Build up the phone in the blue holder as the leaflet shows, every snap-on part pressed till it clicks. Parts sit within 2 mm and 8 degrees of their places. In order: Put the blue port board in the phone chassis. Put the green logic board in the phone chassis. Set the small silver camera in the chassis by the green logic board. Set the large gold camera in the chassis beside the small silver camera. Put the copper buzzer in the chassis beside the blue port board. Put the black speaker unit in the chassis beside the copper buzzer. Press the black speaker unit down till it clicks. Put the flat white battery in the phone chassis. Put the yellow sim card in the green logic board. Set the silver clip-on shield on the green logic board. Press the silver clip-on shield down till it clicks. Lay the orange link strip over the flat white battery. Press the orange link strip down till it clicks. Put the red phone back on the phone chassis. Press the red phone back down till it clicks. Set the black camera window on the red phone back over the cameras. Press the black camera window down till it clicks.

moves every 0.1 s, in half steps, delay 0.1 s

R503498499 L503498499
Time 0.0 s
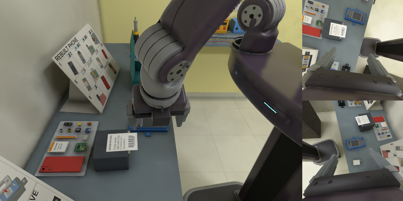C538 R519587431474578443404475509094e549478447 L501584337498592539600499509094e547480316

B500500497
B500502489
B501503479
B501505468
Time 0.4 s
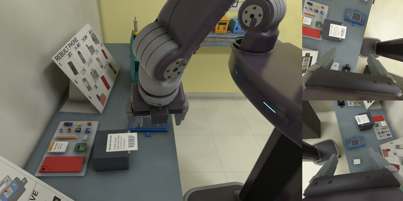C538 R521587433473578444404476512094e550478448 L500584339499592538600498507094e547480317

B501506458
B502508449
B503509441
B503509434
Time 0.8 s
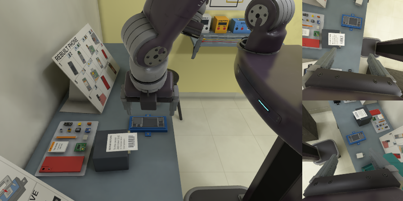C538 R530587441466578448406475524094e560478451 L497584351504592538600498493094e541480321

B502510429
B503511424
B503512421
B503512421
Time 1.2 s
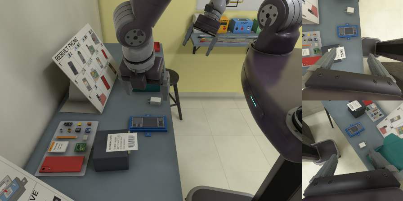C538 R548587450455578457414475545094e578478453 L496584370512592536596498472094e532480331

B503511422
B503511423
B503511427
B503510432
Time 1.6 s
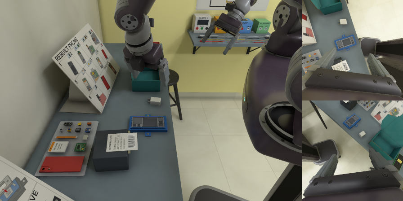C538 R568587456446578468427475563094e599478452 L498584390521592532587498450094e525480344

B502509438
B502508446
B502506455
B501505465
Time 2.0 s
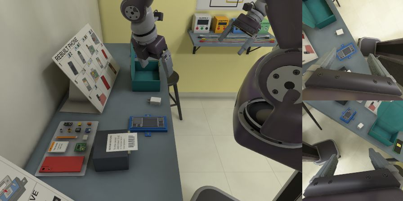C538 R584587457441578478439475575094e615478447 L504584404526592528576498435094e521480355

B500504475
B500502485
L500498496
hold
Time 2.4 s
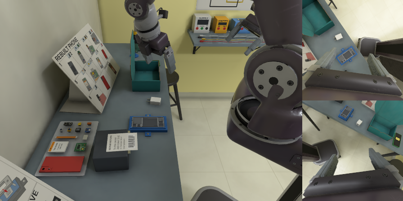C538 R590587456440578482444475579094e621478444 L507584409528592527572498430094e521480360

hold
hold
hold
L494504494
L486510492
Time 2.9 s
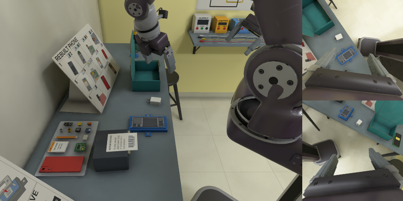C538 R590587456440578482444475579094e621478444 L506584409528592527572498431094e521480360

L471520491500496500500
L458530489497492501500
L443544483494488503500
L431552481493482505460
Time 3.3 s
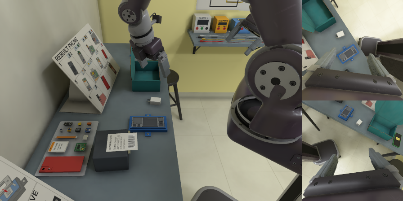C538 R590587456440578482444475579094e621478444 L500589408527593526574498433094e516483361

L421558478492476507460
L418562479490472506460
L418562479487468507475
L416562480486466509500
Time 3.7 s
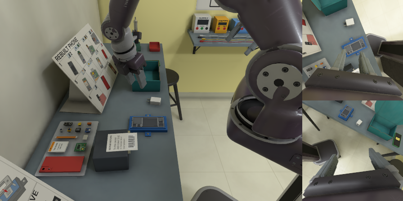C538 R590587456440578482444475579094e621478444 L484602404521595524584496446037e505493363

L417562481488466509500
L418562479488468509500
L418562479486468509500
L418562479486468509500
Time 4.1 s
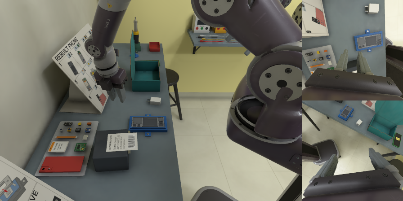C538 R590587456440578482444475579094e621478444 L466616400511598518595495468029e496506364

L420562480489470508500
L425562480491472509500
L433556482492478507500
L442548485494484506500
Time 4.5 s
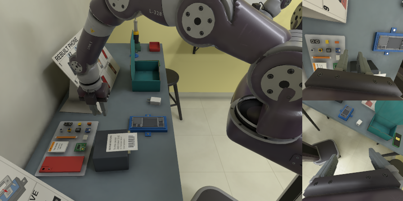C538 R590587456440578482444475579094e621478444 L449629395504599511600497491029e488523364

L455538487497488505500
L464528490497492505500
L476518494
L486510497499498502500
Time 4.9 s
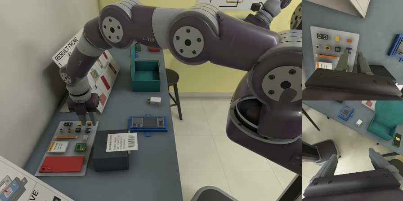C538 R590587456440578482444475579094e621478444 L438638393501600507600499500029e484537363

L492504498
hold
L501498498
hold
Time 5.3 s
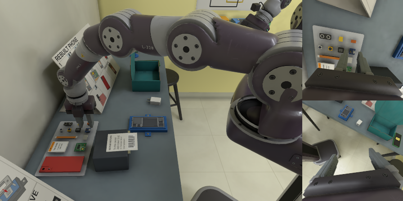C538 R590587456440578482444475579094e621478444 L436640392501600507600499501029e484540362

L503498499502500501500
L501502503504500500500
L498506504506498501500
L499510506511498501500
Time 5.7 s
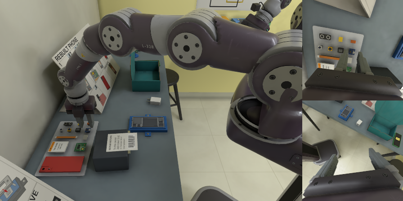C538 R590587456440578482444475579094e621478444 L436640393500600508600500501029e484540362

L501510507513500500500
L500510504513500500500
L499510502511498501500
L500512500506498501500
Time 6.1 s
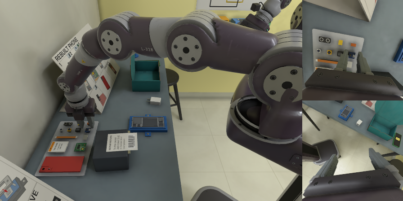C538 R590587456440578482444475579094e621478444 L436643394500599516600500502029e483542361

L502514501
L502510501
L502504501
L500500500
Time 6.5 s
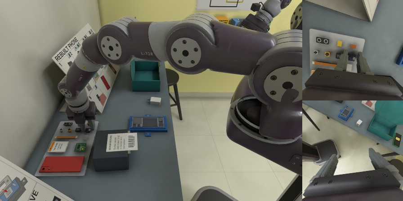C538 R590587456440578482444475579094e621478444 L436646395499598519600500502029e483544360

hold
hold
L501498498500500500486
hold
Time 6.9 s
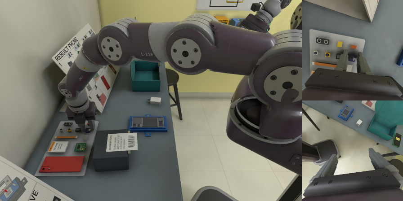C538 R590587456440578482444475579094e621478444 L436646395499598519600500502029e483545360

hold
hold
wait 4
L502498496
hold
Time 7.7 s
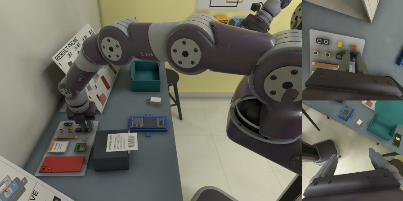C538 R590587456440578482444475579094e621478444 L436646395499598519600500502019e483545360

L502498496
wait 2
L501490498
L503482499
L512470502
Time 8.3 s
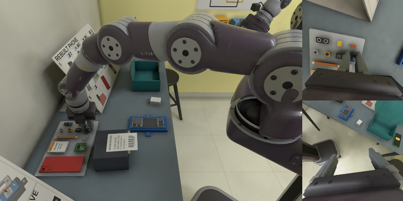C538 R590587456440578482444475579094e621478444 L436646395499598519600500502019e483544360

L526464503
L546456507
L565454510
L582456512
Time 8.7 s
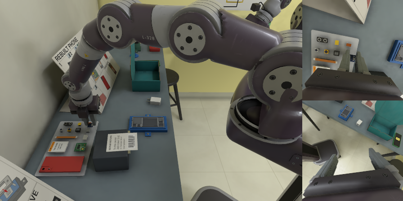C538 R590587456440578482444475579094e621478444 L441638396498598519600501503019e485532362

L593460513
L599466514
L601474515
L603484515
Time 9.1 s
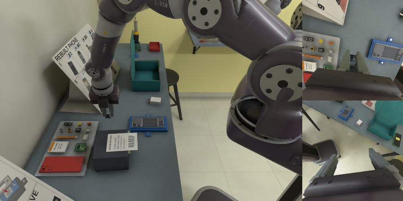C538 R590587456440578482444475579094e621478444 L460630399498598519600501503019e493516366

L603492515
L603498515
L601504515501502498500
L591516512
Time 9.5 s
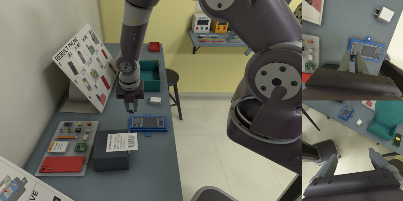C538 R590587456440578482444475579094e621478444 L482628403499598519600501503019e504509372

L580524511
L568530509
L554530506
L541526504
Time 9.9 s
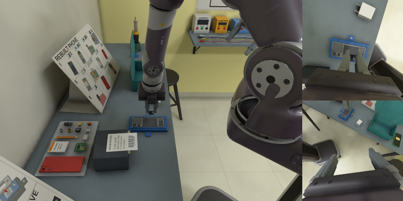C538 R590587456440578482444475579094e621478444 L500633406499598519600501502019e515512376

L530522503500500500500
L520514501
L512508499
L505502498
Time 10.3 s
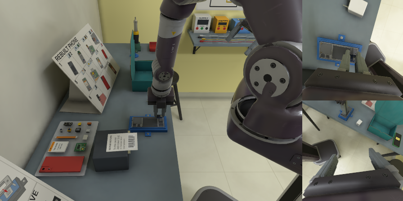C538 R590587456440578482444475579094e621478444 L507638407499598519600500502019e520517377

hold
hold
hold
L501504503
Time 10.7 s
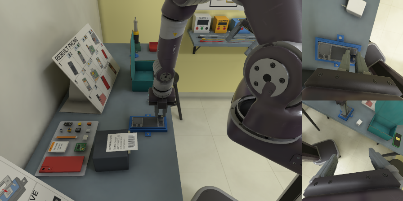C538 R590587456440578482444475579094e621478444 L508639408499598519600500502019e521517377

L502510508
L503512511
L504512509
L502510508
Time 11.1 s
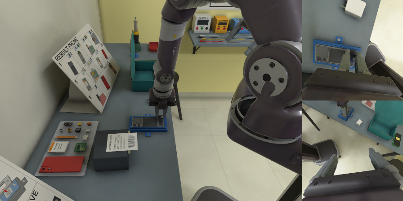C538 R590587456440578482444475579094e621478444 L508641410499598519600500502019e521519379

L503510504
L500510500
L499508497
L499504497501498498500
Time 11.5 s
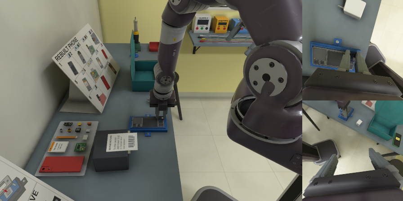C538 R590587456440578482444475579094e621478444 L509644411499598519600500502019e521522380

L501502498
hold
hold
hold
L499498497500500500510
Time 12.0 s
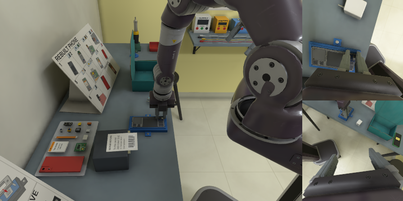C538 R590587456440578482444475579094e621478444 L509645411500598519600500503019e521523380

L499500497500500500506
hold
L502498496
L502494496
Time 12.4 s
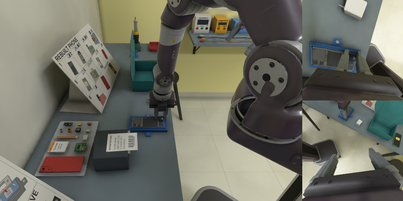C538 R590587456440578482444475579094e621478444 L508645411500598519600500503025e520523380

L501486498
L491474495
L475464487
L458458477
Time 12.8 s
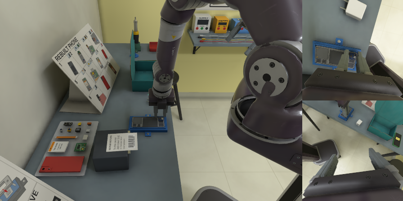C538 R590587456440578482444475579094e621478444 L507641410500598519600500503025e520520380

L438452471
L424450464
L417452460
L414458456500500500521
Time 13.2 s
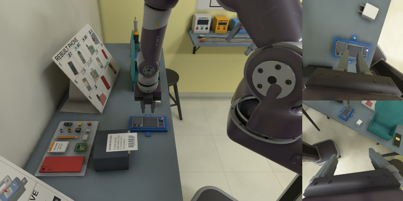C538 R590587456440578482444475579094e621478444 L493630404500598520600500503025e511511375

L411466454
L406474454
L406480454499502502500
L406484452
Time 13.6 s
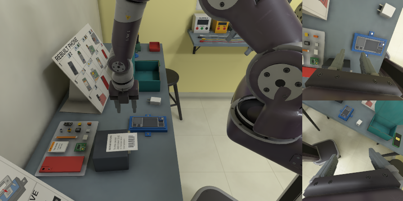C538 R590587456440578482444475579094e621478444 L473623395500598520600500502046e500505366

L406488452
L406494452
L406500452
L409512449
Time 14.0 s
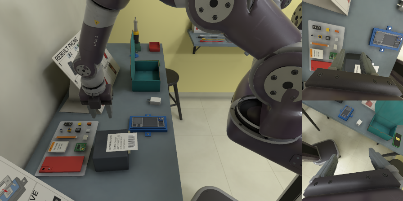C538 R590587456440578482444475579094e621478444 L452621385500598520600500501046e490508357

L417528447
L438544451
L461556459
L480558469
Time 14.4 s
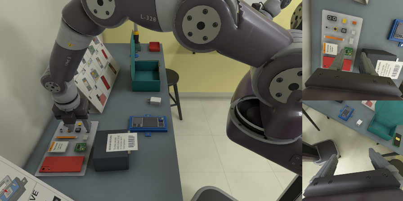C538 R590587456440578482444475579094e621478444 L437629374500598519600499501046e482520349

L492550477
L497536485
L501522489
L501512494
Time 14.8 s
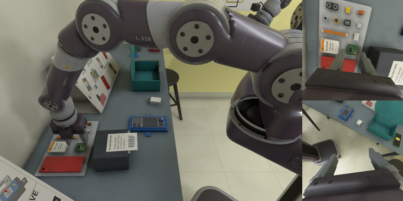C538 R590587456440578482444475579094e621478444 L434638369500598519600500501046e478529346

L501504498
hold
hold
hold
L502504505
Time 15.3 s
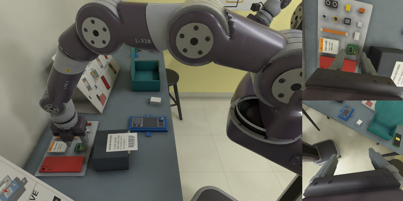C538 R590587456440578482444475579094e621478444 L434640369499598519600500502046e478531346

L501512514
L499518518
L499518518
L501518512
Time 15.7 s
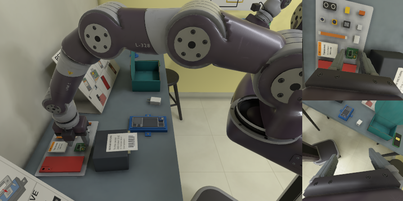C538 R590587456440578482444475579094e621478444 L434643372499598519600500502046e478534347

L502516505
L502512501
L502506501
hold
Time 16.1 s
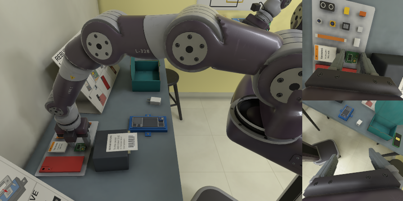C538 R590587456440578482444475579094e621478444 L434646374499598519600500502046e478538349

L501500498
L501498498500500500486
L501498498
hold
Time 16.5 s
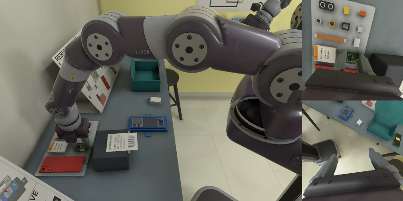C538 R590587456440578482444475579094e621478444 L434646374499598519600500502036e478538349

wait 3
L501490498
L502482501
L505472512
L506462526
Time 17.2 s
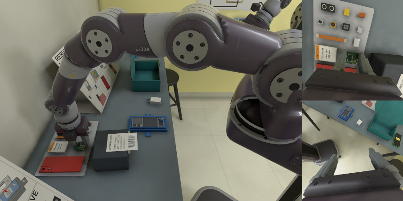C538 R590587456440578482444475579094e621478444 L434644374499598519600500502036e478537349

L514458546
L524460565
L543464573
L564470571
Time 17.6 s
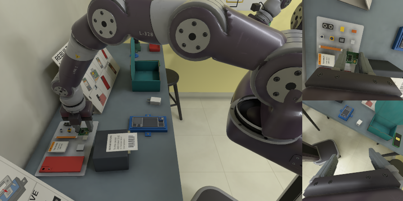C538 R590587456440578482444475579094e621478444 L438636386499598519600501502036e481530355

L581478561
L591486551
L596496540
L597504534
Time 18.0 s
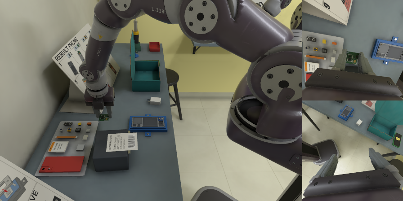C538 R590587456440578482444475579094e621478444 L456632399499598519600501502036e490521365

L591512529
L583518524
L569524519
L558526515
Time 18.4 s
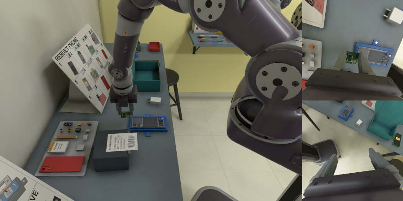C538 R590587456440578482444475579094e621478444 L475635406499598519600501502036e498517373

L544526510
L530524507
L516518504
L506512501
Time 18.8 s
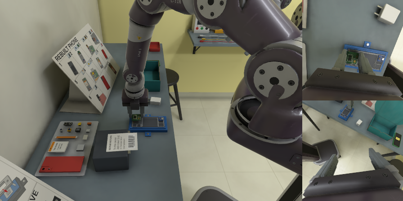C538 R590587456440578482444475579094e621478444 L484641409499598519600500502036e503521377

hold
hold
hold
hold
L502502496500502500500
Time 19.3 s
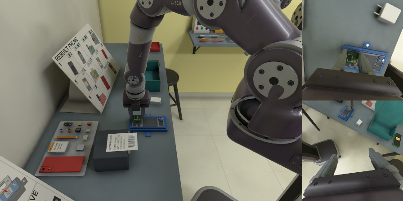C538 R590587456440578482444475579094e621478444 L484642409500598519600500502036e503523378

L501506494
L500508496
L500506496
L502504496
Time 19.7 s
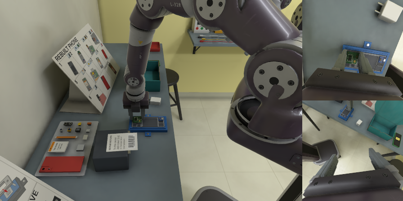C538 R590587456440578482444475579094e621478444 L484644408500598519600500501036e503524378

L501502498
hold
hold
L501500498500500500510
L501498498500500500506
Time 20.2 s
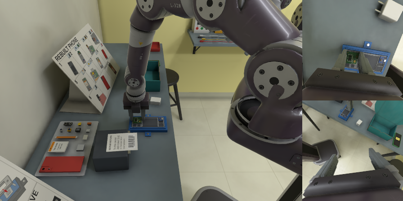C538 R590587456440578482444475579094e621478444 L484645408500598519600500501036e503525378

hold
hold
L499494497
L499486497
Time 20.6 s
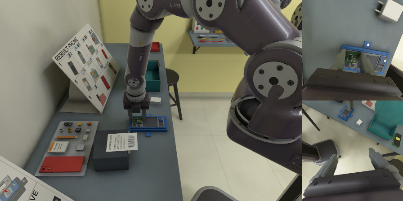C538 R590587456440578482444475579094e621478444 L484645408500598519600500501042e503524378

L493476496502496501500
L480470494503488504500
L468468492505480507500
L457470488506474510500
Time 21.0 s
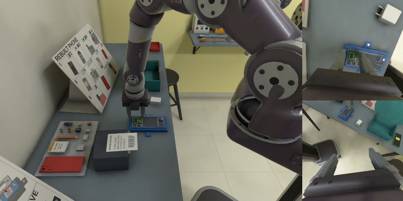C538 R590587456440578482444475579094e621478444 L482640408498598520600502505042e503520376

L450474487509470514500
L453478486508466515500
L453480486509466516477
L455484487510468515500
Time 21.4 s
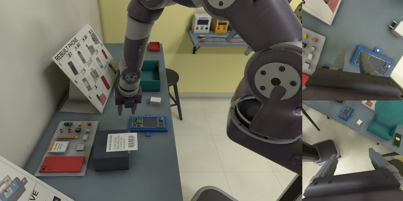C538 R590587456440578482444475579094e621478444 L472635406484596523596510527042e504517372

L455486487510468515500
L455486487511466513500
L457488488513466514500
L457490488513466514500
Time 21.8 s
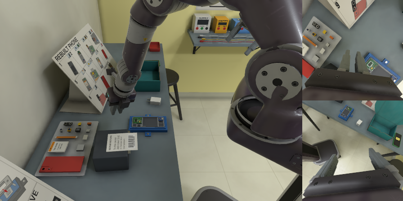C538 R590587456440578482444475579094e621478444 L462631403468591525585515551019e507519366

L457490486511468513500
L457490488511468513500
L457492488514466512500
L456494485514466512500
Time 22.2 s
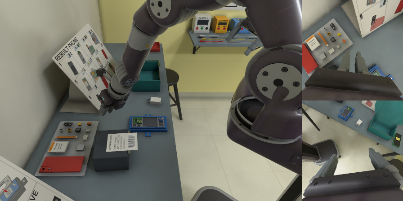C538 R590587456440578482444475579094e621478444 L452630401454585524568517572019e510524362

L454494484512466511500
L453496486513466509500
L453498486513466509500
L451500485512466511500
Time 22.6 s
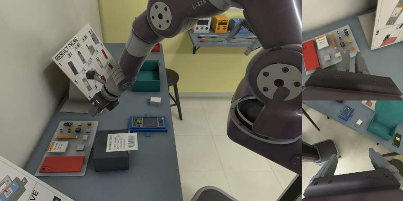C538 R590587456440578482444475579094e621478444 L442629398442579518546513588019e509529360

L449504486510466510500
L447508485511466508500
L449514484511468508500
L452520483510472510500
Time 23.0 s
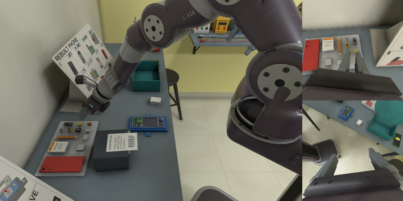C538 R590587456440578482444475579094e621478444 L431630395434574509521507598019e506536362

L457522486507476508500
L465522488506482506500
L473520490504488505500
L481514492503492504500
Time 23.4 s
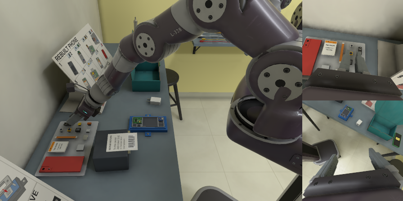C538 R590587456440578482444475579094e621478444 L421635392429571501502501600019e502545363

L490506497
L496502498
hold
hold
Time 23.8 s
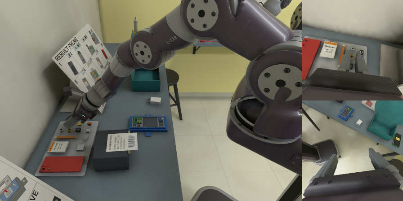C538 R590587456440578482444475579094e621478444 L418637392428569499498500600019e500549364

hold
L492502498
L482506499
L473510499
L469514499
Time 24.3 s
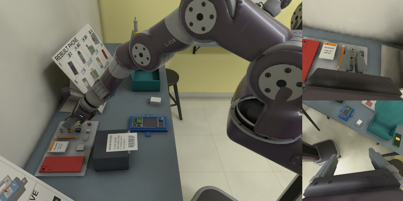C538 R590587456440578482444475579094e621478444 L416638392428569499498500600019e499550364

L470514500
L476514498
L483514498
L489512499
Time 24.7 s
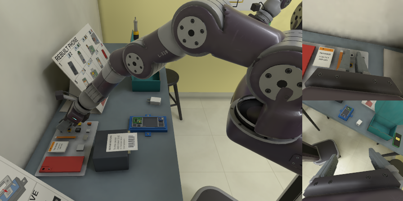C538 R590587456440578482444475579094e621478444 L410642392428570499498500600019e495556364

L494506499
L498504499
hold
hold
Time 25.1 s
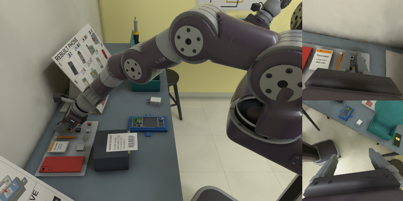C538 R590587456440578482444475579094e621478444 L408644392428569499498500600019e494559364

hold
hold
L501498498500500500488
hold
hold
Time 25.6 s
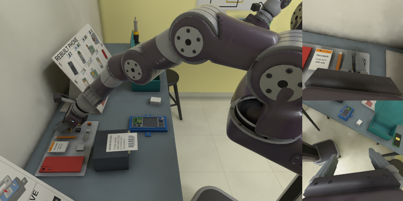C538 R590587456440578482444475579094e621478444 L408644392428569499498500600009e494559364

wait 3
L501490498
L501480498
L512468499
L528456499
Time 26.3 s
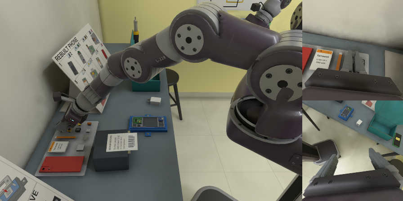C538 R590587456440578482444475579094e621478444 L408642392428569499498500600009e494557364

L549448501
L569446503
L584448504
L595458505
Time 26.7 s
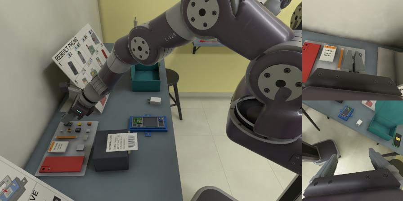C538 R590587456440578482444476579094e621478444 L418632393428569499499500600009e500544364

L604472506e565456497
Re502498501 L606484505498500499500e564466498
L606494505
L606504505
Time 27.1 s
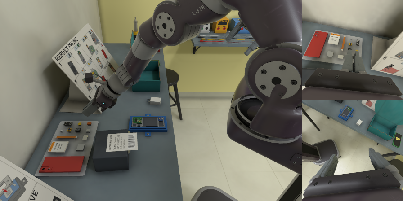C538 R590587456440578482444476579094e621478444 L440625395428569500499500600009e514533363

Re501500498 L605512507e549482519
Re501500498 L605520507e543486530
L597528505e543500525
L587532503500502500500e541512520
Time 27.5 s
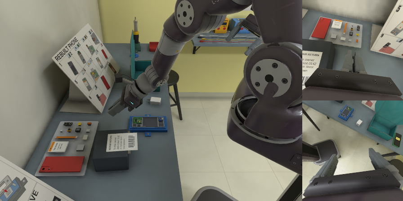C538 R590587456440578482444476579094e621478444 L463627397428569499499500600009e526529367

L573536503e536518522
L559536500e526520528
L544534499
L531530501
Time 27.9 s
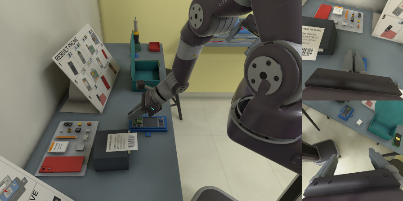C538 R590587456440578482444475579094e621478444 L479635398428569500500500600009e533533372

L518522501
L507514499
L504506497
hold
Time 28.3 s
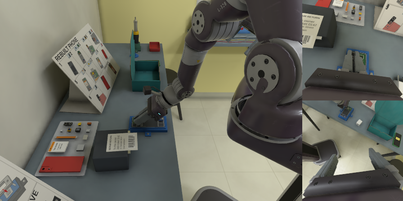C538 R590587456440578482444475579094e621478444 L484640398428569500500500600009e535537374

hold
hold
L503502499
L504506502
L502506501
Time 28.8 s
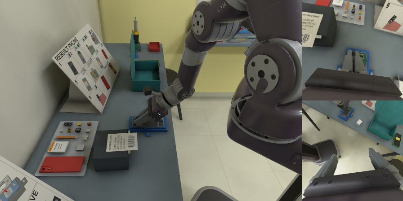C538 R590587456440578482444475579094e621478444 L484641399428569500500500600009e536537374

L501506498501498498500
L502504496
L502502496500500500500
hold
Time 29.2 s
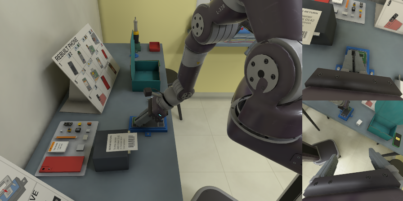C538 R590587456440578482444475579094e621478444 L485642399428570499499500600009e536538375

hold
hold
L499500497500500500506
hold
hold
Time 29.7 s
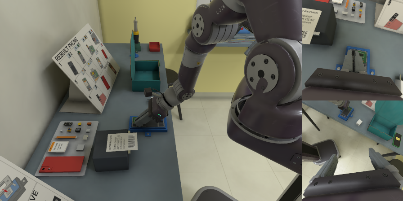C538 R590587456440578482444475579094e621478444 L485643399428570499499500600013e536539375

hold
L501494498
L501486498
L490478497
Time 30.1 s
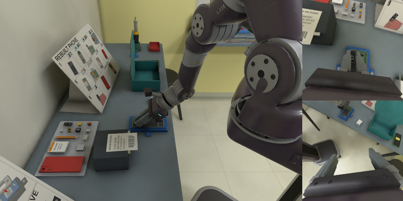C538 R590587456440578482444475579094e621478444 L485642399428570499499500600015e536538375

L475468496
L454464493
L432466491
L417470490500500500507
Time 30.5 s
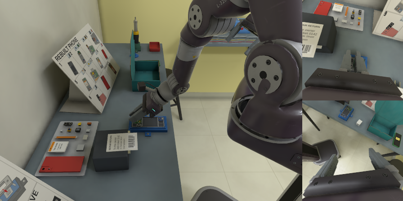C538 R590587456440578482444475579094e621478444 L477635398428570499499500600015e533533373

L407474487
L403482486500498500500
L400488487
L402494488
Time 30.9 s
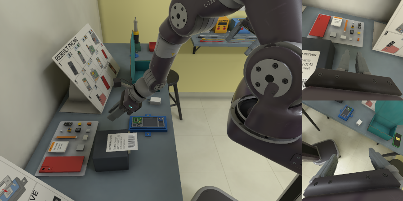C538 R590587456440578482444475579094e621478444 L457631396429570499499500600022e521531369

L405500487503500499500
L414510488
L426520490
L440524493
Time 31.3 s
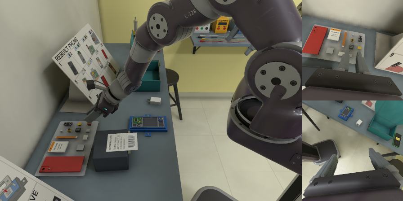C538 R590587456440578482444475579094e621478444 L436632393429571499498500600022e510535366

L455522494
L471516496
L481510497
L489504499
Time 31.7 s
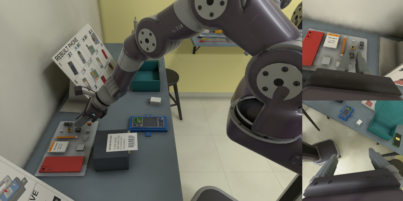C538 R590587456440578482444475579094e621478444 L427637392429571499498500600022e503542365

hold
L501500498
hold
hold
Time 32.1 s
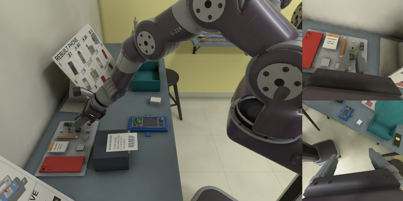C538 R590587456440578482444475579094e621478444 L426637392429570499499500600022e503544365

L492502498
L480506499
L471510498500498500500
L467514498
L470514497
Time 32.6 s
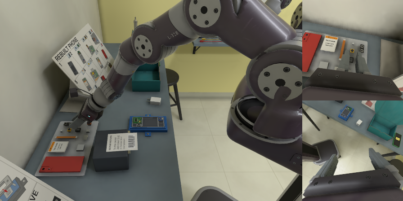C538 R590587456440578482444475579094e621478444 L422639392429570499498500600022e500547365

L474514497500500500500
L483514498
L490512497
L494508499
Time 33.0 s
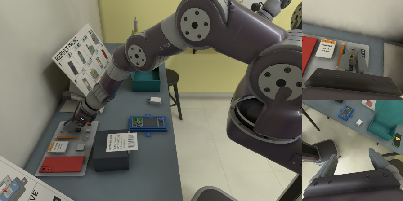C538 R590587456440578482444475579094e621478444 L417643392429571498497500600022e497552366

L496504498
hold
hold
hold
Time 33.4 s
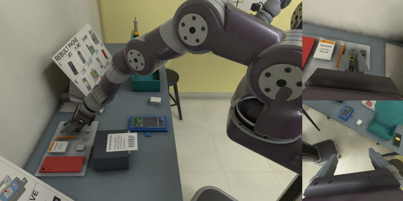C538 R590587456440578482444475579094e621478444 L416644392429571498497500600022e496554365

hold
L501498498500500500487
hold
hold
hold
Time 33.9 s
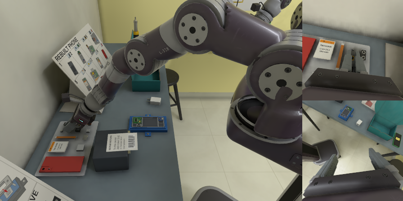C538 R590587456440578482444475579094e621478444 L416644392429571498497500600012e496554365

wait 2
L501490498
L503482499
L512470499
L524458502
L546450502
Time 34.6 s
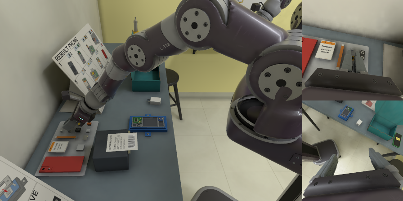C538 R590587456440578482444475579094e621478444 L417641392429570498498500600012e497550365

L566450504
L586456505500500500500
L596468506
L603480507
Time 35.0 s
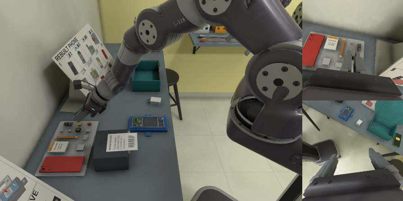C538 R590587456440578482444476579094e621478444 L430630394429570499498499600012e505537366

L605490507498500499500
L605502507
L604512506
L596522506
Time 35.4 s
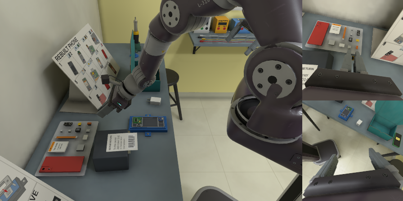C538 R590587456440578482444476579094e621478444 L453628396429570499499500600012e518529368

L588528506
L573530503
L560530503501502498500
L545530501
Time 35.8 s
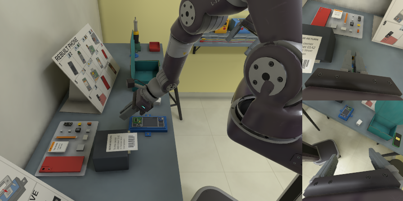C538 R590587456440578482444476579094e621478444 L472634398429570499499500600012e528531372

L532528499
L517520498
L508512498500500500500
L504506497
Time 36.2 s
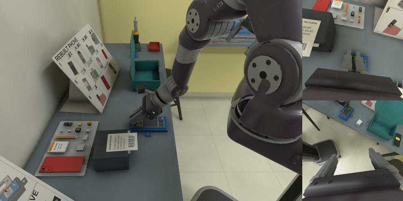C538 R590587456440578482444475579094e621478444 L479640399429571500499500600012e532536374

hold
hold
hold
L499502497
L499506497
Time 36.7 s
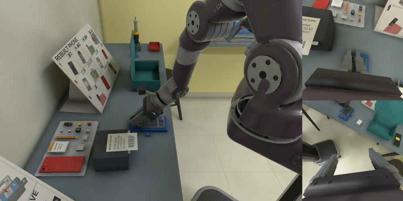C538 R590587456440578482444475579094e621478444 L480640399429571500499500600012e532537374

L499506497
L501504498
L501504498
hold
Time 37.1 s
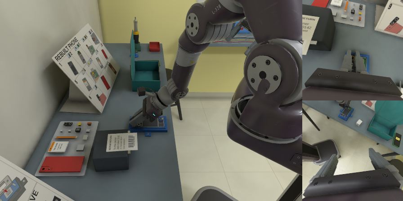C538 R590587456440578482444475579094e621478444 L479642399429571500499500600012e532538374

hold
hold
L499498497500500500506
hold
hold
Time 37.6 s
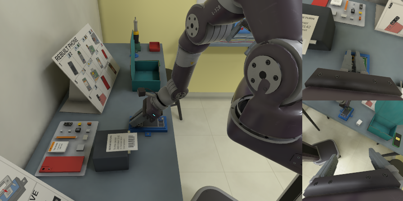C538 R590587456440578482444475579094e621478444 L479642399429571500499500600019e532538374

hold
L501494498
L501488498
L492480498
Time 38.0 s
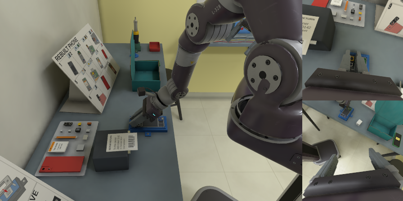C538 R590587456440578482444475579094e621478444 L479642399429571500499500600018e532538374

L478470499
L457468504
L433472507
L418476508501498498500
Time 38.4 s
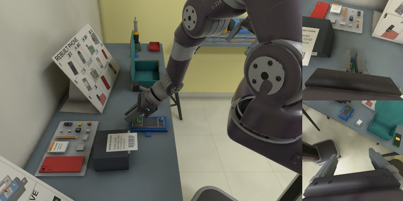C538 R590587456440578482444475579094e621478444 L473636400429571500500500600018e529534373

L412482507
L415492506501498498500
L426504503
L441512500500500500500
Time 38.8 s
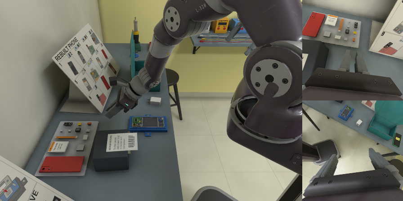C538 R590587456440578482444475579094e621478444 L454633402430572499498500600018e519534372

L457518500
L471516498
L481510497
L489506499
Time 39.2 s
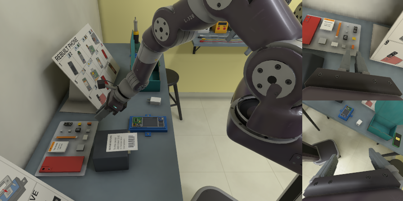C538 R590587456440578482444475579094e621478444 L445637402430572498498500600018e512539372

hold
hold
hold
L492502498
L481504497
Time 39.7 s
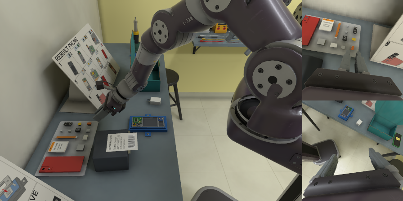C538 R590587456440578482444475579094e621478444 L444638402430572499498500600018e512541372

L472508497
L467512498501500498500
L470514497
L477514497
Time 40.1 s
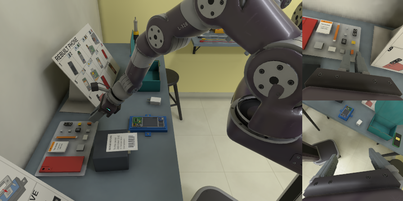C538 R590587456440578482444475579094e621478444 L438640402431572498498500600018e508544372

L483514498502500501500
L489512499
L495508497
L496502498
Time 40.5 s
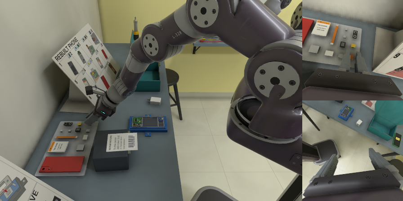C538 R590587456440578482444475579094e621478444 L434643401431572499498500600018e506548372

L499502497
hold
hold
hold
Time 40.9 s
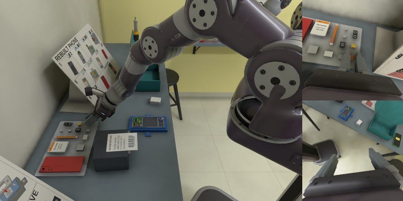C538 R590587456440578482444475579094e621478444 L434644401431572499498500600018e506549372

L501498498500500500489
hold
hold
hold
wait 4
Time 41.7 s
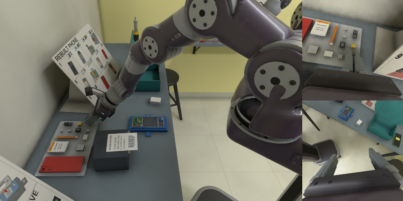C538 R590587456440578482444475579094e621478444 L434644401431572499498500600008e506549372

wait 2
L501490498
L501482498
L513472498
L526462498
L548456499
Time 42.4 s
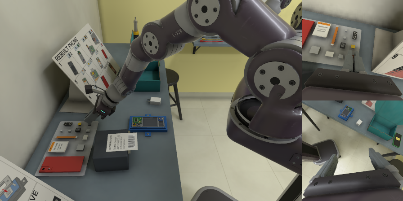C538 R590587456440578482444475579094e621478444 L435641402431572499498500600008e506546372

L566454499
L584458500
L593464500
L600472499498500499500
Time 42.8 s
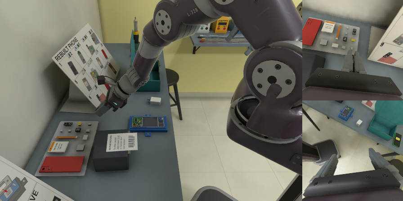C538 R590587456440578482444476579094e621478444 L448631402431572499498499600008e515534372

L603480498
L603490498
L602498500500500500500
L602508500
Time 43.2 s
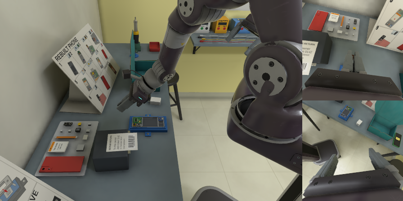C538 R590587456440578482444476579094e621478444 L471627402431572499499500600008e528526373

L600516499
L592522497498500499500
L583530497
L569534498
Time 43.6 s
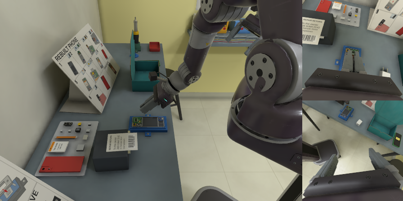C538 R590587456440578482444475579094e621478444 L492630403430572499499500600008e541526376

L555536500
L539532498
L529528497
L517522498
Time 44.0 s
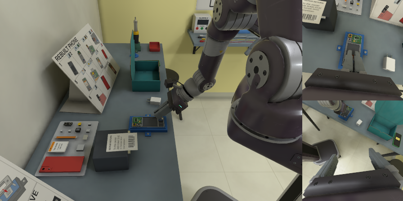C538 R590587456440578482444475579094e621478444 L505637404430572499499500600008e548532378

L508514498
hold
hold
hold
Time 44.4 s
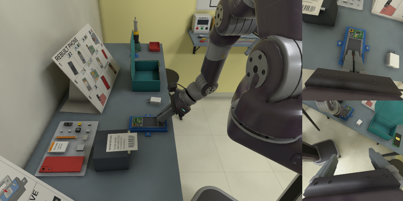C538 R590587456440578482444475579094e621478444 L507641403431572499499500600008e550535379

L501504498500502500500
L502508501502502501500
L502508501
L501506498
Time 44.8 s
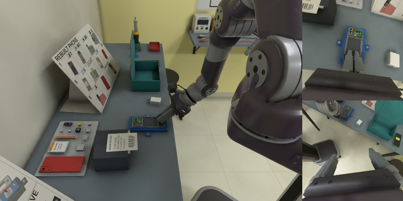C538 R590587456440578482444475579094e621478444 L507642404430572500500500600008e550536379

hold
L499502497
hold
hold
L501500498500500500506
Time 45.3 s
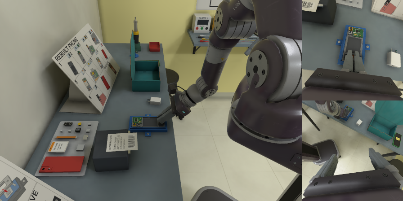C538 R590587456440578482444475579094e621478444 L507643404430572500500499600008e550537379

hold
L501498498
L501492498
L497480496
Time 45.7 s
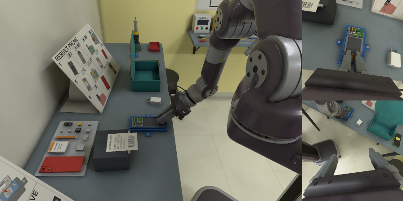C538 R590587456440578482444475579094e621478444 L507643404430572500500500600014e550537379

L482468495
L464460492499500497500
L439456487500500496500
L419456486500498496512
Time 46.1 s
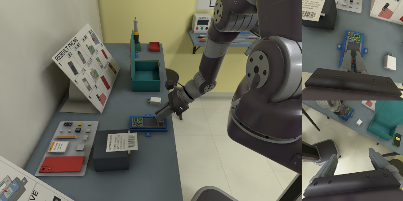C538 R590587456440578482444475579094e621478444 L503637403431572500500500600014e547531378

L407460484500498496500
L402466484500500496500
L400472483500498496500
L398480484500498496500
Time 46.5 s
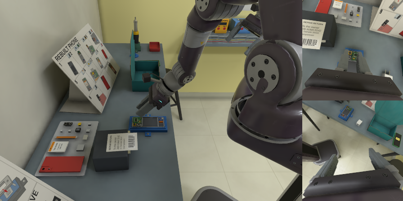C538 R590587456440578482444475579094e621478444 L484629400434575500500499600026e534523372

L396488483500500496500
L396498483501500494500
L399510482501498494500
L402522484500498496500
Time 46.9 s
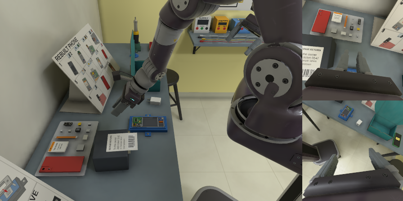C538 R590587456440578482444475579094e621478444 L461626397438578500499500600026e519522368

L415530486
L430536487501500498500
L448534490501500498500
L461528493
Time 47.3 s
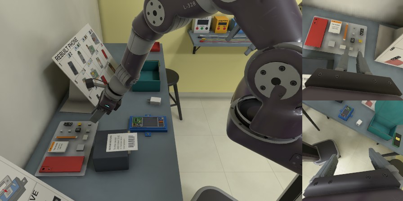C538 R590587456440578482444475579094e621478444 L442633393440580499498500600026e507530367

L473518495
L486512497
L494506499
hold
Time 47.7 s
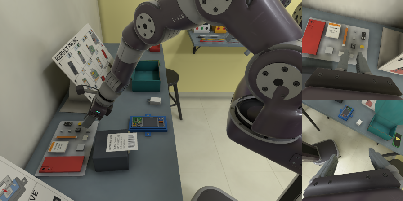C538 R590587456440578482444475579094e621478444 L435637392441581499498500600026e502536367

hold
L501498498
L499498497
L490502497
L480506499501500498500
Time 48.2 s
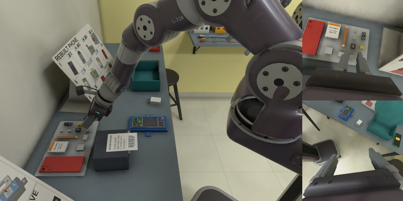C538 R590587456440578482444475579094e621478444 L435638392440580499498500600026e502536367

L471510498
L465510497
L467512498
L473514499
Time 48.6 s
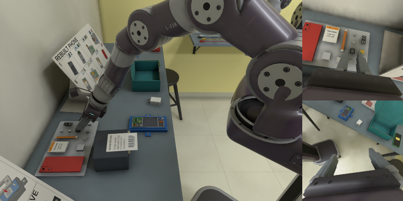C538 R590587456440578482444475579094e621478444 L429640392441581499498500600026e498539367

L483516498
L490514497
L495508497
L498504499
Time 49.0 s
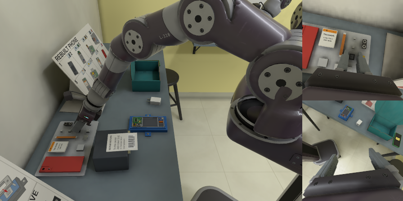C538 R590587456440578482444475579094e621478444 L424643392441581499498500600026e495544367

hold
L501500498
L501500498500502500486
hold
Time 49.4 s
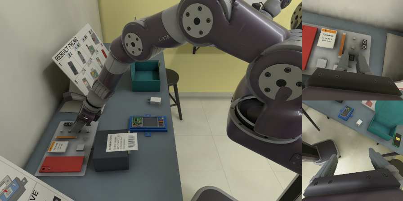C538 R590587456440578482444475579094e621478444 L424644392441581499498500600026e495545367

L501498498500500500500
hold
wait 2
L500490496
L502482496
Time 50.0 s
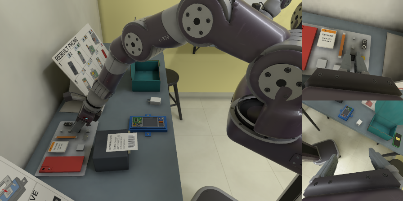C538 R590587456440578482444475579094e621478444 L424644392441581499499500600016e495545367

L513472498
L527462501
L546454502
L564452503
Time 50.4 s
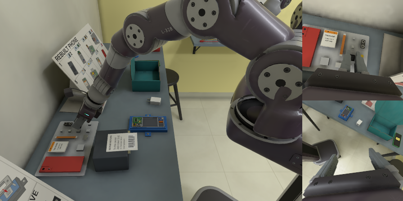C538 R590587456440578482444475579094e621478444 L427639393441581500499499600016e497539367

L581452505
L592456506
L597466505498500499500
L602476505
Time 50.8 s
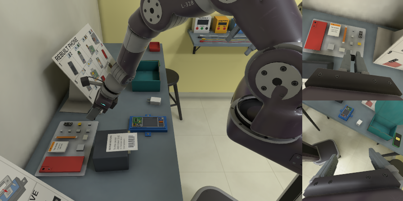C538 R590587456440578482444476579094e621478444 L443628394441580500499499600016e508526367

L603484507
L603490507500500500500
L604498506500502500500
L604506506
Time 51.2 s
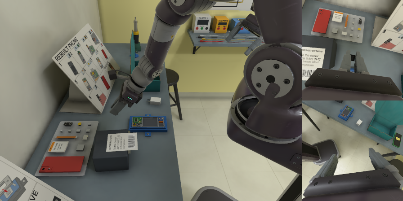C538 R590587456440578482444476579094e621478444 L466625396440580500499499600016e521519368

L602514505
L599522506
L590530505
L580538504
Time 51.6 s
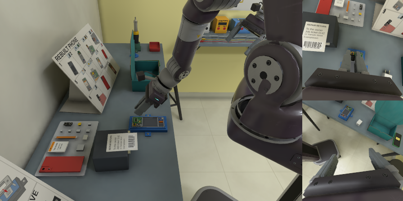C538 R590587456440578482444475579094e621478444 L488627398440580500500499600016e534519371

L567540502
L554538502
L538532500501502498500
L528528499
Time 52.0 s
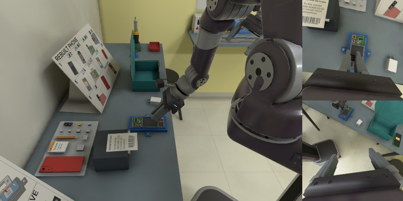C538 R590587456440578482444475579094e621478444 L503636399440580500500500600016e543525375

L516520500
L507514499
hold
hold
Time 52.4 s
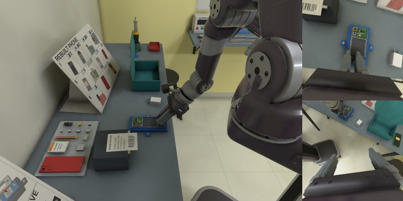C538 R590587456440578482444475579094e621478444 L507641400441581501500500600016e545529376

hold
L500502496
L500506496499498502500
L502508496
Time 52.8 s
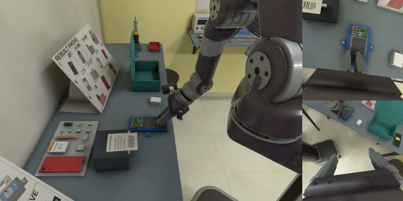C538 R590587456440578482444475579094e621478444 L507641399441581500500500600016e545530376

L501506498
hold
L499500497
hold
hold
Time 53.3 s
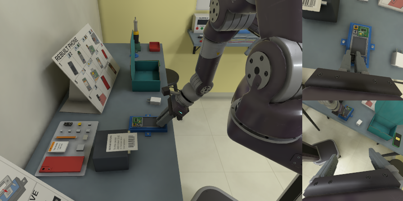C538 R590587456440578482444475579094e621478444 L507643400440580500500500600016e545531377

L501500498500500500510
L501500498500500500506
hold
hold
hold
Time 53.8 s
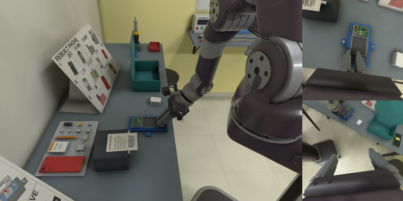C538 R590587456440578482444475579094e621478444 L507643399440580499499500600019e546532377

hold
L499498502
L499490502
L499482502
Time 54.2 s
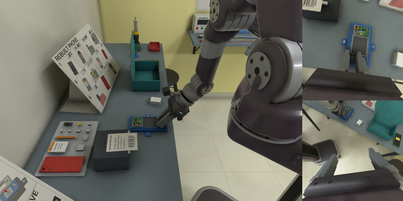C538 R590587456440578482444475579094e621478444 L507643399440580499499501600022e546532377

L499486497
hold
L499498497
hold
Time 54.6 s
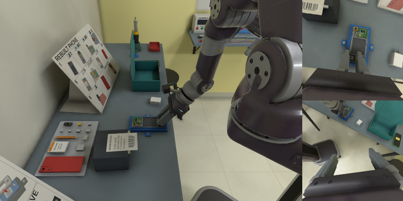C538 R590587456440578482444475579094e621478444 L507640399440580500500500600022e546529377

L499498497500500500478
hold
hold
hold
L501504498
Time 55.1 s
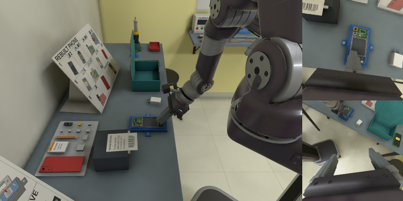C538 R590587456440578482444475579094e621478444 L507640399440580500500500600000e545529377

L501510498
L501514498
L501514498
L499512497
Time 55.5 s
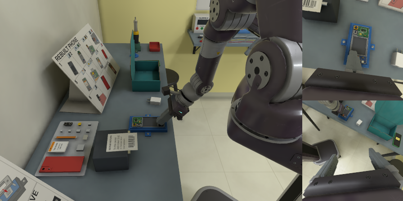C538 R590587456440578482444475579094e621478444 L507643399440580499500500600000e546531377

L499516497
L499516497
hold
hold
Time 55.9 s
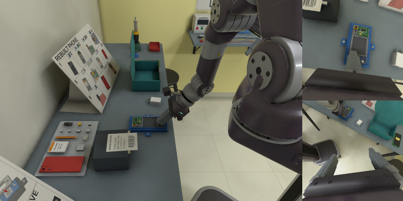C538 R590587456440578482444475579094e621478444 L507643399439579500499500600000e546532377

L499506497
L497496496
L490474493
L479452489
L459438480502500501500
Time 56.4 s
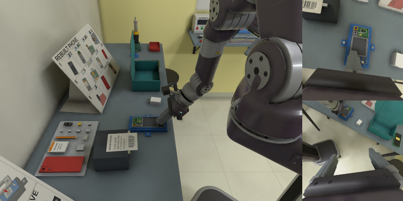C538 R590588457440578482444476579094e621478444 L506641399440580500500500600000e545530376

L437434473501500503500
L424434468500498504500
L416438466500498504540
L411446466499500506540
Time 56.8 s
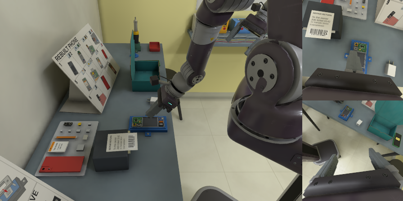C538 R590587456440578482444475579094e621478444 L494627394439580500500499600000e538518369

L407456466499500506540
L401470465499498506520
L399482464501498507500
L396496465501498507500
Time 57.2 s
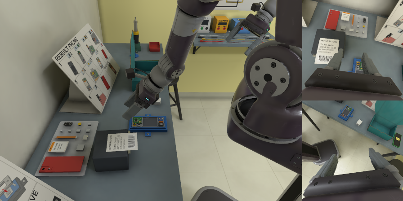C538 R590587456440578482444475579094e621478444 L473618387437577500499500600057e528512361

L395508467501500507500
L398520466499500506500
L402528468499498506500
L407538470501500507500
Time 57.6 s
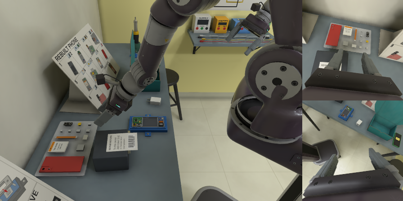C538 R590587456440578482444475579094e621478444 L451620380434575499499500600057e517518357

L414546474501500507500
L426548476
L439544479502500505500
L452538483
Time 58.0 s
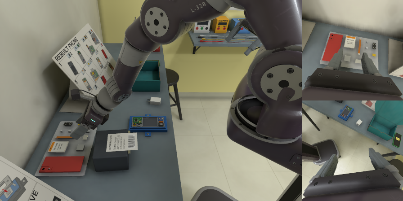C538 R590587456440578482444475579094e621478444 L432630374431573498498500600057e505531354

L464530487
L476520494
L487512495
L495504497
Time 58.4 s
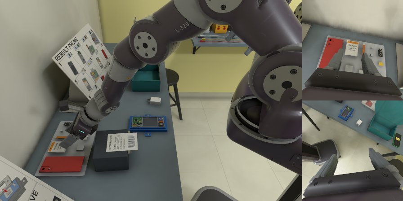C538 R590587456440578482444475579094e621478444 L423637371430572499498500600057e501540353

hold
hold
L492502498
L483508498
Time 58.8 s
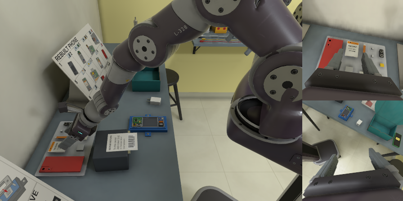C538 R590587456440578482444475579094e621478444 L422637371430571499498500600057e500541353

L476512498
L471514498
L475514496
L481514497
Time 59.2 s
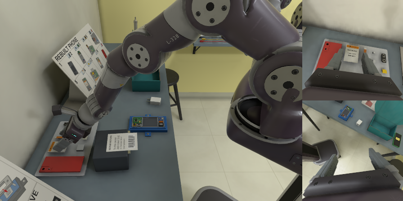C538 R590587456440578482444475579094e621478444 L417640371430571499498500600057e497545353

L488512498
L492512498
L496508500
L498502499
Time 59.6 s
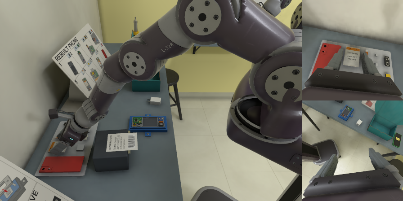C538 R590587456440578482444475579094e621478444 L414644371430571499498500600057e495549352

L501500498
hold
hold
L501500498500500500487
hold
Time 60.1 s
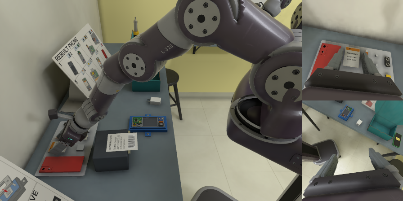C538 R590587456440578482444475579094e621478444 L414644371430571499498500600057e495550353

L501498498
hold
L501498498500500500496
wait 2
L501490498
L503482499
L510470503
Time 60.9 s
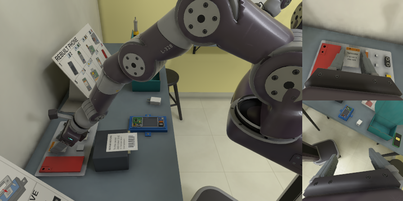C538 R590587456440578482444475579094e621478444 L413643371430571499498500600047e494549353

L519458510
L535446519
L551440527
L564438532
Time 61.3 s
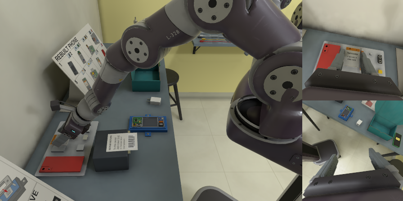C538 R590587456440578482444475579094e621478444 L418635373430571499498500600047e498540354

L571440536
L578446540
L584454543500500500500
L589468541
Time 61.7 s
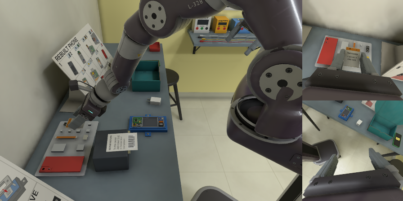C538 R590587456440578482444475579094e621478444 L433622382430571499498499600047e507526358

L594484541498500499500
L595498539
L596508538
L596518536500500500500
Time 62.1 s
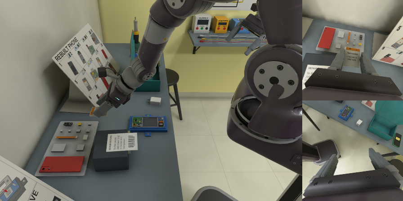C538 R590587456440578482444475579094e621478444 L453618391430571499499500600047e519519364

L596526533
L594536528
L592542522
L583544519
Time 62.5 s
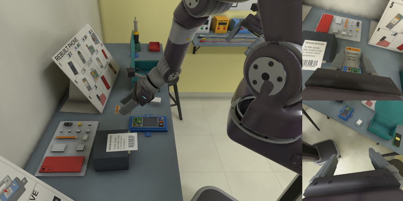C538 R590587456440578482444475579094e621478444 L474624399429571499498500600047e530522371

L574546515
L562544511
L551540507500502500500
L538534505
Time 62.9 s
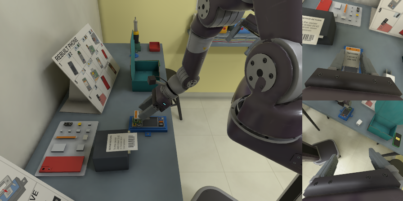C538 R590587456440578482444475579094e621478444 L490634403429571499498500600047e539530377

L528528503
L517520502
L507514499
hold
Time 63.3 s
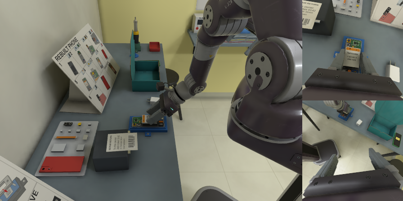C538 R590587456440578482444475579094e621478444 L496640404429571499499500600047e543536379

hold
hold
hold
L502502496
L502506496
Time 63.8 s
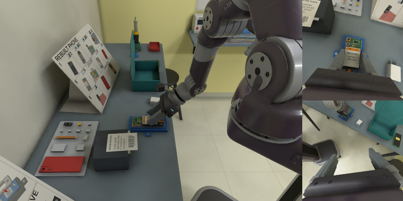C538 R590587456440578482444475579094e621478444 L496641404430571499499500600047e543536379

L501508498
L501506498501500498500
L501504498
hold
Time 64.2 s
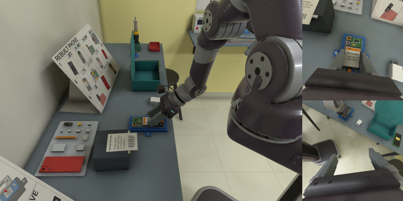C538 R590587456440578482444475579094e621478444 L497643404430571499499500600047e543538380

hold
L499500497500500500510
L499500497500500500506
hold
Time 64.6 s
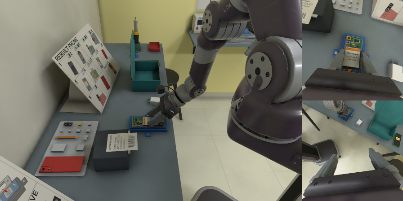C538 R590587456440578482444475579094e621478444 L497643404430571499499500600057e543538380

hold
L499496497
L499488497
L490476497
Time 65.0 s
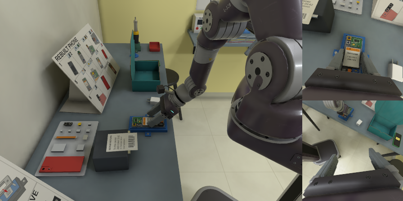C538 R590587456440578482444475579094e621478444 L497643404430571499499500600053e543538379

L474464497
L450460496
L426462494
L408466494500500500471
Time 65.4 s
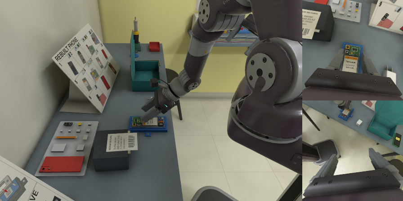C538 R590587456440578482444475579094e621478444 L489635404430571500499500600053e539532378

L400470496
L397478497
L396484494501498503500
L396494494
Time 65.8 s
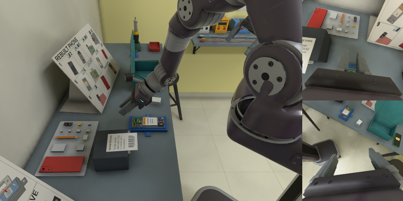C538 R590587456440578482444475579094e621478444 L467630403430572499499500600024e526529374

L396504494
L405516495
L421526494
L437530495
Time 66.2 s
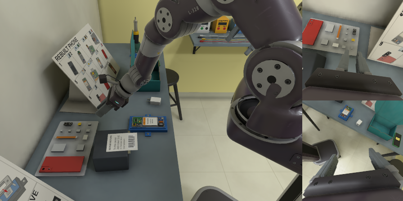C538 R590587456440578482444475579094e621478444 L445632402430571499498500600024e514534372

L453528495
L468522496
L480514499
L491508500
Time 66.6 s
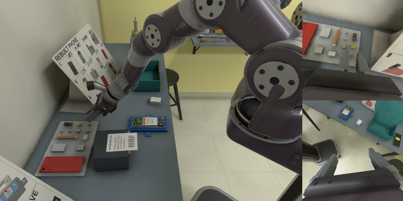C538 R590587456440578482444475579094e621478444 L435638401429571499498500600024e507542372

hold
hold
hold
L489502499
L479506498
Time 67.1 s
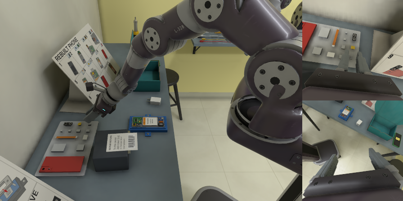C538 R590587456440578482444475579094e621478444 L434639401429571499498500600024e507544372

L471510498
L469512499
L470514497
L474514497
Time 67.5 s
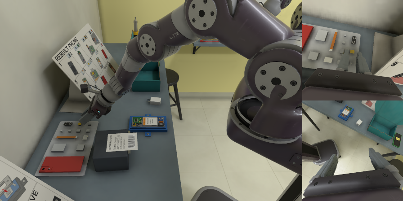C538 R590587456440578482444475579094e621478444 L429641401429571499498500600024e503548371

L483514498
L489512499
L494508499
L496504498
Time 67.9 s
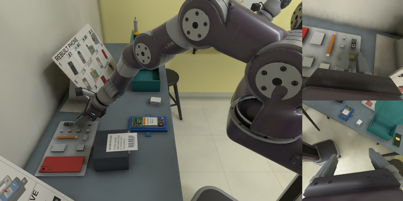C538 R590587456440578482444475579094e621478444 L424644401429571499498500600024e501553371

hold
hold
hold
hold
L501498498500500500490
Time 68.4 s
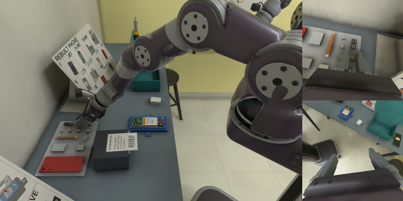C538 R590587456440578482444475579094e621478444 L424645401429571499498500600024e501554371

hold
hold
L501498498500500500497
hold
L501498498500500500496
L501498498500500500509
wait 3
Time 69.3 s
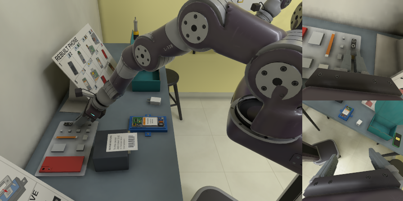C538 R590587456440578482444475579094e621478444 L424645402429571499498500600015e501554371

hold
L499490497
L502482496
L513472498
L526464498
L546460500
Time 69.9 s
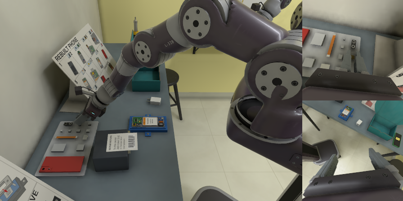C538 R590587456440578482444475579094e621478444 L425642401429571499499500600015e501550371

L568460500
L584464500
L595468501
L599478501
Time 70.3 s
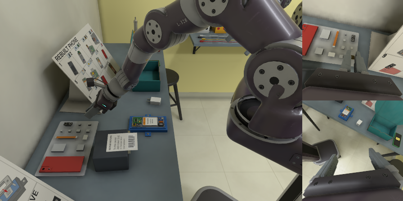C538 R590587456440578482444476579094e621478444 L438634402429570500499499600015e509539372

L602488500500500500500
L602496500
L600502499
L593512500498500499500
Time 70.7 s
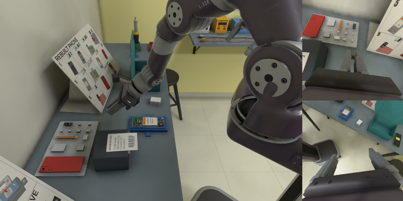C538 R590587456440578482444476579094e621478444 L460630403429570500499499600015e522531373

L583520502
L569526498
L557528499
L542526498
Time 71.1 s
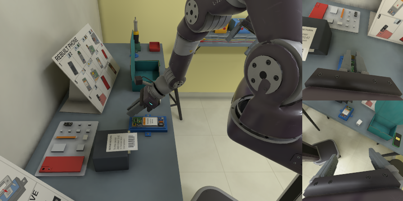C538 R590587456440578482444475579094e621478444 L478634404429570499499500600015e532532376

L530524498
L517518498
L508512498
hold
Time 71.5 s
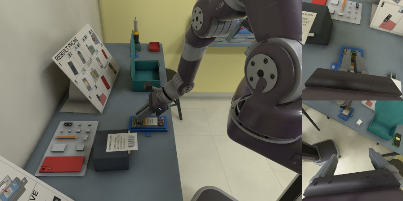C538 R590587456440578482444475579094e621478444 L485640404429571499499500600015e536536378

hold
hold
L499504497
L497508496500502500500
L497506496
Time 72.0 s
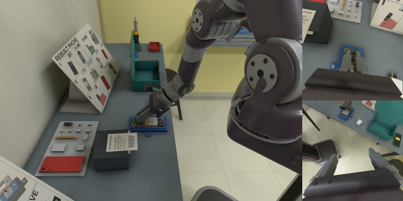C538 R590587456440578482444475579094e621478444 L486641404429571499499500600015e536537378

L499504497
L501504498
hold
L501500498
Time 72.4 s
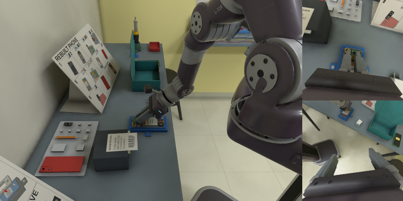C538 R590587456440578482444475579094e621478444 L485642404429571500500500600015e536538378

hold
hold
L501500498500500500510
L501500498500500500505
hold
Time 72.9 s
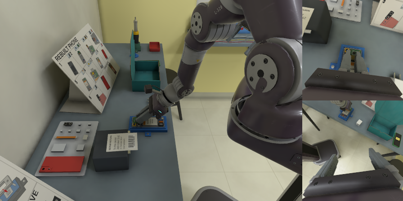C538 R590587456440578482444475579094e621478444 L485642403429570499500500600024e536539378

hold
L499496497
L499486497
L489476494502500496500
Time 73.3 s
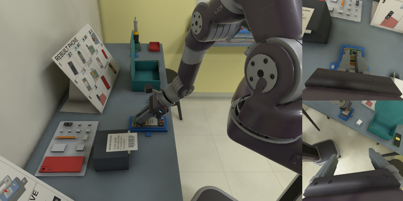C538 R590587456440578482444475579094e621478444 L485642404429571500500500600020e536538378

L469466490501500494500
L444466481499500488500
L423470475500498479500
L410476470501498473513
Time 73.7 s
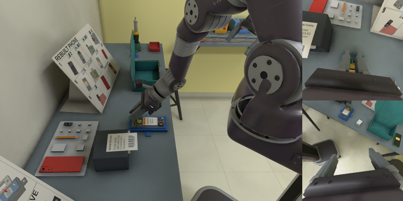C538 R590587456440578482444475579094e621478444 L477636401434575500500500600020e530531375

L405480465500498470500
L404484464501498469500
L405490465501498469500
L412498464500500470500
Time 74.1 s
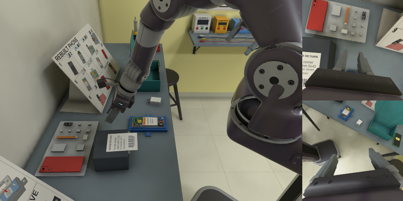C538 R590587456440578482444475579094e621478444 L455632394453588500499500600033e511523370

L422506463499500477500
L441516466501500485500
L465528472501500489500
L484528480501500494500
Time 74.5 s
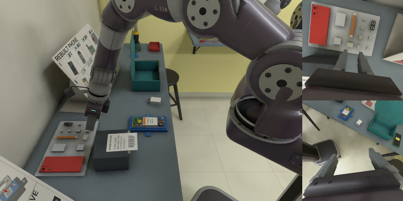C538 R590587456440578482444475579094e621478444 L441636386469595499498500600033e492522367

L495518488
L498508495
L499502497
hold
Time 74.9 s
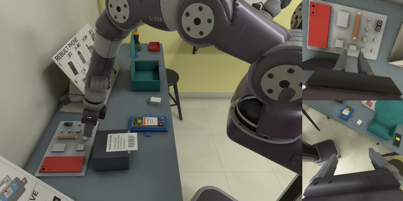C538 R590587456440578482444475579094e621478444 L440640384470596500498500600033e488526365

hold
hold
hold
L492504498
L483510498501502498500
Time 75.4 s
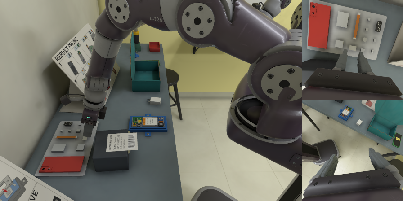C538 R590587456440578482444475579094e621478444 L439640384470595500498500600033e488526365

L476516498
L476518498
L483518498500500500500
L492516498
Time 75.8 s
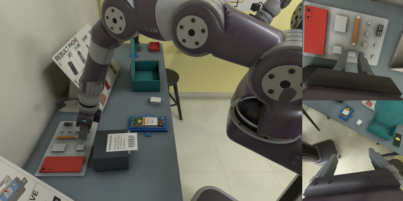C538 R590587456440578482444475579094e621478444 L434644384471596500499500600033e486531364

L496510498
L498506499
hold
L501500498
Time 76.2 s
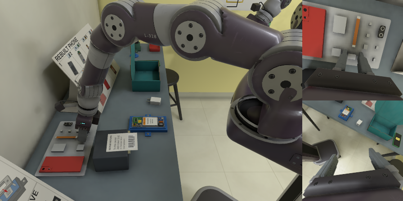C538 R590587456440578482444475579094e621478444 L433646384471596500499500600033e485535364

L501498498500500500487
hold
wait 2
L501500498500500500496
hold
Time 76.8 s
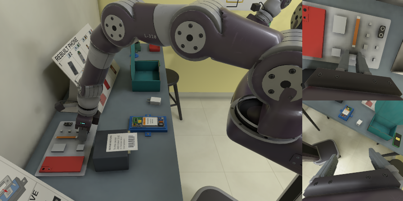C538 R590587456440578482444475579094e621478444 L433646384471596500499500600023e485535364

L501498498
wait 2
L501492498
L503482499
L512470502
L525462509
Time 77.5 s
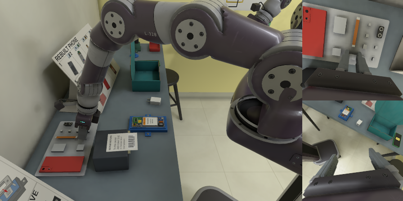C538 R590587456440578482444475579094e621478444 L434644384471596500499500600023e485533364

L544460519
L565462528
L581470535500498500500
L591476538
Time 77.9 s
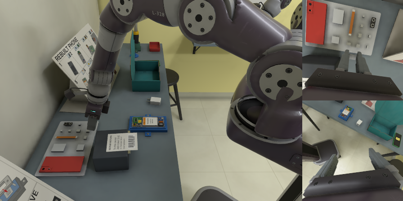C538 R590587456440578482444475579094e621478444 L444636389471596500499500600023e490523367

L596486540
L595496539
L589506537
L580512534
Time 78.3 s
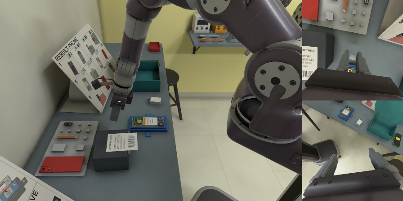C538 R590587456440578482444475579094e621478444 L464634398471596500498500600023e503518375

L569518528500500500500
L556522523
L542524516
L529524509
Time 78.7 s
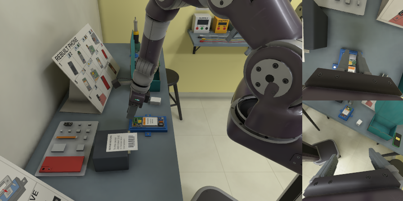C538 R590587456440578482444475579094e621478444 L478638405470596499498500600023e512520381

L516518504
L507512499
hold
hold
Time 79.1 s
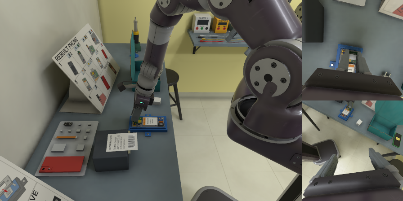C538 R590587456440578482444475579094e621478444 L481642406471596500498500600023e514524383

hold
hold
L498504499
L496506498
L496506498
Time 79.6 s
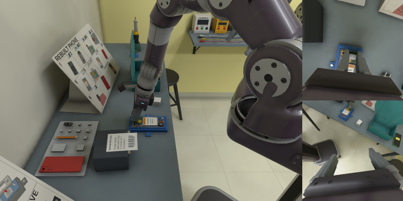C538 R590587456440578482444475579094e621478444 L481642406471596500498500600023e514524383

L499506497
L501504498
L501502498
hold
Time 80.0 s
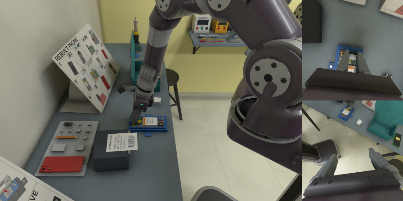C538 R590587456440578482444475579094e621478444 L481644406471596500498500600023e514526383

hold
L499500497500500500510
L499500497500500500506
hold
hold
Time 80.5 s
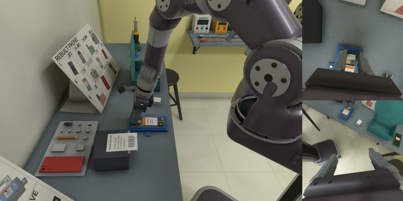C538 R590587456440578482444475579094e621478444 L481644406471596499498500600030e514526383

L501494498
L501484498
L498482499
L495490497
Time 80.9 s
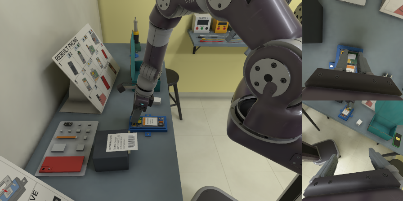C538 R590587456440578482444475579094e621478444 L481643406471596499498500600029e514525383

L496498495
L497500496
hold
hold
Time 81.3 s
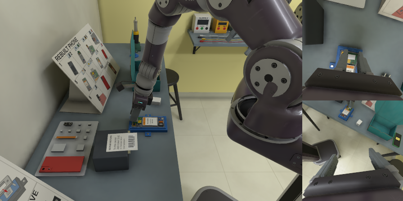C538 R590587456440578482444475579094e621478444 L480641406471596499498500600029e514524383

L501498498500500500471
hold
hold
hold
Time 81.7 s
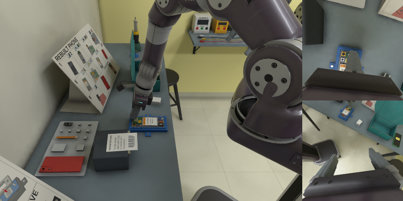C538 R590587456440578482444475579094e621478444 L480641406471596499498500600000e514524383

L499502497
L499510497
L502514496
L502516496
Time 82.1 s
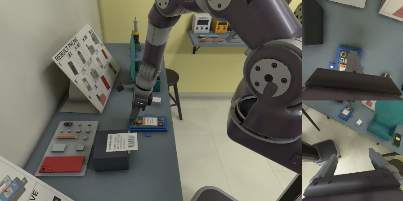C538 R590587456440578482444475579094e621478444 L480643406471596499498500600000e513525383

L501516498
L501520498
L502522496
hold
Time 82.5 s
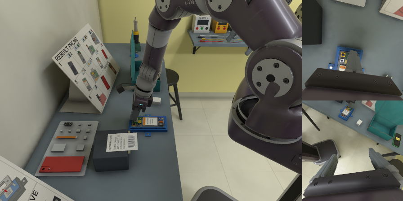C538 R590587456440578482444475579094e621478444 L480644406470595499498500600000e513526383

hold
L500514496
L500502496
L492484494500500500500
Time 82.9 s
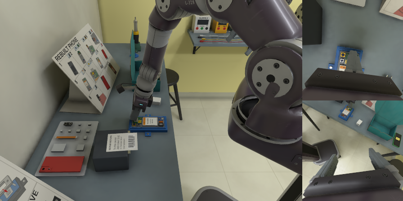C538 R590587456440578482444475579094e621478444 L480644406470595500498500600000e513526383

L481466490501500503500
L457456479502500510500
L432460466500500516518
L412466462499500522500
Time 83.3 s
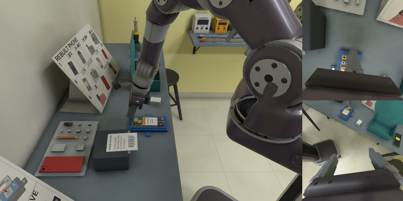C538 R590587457440578482444476579094e621478444 L475638404468595500498500600000e512521380

L404472460499500527500
L402476459500500530500
L402482459499500531500
L405492458499500531500
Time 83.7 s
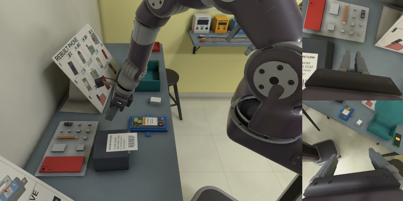C538 R590587456440578482444475579094e621478444 L455632396451587500499500600018e508522371

L408502460500500530500
L421514465501500523500
L438524471501500519500
L452526479500500513500
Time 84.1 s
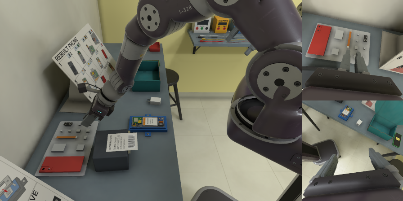C538 R590587456440578482444475579094e621478444 L435633387435576499498500600018e504532364

L466522484500500509500
L477516488
L488510493501500503500
hold
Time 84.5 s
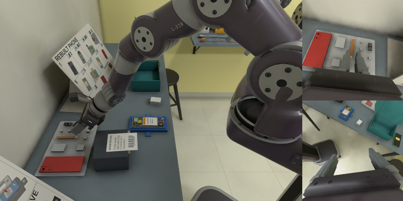C538 R590587456440578482444475579094e621478444 L427638384430572499498500600018e501541361

hold
L501498498
hold
L499500497
L490502497
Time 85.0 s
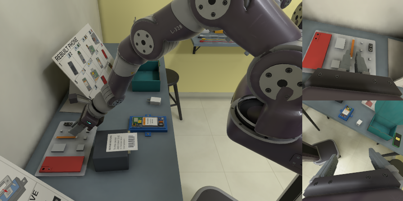C538 R590587456440578482444475579094e621478444 L426638383430571499498500600018e501542361

L481506497
L471510498501500503500
L468512496
L470514497
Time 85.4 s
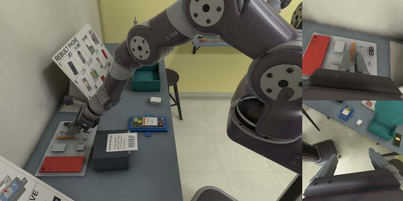C538 R590587456440578482444475579094e621478444 L421640383429571499498500600018e499544361

L476514498
L483514498
L490512497
L495510497
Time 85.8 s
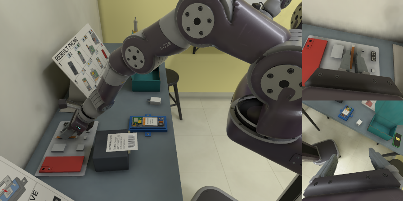C538 R590587456440578482444475579094e621478444 L416644383429571499498500600018e495550361

L496504498
hold
L500498500
L501498498500500500489
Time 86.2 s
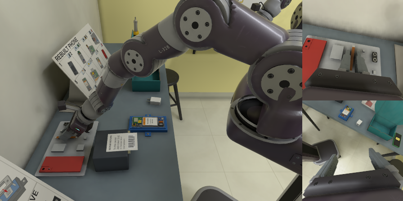C538 R590587456440578482444475579094e621478444 L415645383429571499498500600018e495552360

L501498498
hold
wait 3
L501492498
L503482499
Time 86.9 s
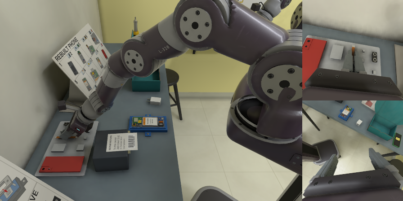C538 R590587456440578482444475579094e621478444 L415645383429571499498500600008e495552360

L512468502
L524460506
L541450513
L559448518
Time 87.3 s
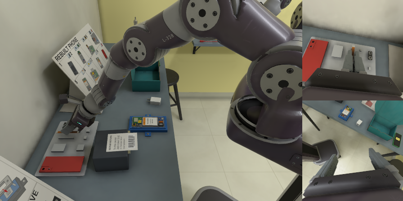C538 R590587456440578482444475579094e621478444 L419638384429571499499500600008e497545361

L575450525
L586456526
L595466526
L599478528
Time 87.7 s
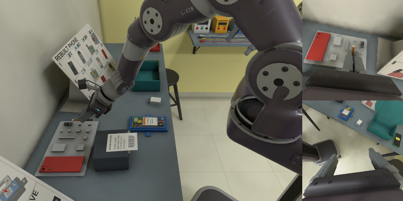C538 R590587456440578482444476579094e621478444 L436628390429570499499499600008e506532364

L599486528
L599490526
L601496527
L601504527
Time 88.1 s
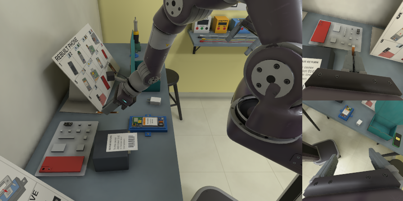C538 R590587456440578482444476579094e621478444 L458625397429570499498499600008e518525369

L599512526
L596520524498502499500
L588530522
L578536519
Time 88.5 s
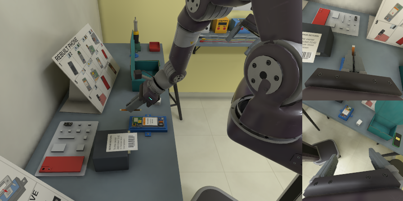C538 R590587456440578482444475579094e621478444 L479628403429570499499500600008e531525375

L564538516
L552538512
L539534507
L528528503
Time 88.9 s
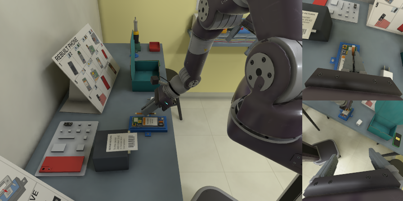C538 R590587456440578482444475579094e621478444 L492636407429571499499500600008e540532381

L515520501
L506512501
L503506499
hold
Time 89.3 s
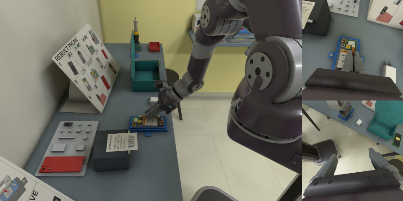C538 R590587456440578482444475579094e621478444 L495640408429571499499500600008e542536382

hold
hold
L503502499
L503504499503500499500
L503504499
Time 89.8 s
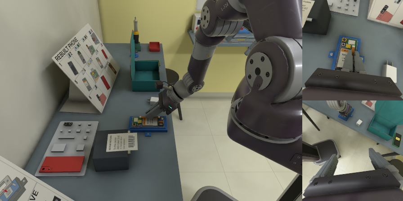C538 R590587456440578482444475579094e621478444 L495641408430571499499500600008e542537382

L501504498
L501504498
hold
hold
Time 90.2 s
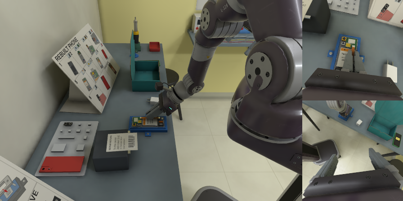C538 R590587456440578482444475579094e621478444 L495642408430571500499499600008e542538382

hold
L501500498500500500506
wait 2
L500500496
L500494496
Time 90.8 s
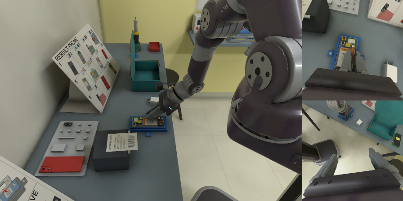C538 R590587456440578482444475579094e621478444 L496642408430571500499499600014e542538382

L500484496
L501480498
hold
hold
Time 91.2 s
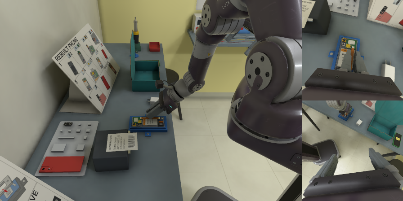C538 R590587456440578482444475579094e621478444 L496640408430571500499499600014e542535382

hold
hold
L501498498500500500486
hold
hold
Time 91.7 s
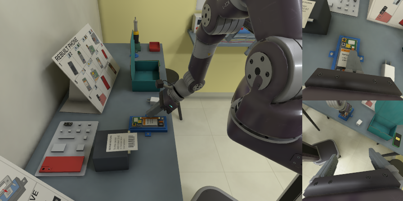C538 R590587456440578482444475579094e621478444 L496640408430571500499500600000e542535382

L499498497
L499502497
L499510497
L501514498
L501514498
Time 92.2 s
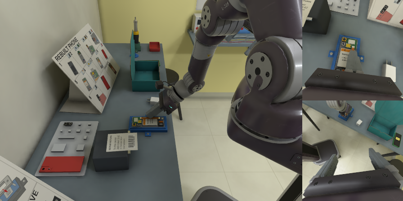C538 R590587456440578482444475579094e621478444 L496641408430571500499500600000e542536382

L501512498
L501516498
L501518498
L501518498501502498500
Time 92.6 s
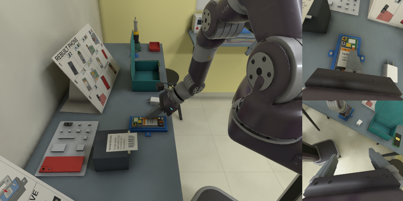C538 R590587456440578482444475579094e621478444 L496642408429570500499499600000e543538383

hold
L496500498498498499510
L494500494498498499505
hold
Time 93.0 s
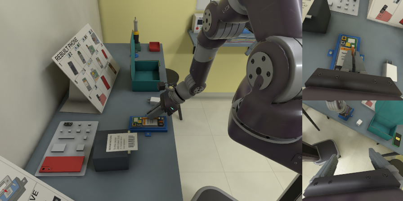C538 R590588456440578482444475579094e621478444 L496642409428569499499500600010e543539383

hold
hold
L500494496
L497484496
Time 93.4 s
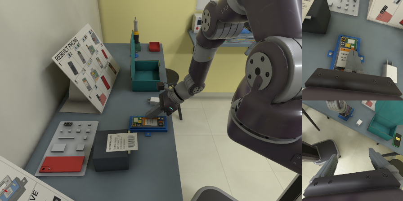C538 R590587456440578482444475579094e621478444 L496642408428569500499499600000e543539383

L491466491501500498500
L482452479
L470440463499500497500
L458434455500500496500
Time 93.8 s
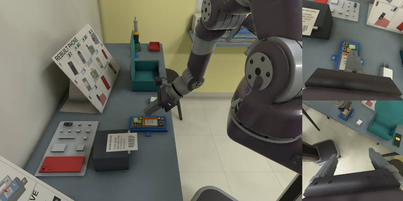C538 R590587456440578482444476579094e621478444 L493634405429570500499499600000e541532380

L447436447500498496500
L439442440498498495540
L432454436498498495540
L427466433498498495540
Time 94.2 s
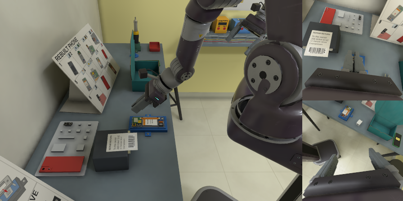C538 R590587456440578482444475579094e621478444 L481621394432573500499499600023e534517370

L422480433499498493530
L421492432499498493500
L419506431499500493500
L420516434501500494500
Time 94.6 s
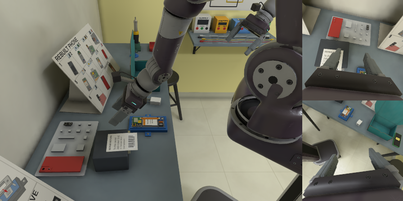C538 R590587456440578482444475579094e621478444 L464618380436577500499500600069e523512359

L423526436500498496500
L425536437498498495500
L430546440500500496500
L436552445500500496500
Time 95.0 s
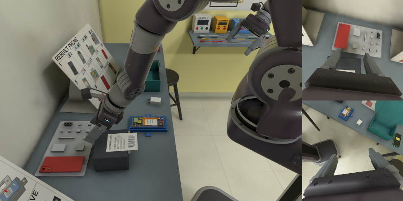C538 R590587456440578482444475579094e621478444 L447625366440580499498500600069e512517351

L447552451500498496500
L456546458
L465538468500500500500
L475530475
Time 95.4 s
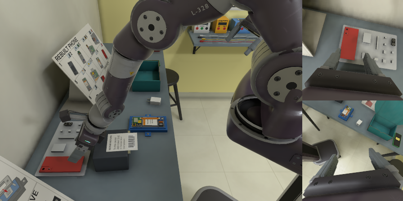C538 R590587456440578482444475579094e621478444 L435636357443582499498500600069e502528345

L482520483500500500500
L490512490
hold
hold
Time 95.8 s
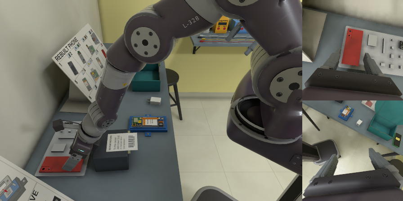C538 R590587456440578482444475579094e621478444 L432640354443582499498500600069e499534343

L501498498
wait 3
L492502498
L483504498
L476508498502500501500
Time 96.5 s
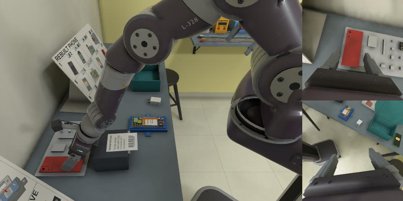C538 R590587456440578482444475579094e621478444 L430640354443582499498500600069e499534343

L471510498
L474510497
L481512497
L489512499
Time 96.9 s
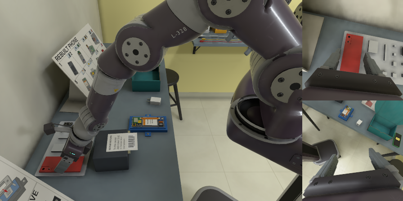C538 R590587456440578482444475579094e621478444 L425643353443582499498500600069e495538343

L493510501
L496508500
L498504499
hold
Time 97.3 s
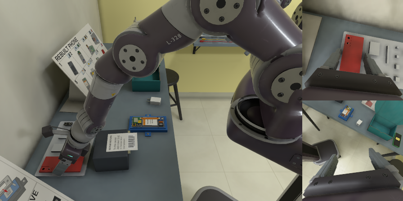C538 R590587456440578482444475579094e621478444 L423646353443582499498500600069e493541343

hold
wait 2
L501498498500500500486
hold
hold
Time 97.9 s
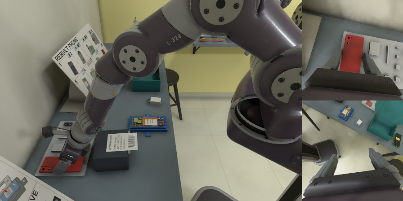C538 R590587456440578482444475579094e621478444 L423646353443582499498500600059e493541343

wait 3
L501492498
L502482501
L505466507
L507454517
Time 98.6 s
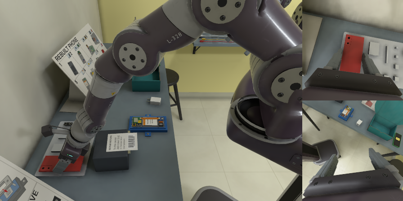C538 R590587456440578482444475579094e621478444 L423644353443582499498500600059e494540343

L514442533
L523432546
L534432559
L544436567
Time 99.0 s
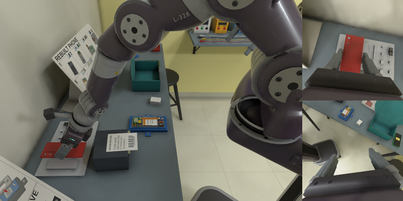C538 R590587456440578482444475579094e621478444 L426632360442582499498499600059e496528347

L557448571
L568462573
L573476571
L579486569
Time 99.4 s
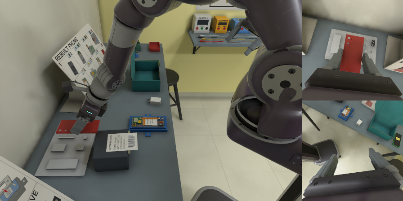C538 R590587456440578482444475579094e621478444 L438621376442582499498499600059e503516357

L582496567500500500500
L587504562
L590512557
L592520549
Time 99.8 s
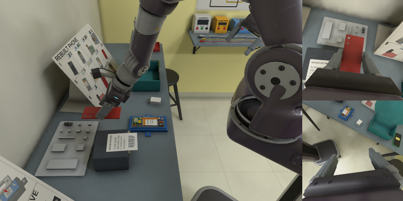C538 R590587456440578482444475579094e621478444 L455620391442582499498499600059e513513367

L594528541
L593536534
L586544521
L577546512
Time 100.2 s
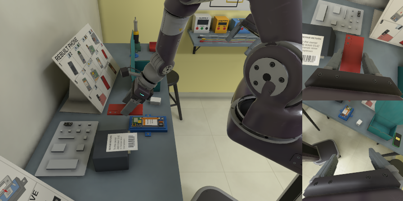C538 R590587456440578482444475579094e621478444 L475626401442582499498499600059e524517376

L567544506500502500500
L555538502
L542534502
L530528500
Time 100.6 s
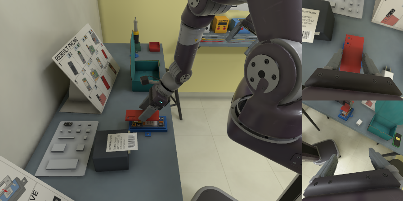C538 R590587456440578482444475579094e621478444 L490635403442581499498500600059e533524381

L517520498
L508512498
L503506499
hold
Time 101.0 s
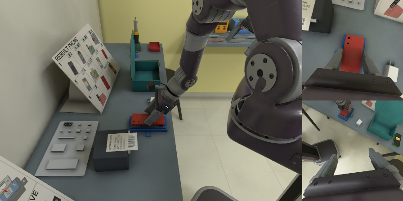C538 R590587456440578482444475579094e621478444 L495640404442582499498500600059e536528382

hold
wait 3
L498498495
hold
L499498497
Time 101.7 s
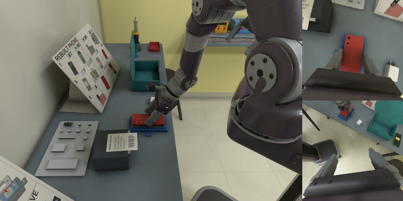C538 R590587456440578482444475579094e621478444 L495641404442582499499500600059e536529382

hold
hold
L501502498
L503506499
L503508499500502500500
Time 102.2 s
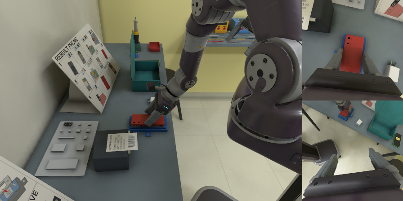C538 R590587456440578482444475579094e621478444 L495641404442582499498500600059e536529382

L501506498
L499504497
L499502497
hold
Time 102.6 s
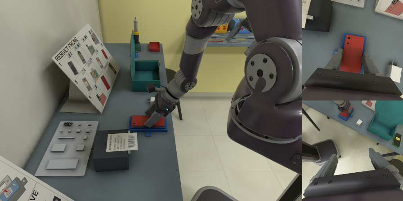C538 R590587456440578482444475579094e621478444 L495643404442582500499500600059e536530382

hold
L501500498500500500510
L501500498500500500506
hold
hold
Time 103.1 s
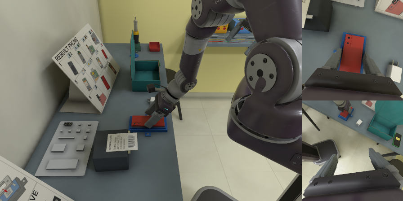C538 R590587456440578482444475579094e621478444 L495643404442582500499500600065e536531382

L500492496
L500480496
L496476498
L492486498
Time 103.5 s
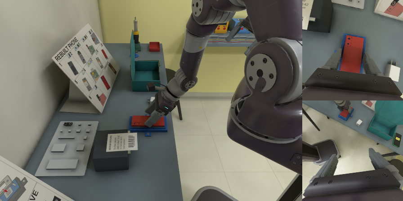C538 R590587456440578482444475579094e621478444 L495640404442582500499500600065e536529382

L492496498
hold
hold
hold
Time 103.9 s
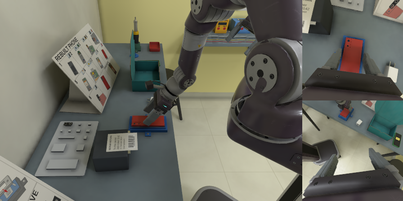C538 R590587456440578482444475579094e621478444 L493640404442582500499500600065e535528382

L499498497500500500460
L499498497500500500460
L499498497500500500460
L501498498500500500471
hold
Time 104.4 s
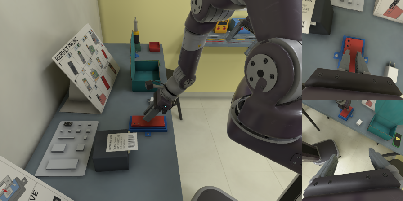C538 R590587456440578482444475579094e621478444 L493639404442582500499500600020e535528382

hold
L500504496
L500510496
L501516498
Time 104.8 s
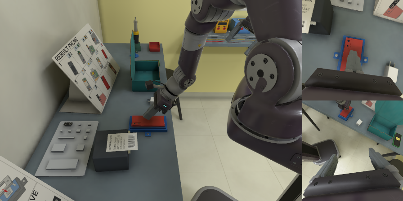C538 R590587456440578482444475579094e621478444 L493640404442582499499500600000e535528382

L501518498
L501516498
L499522497501500498500
L499524497
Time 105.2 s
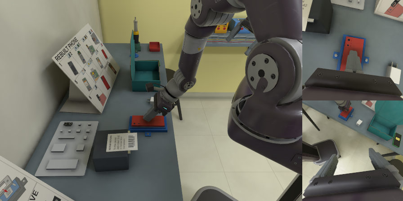C538 R590587456440578482444475579094e621478444 L493642404442581499499500600000e535530382

hold
hold
hold
L499514497
L497504496
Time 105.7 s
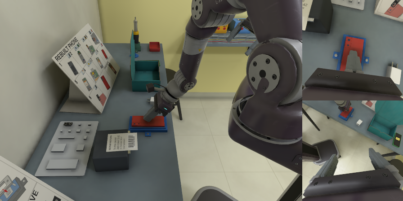C538 R590587456440578482444475579094e621478444 L494642404441581499499500600000e535531382

L490484497
L477462497
L449452498501500503500
L423458495502500505525
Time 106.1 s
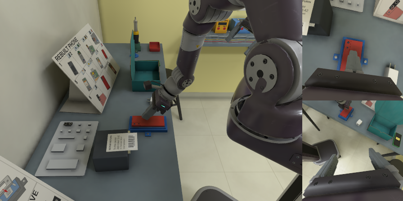C538 R590588457440578482444476579094e621478444 L491638404443582500499500600000e533527381

L405464495501500507500
L398470495500500509500
L396478494499498511500
L395482493501498512500
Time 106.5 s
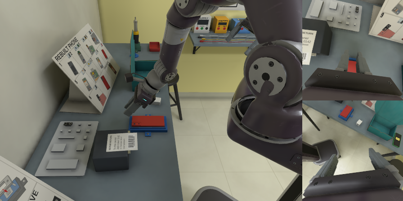C538 R590587456440578482444475579094e621478444 L472631403439579500499500600025e523523377

L394486495501500512500
L394492495501500512500
L396504494502500510500
L401514494502500510500
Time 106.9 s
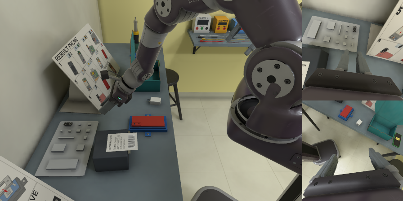C538 R590587456440578482444475579094e621478444 L448628402433574499498500600025e512527374

L414526495502500510500
L431532497
L449532498502502505500
L463528496
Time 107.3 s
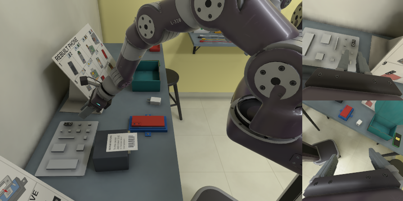C538 R590587456440578482444475579094e621478444 L429633401429571498498500600025e502539372

L476518498
L487510500
L496506500
hold
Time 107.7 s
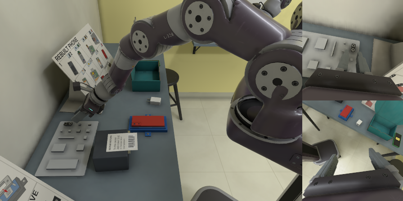C538 R590587456440578482444475579094e621478444 L423638401428570499498500600025e499546372

L501498498
hold
hold
L491502500
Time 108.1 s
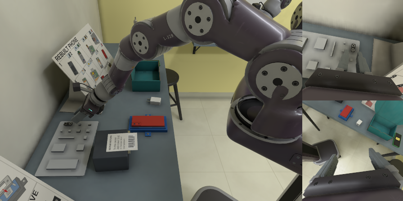C538 R590587456440578482444475579094e621478444 L423638401428569499499499600025e499546371

L482506499
L473510499
L466512500
L469514499499498502500
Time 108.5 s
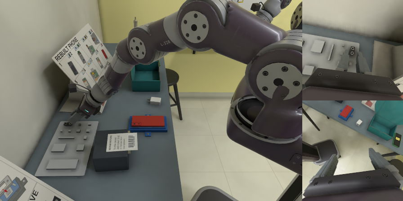C538 R590587456440578482444475579094e621478444 L418640401428570499499500600025e498549371

L476514498
L485512499
L490510497
L495508497
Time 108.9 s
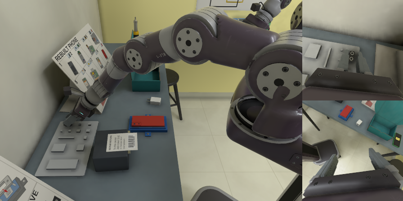C538 R590587456440578482444475579094e621478444 L413643401428569498498500600025e495556371

L496506498
hold
hold
hold
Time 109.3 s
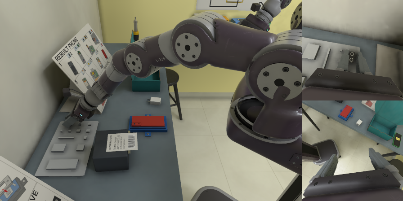C538 R590587456440578482444475579094e621478444 L412645401428569498498500600025e495559371

hold
L502498496500500500486
hold
L501498498
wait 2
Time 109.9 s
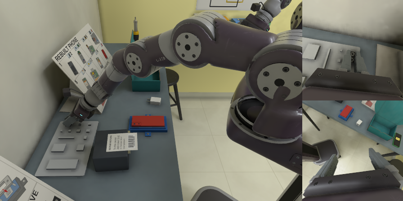C538 R590587456440578482444475579094e621478444 L412645401428569498498500600015e495558371

hold
L501490498
L504480497
L515468497
L532458495
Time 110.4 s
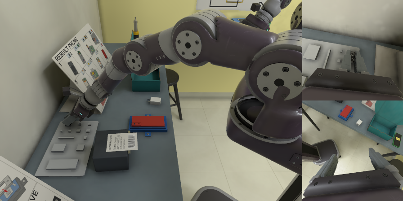C538 R590587456440578482444475579094e621478444 L413643401428569498498500600015e495556371

L557452492
L579452492
L595458492
L605464491499500497500
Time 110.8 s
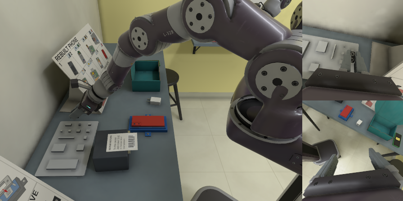C538 R590587456440578482444476579094e621478444 L424633401427569499498499600015e500542371

Re500498500 L608476492e552442512
L610486493
L610496493498500499500
L610504493
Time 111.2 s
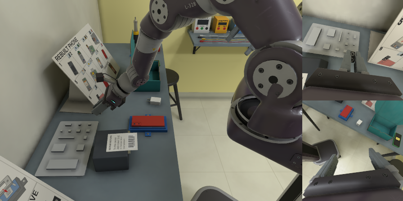C538 R590587456440578482444475579094e621478444 L447628400428569500499499600015e512529373

L605514495
L598524496500500500500
L582530494
L566532495
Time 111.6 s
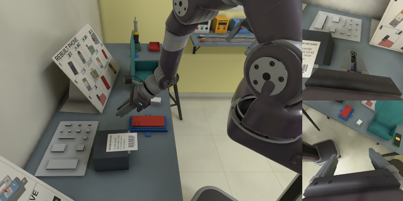C538 R590587456440578482444475579094e621478444 L470631399428569500499500600015e525527377

L550532495
L536528497
L522520498
L511514497
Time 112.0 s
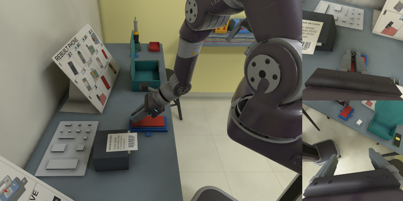C538 R590587456440578482444475579094e621478444 L482637399428569499499500600015e532532379

hold
hold
hold
hold
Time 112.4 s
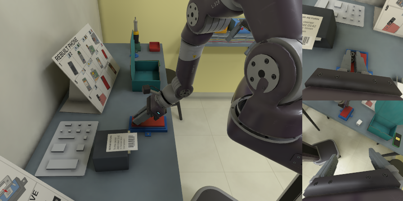C538 R590587456440578482444475579094e621478444 L483639399428569500499500600015e533534380

L499502497
L499506497
L500508496
L500506496
L501504498
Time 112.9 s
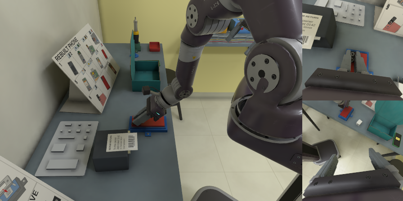C538 R590587456440578482444475579094e621478444 L483641399428569499499500600015e533535380

L501502498
hold
hold
L499500497500500500510
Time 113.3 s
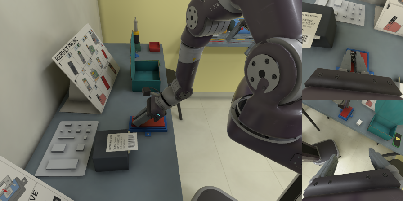C538 R590587456440578482444475579094e621478444 L483641399428569500499500600015e533536380

L499500497498500499506
hold
L501500498
hold
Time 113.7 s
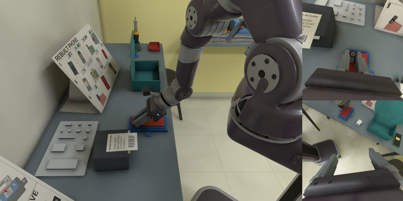C538 R590587456440578482444475579094e621478444 L483641399428569499499500600021e533536380

L501492498
L499484497
L497482496
L497490496
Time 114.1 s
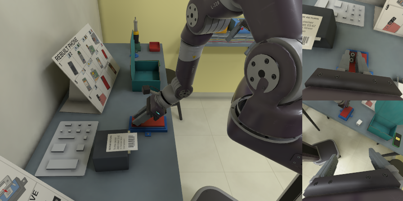C538 R590587456440578482444475579094e621478444 L483639399428569499499500600021e533534380

L496496498
hold
hold
L499500497502500501479
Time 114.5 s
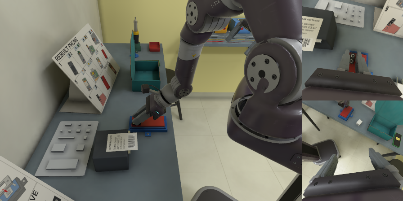C538 R590587456440578482444475579094e621478444 L482639399428569499499500600021e532533380

hold
hold
L501498498
L501500498
L501506498
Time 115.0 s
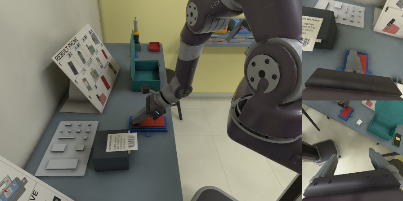C538 R590587456440578482444475579094e621478444 L482639399428569500499500600000e532534380

L502512496
L502514496
L499514497
L500518496
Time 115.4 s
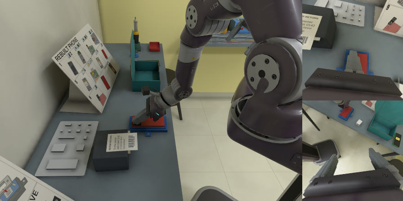C538 R590587456440578482444475579094e621478444 L482641399427569500499500600000e532535380

L501522494
L499522493
hold
hold
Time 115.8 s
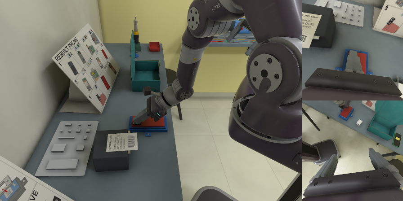C538 R591587456440578482444475579094e621478444 L483641399426568500499499600000e533537380

L497524489
L498528487
hold
R496500500 L496502500500500500510
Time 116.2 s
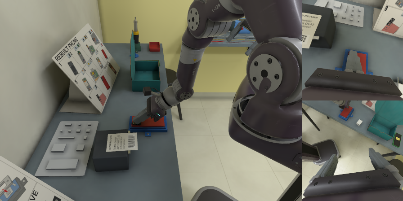C538 R591587456440578482444475579094e621478444 L483641399426567500499499600000e533537380

L495502502500500500505
hold
hold
L504502493499500497500
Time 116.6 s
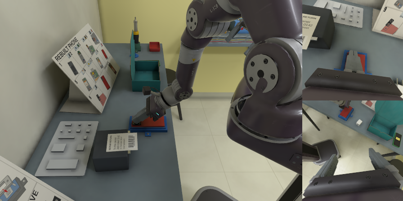C538 R590588456440578482444476579094e621478444 L482641400425567500499498600000e533537380

hold
hold
hold
L499494497
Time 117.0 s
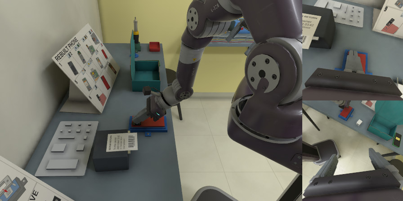C538 R590587456440578482444475579094e621478444 L482641400426567500499499600000e533537380

L502486496
L517476498
L536470497500500500540
L545474497500500500540
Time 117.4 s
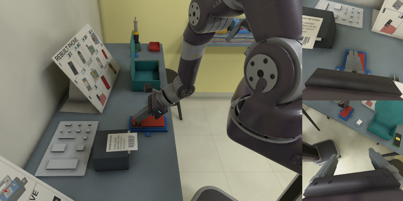C538 R590588456440578482444476579094e621478444 L485637400426567500499499600000e534534380

L542482498500500500540
L530488498500500500521e524490497
L517494498e515496492
L508498498e507500495
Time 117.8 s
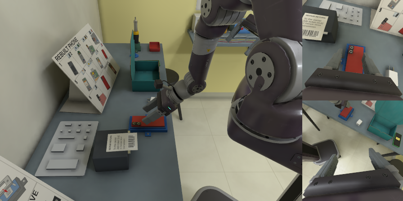C538 R590588456440578482444475579094e621478444 L493634400426567501500499600060e540529380

Le503500499
hold
L499498497
L499498497500500500465
L493502496499500497500
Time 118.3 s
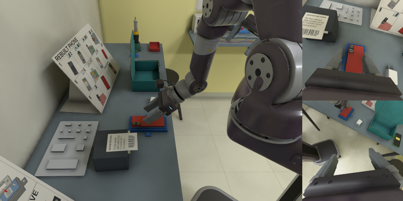C538 R590588456440578482444475579094e621478444 L493633400426568500499499600060e541529379

L487506495501500494500
L480510496499500488500
L477512497500498484500
L478512495499498481500
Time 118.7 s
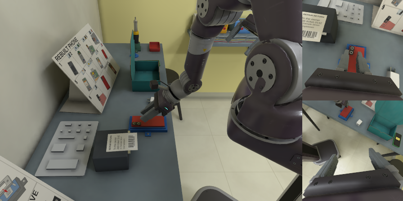C538 R590588456440578482444475579094e621478444 L490635399431572500499499600025e538529378

L479510493501500482500
L480510494501500485500
L481510497499500488500
L481510497498500490500
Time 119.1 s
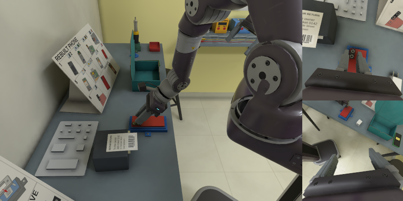C538 R590588456440578482444475579094e621478444 L485638398440580499498500600025e531527377

L484512496499500493500
L488514496
L495514497
L499510497
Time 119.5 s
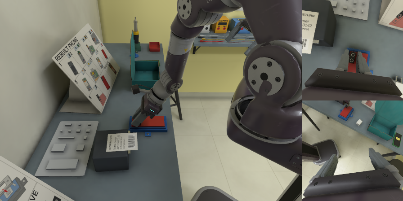C538 R590588456440578482444475579094e621478444 L482641398443582499499501600025e527529377

L499504497
hold
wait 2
L500502500
hold
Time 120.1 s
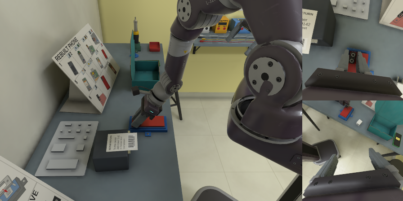C538 R590588456440578482444475579094e621478444 L482642398443582499499500600025e526530377

L500500500
L500500500
L500500500501500498487
hold
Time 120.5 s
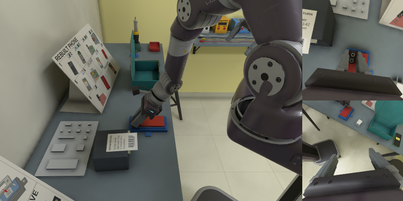C538 R590588456440578482444475579094e621478444 L482642399443582499499500600020e526530377

L499500497500500500500
hold
L501500498500500500493
L501500498500500500504
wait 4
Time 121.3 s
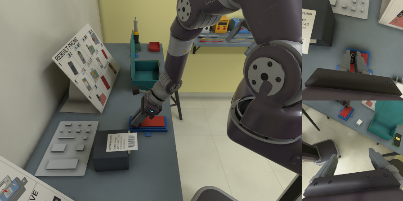C538 R590588456440578482444475579094e621478444 L482642399443582499499500600018e526530378

L500500496500500500510
L500500496500500500504
hold
hold
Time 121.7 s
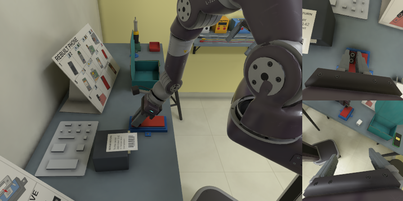C538 R590588456440578482444475579094e621478444 L482642399443582499499501600022e526530378

L499498497
hold
L501498498500500500490
hold
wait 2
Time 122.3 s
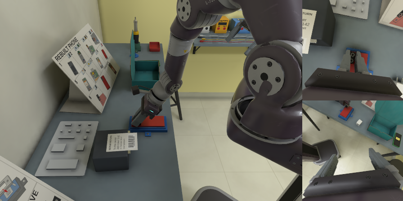C538 R590588456440578482444475579094e621478444 L482642399444583499499501600017e526530378

hold
hold
L500500496500500500496
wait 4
L499500493
hold
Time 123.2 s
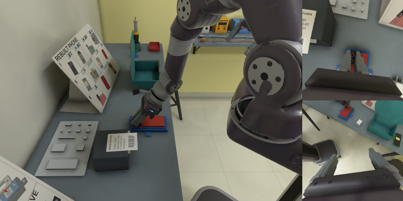C538 R590588456440578482444475579094e621478444 L482642399443582499499501600015e526530378

L499500493500500500500
hold
hold
L499498493
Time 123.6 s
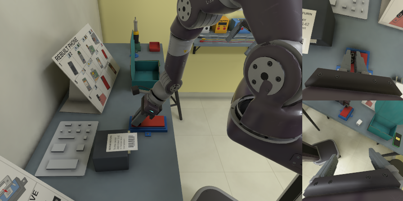C538 R590588456440578482444475579094e621478444 L482642399444583499499500600015e526530377

hold
hold
L498498490
hold
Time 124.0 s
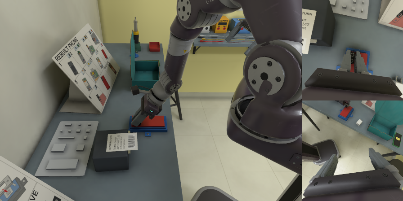C538 R590588456440578482444475579094e621478444 L482642399444583500499500600015e526530377

hold
hold
hold
L499502493
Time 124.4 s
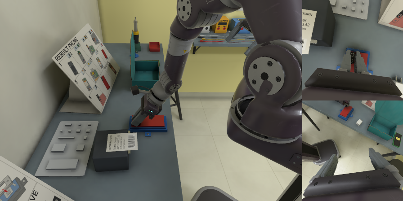C538 R590588456440578482444475579094e621478444 L482642399444583500499499600016e526530377

hold
L498502490497500501510
L498502490498500499506
L500500496500500500500
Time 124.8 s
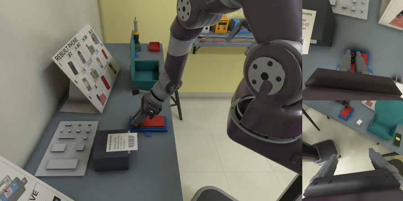C538 R590588456440578482444475579094e621478444 L481642398444583499499500600026e526530377

L500500496
L500498496
L500492496
L500484496
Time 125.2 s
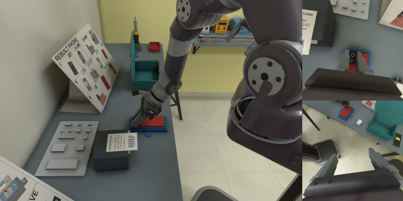C538 R590588456440578482444475579094e621478444 L481642398444583499499500600022e526530377

hold
L501494498
hold
hold
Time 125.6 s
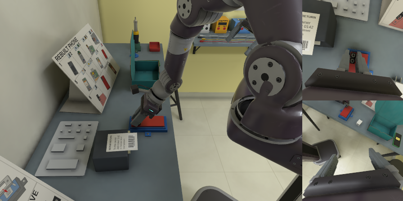C538 R590588456440578482444475579094e621478444 L481640398444583499499500600021e526528376

hold
L499498497
hold
L496498500
L496498500500500500478
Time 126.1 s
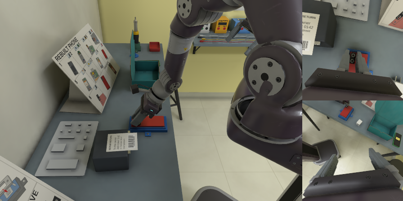C538 R590588456440578482444475579094e621478444 L481640398444583499499500600021e526528377

L498498499
hold
hold
hold
L501504498
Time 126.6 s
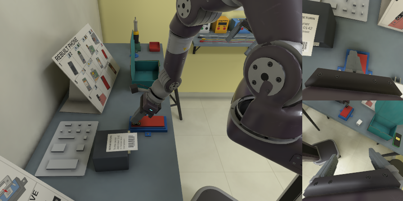C538 R590588456440578482444475579094e621478444 L481640398444583499499500600000e526528377

L501508498
hold
hold
hold
L499504497
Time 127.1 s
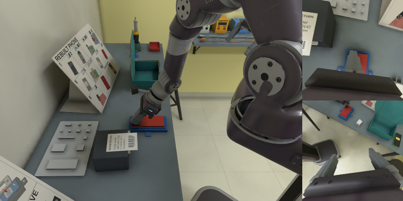C538 R590588456440578482444475579094e621478444 L481641398444583499499500600000e526529377

L499510497
L500514496
L500518496
hold
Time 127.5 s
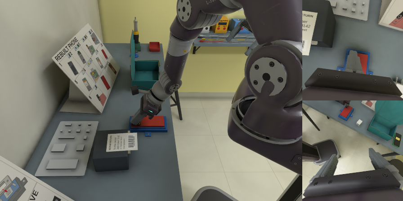C538 R590587456440578482444475579094e621478444 L481641398443582499499500600000e526530377

L500516496
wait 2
L500508496
L500500496
L507480495500500500500
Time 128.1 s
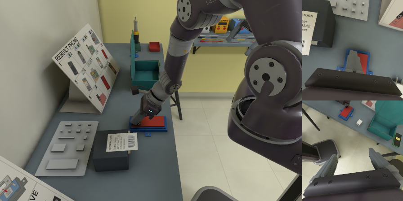C538 R590588456440578482444475579094e621478444 L481641398443582499499500600000e526530377

L516460495500500504540
L534454496500500509540
L545458497500500513540
L545468497500500513520
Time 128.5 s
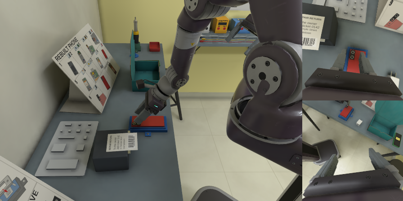C538 R590588456440578482444475579094e621478444 L486634398439580499499500600054e530524376

L535476498499498511500
L522486496499498506500
L513490498
L506494497499500502500
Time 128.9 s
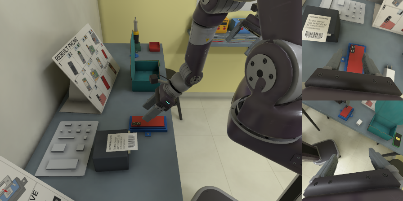C538 R590588456440578482444475579094e621478444 L493630398434575499498500600060e538521377

hold
L501500498
hold
L501498498
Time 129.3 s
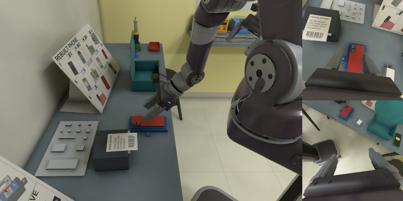C538 R590588456440578482444475579094e621478444 L494629398434575498498501600060e539521377

L504492497
L508484498
L515472497
L522460498
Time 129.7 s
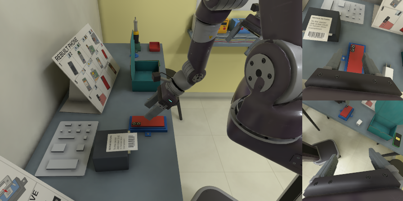C538 R590588456440578482444475579094e621478444 L495627398434575498498501600060e540520377

L526450498
L528446499
L526452498
L520464497
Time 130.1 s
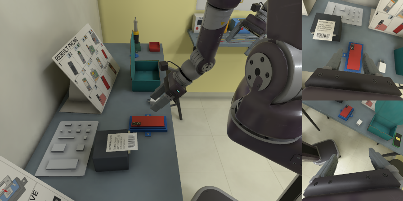C538 R590588456440578482444475579094e621478444 L501616398434575499499500600060e544510374

L513476498
L507484499
hold
hold
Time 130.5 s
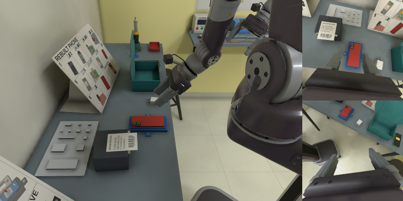C538 R590588456440578482444475579094e621478444 L503612398434575499499501600060e546505372

hold
hold
hold
hold
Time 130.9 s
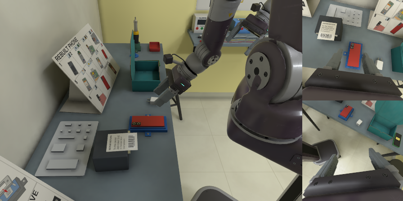C538 R590588456440578482444475579094e621478444 L503612398434575498498501600060e546505373

hold
hold
hold
hold
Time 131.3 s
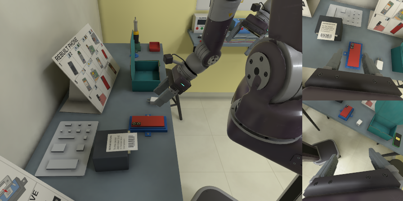C538 R590588456440578482444475579094e621478444 L503612398434575498498501600060e546505373

done
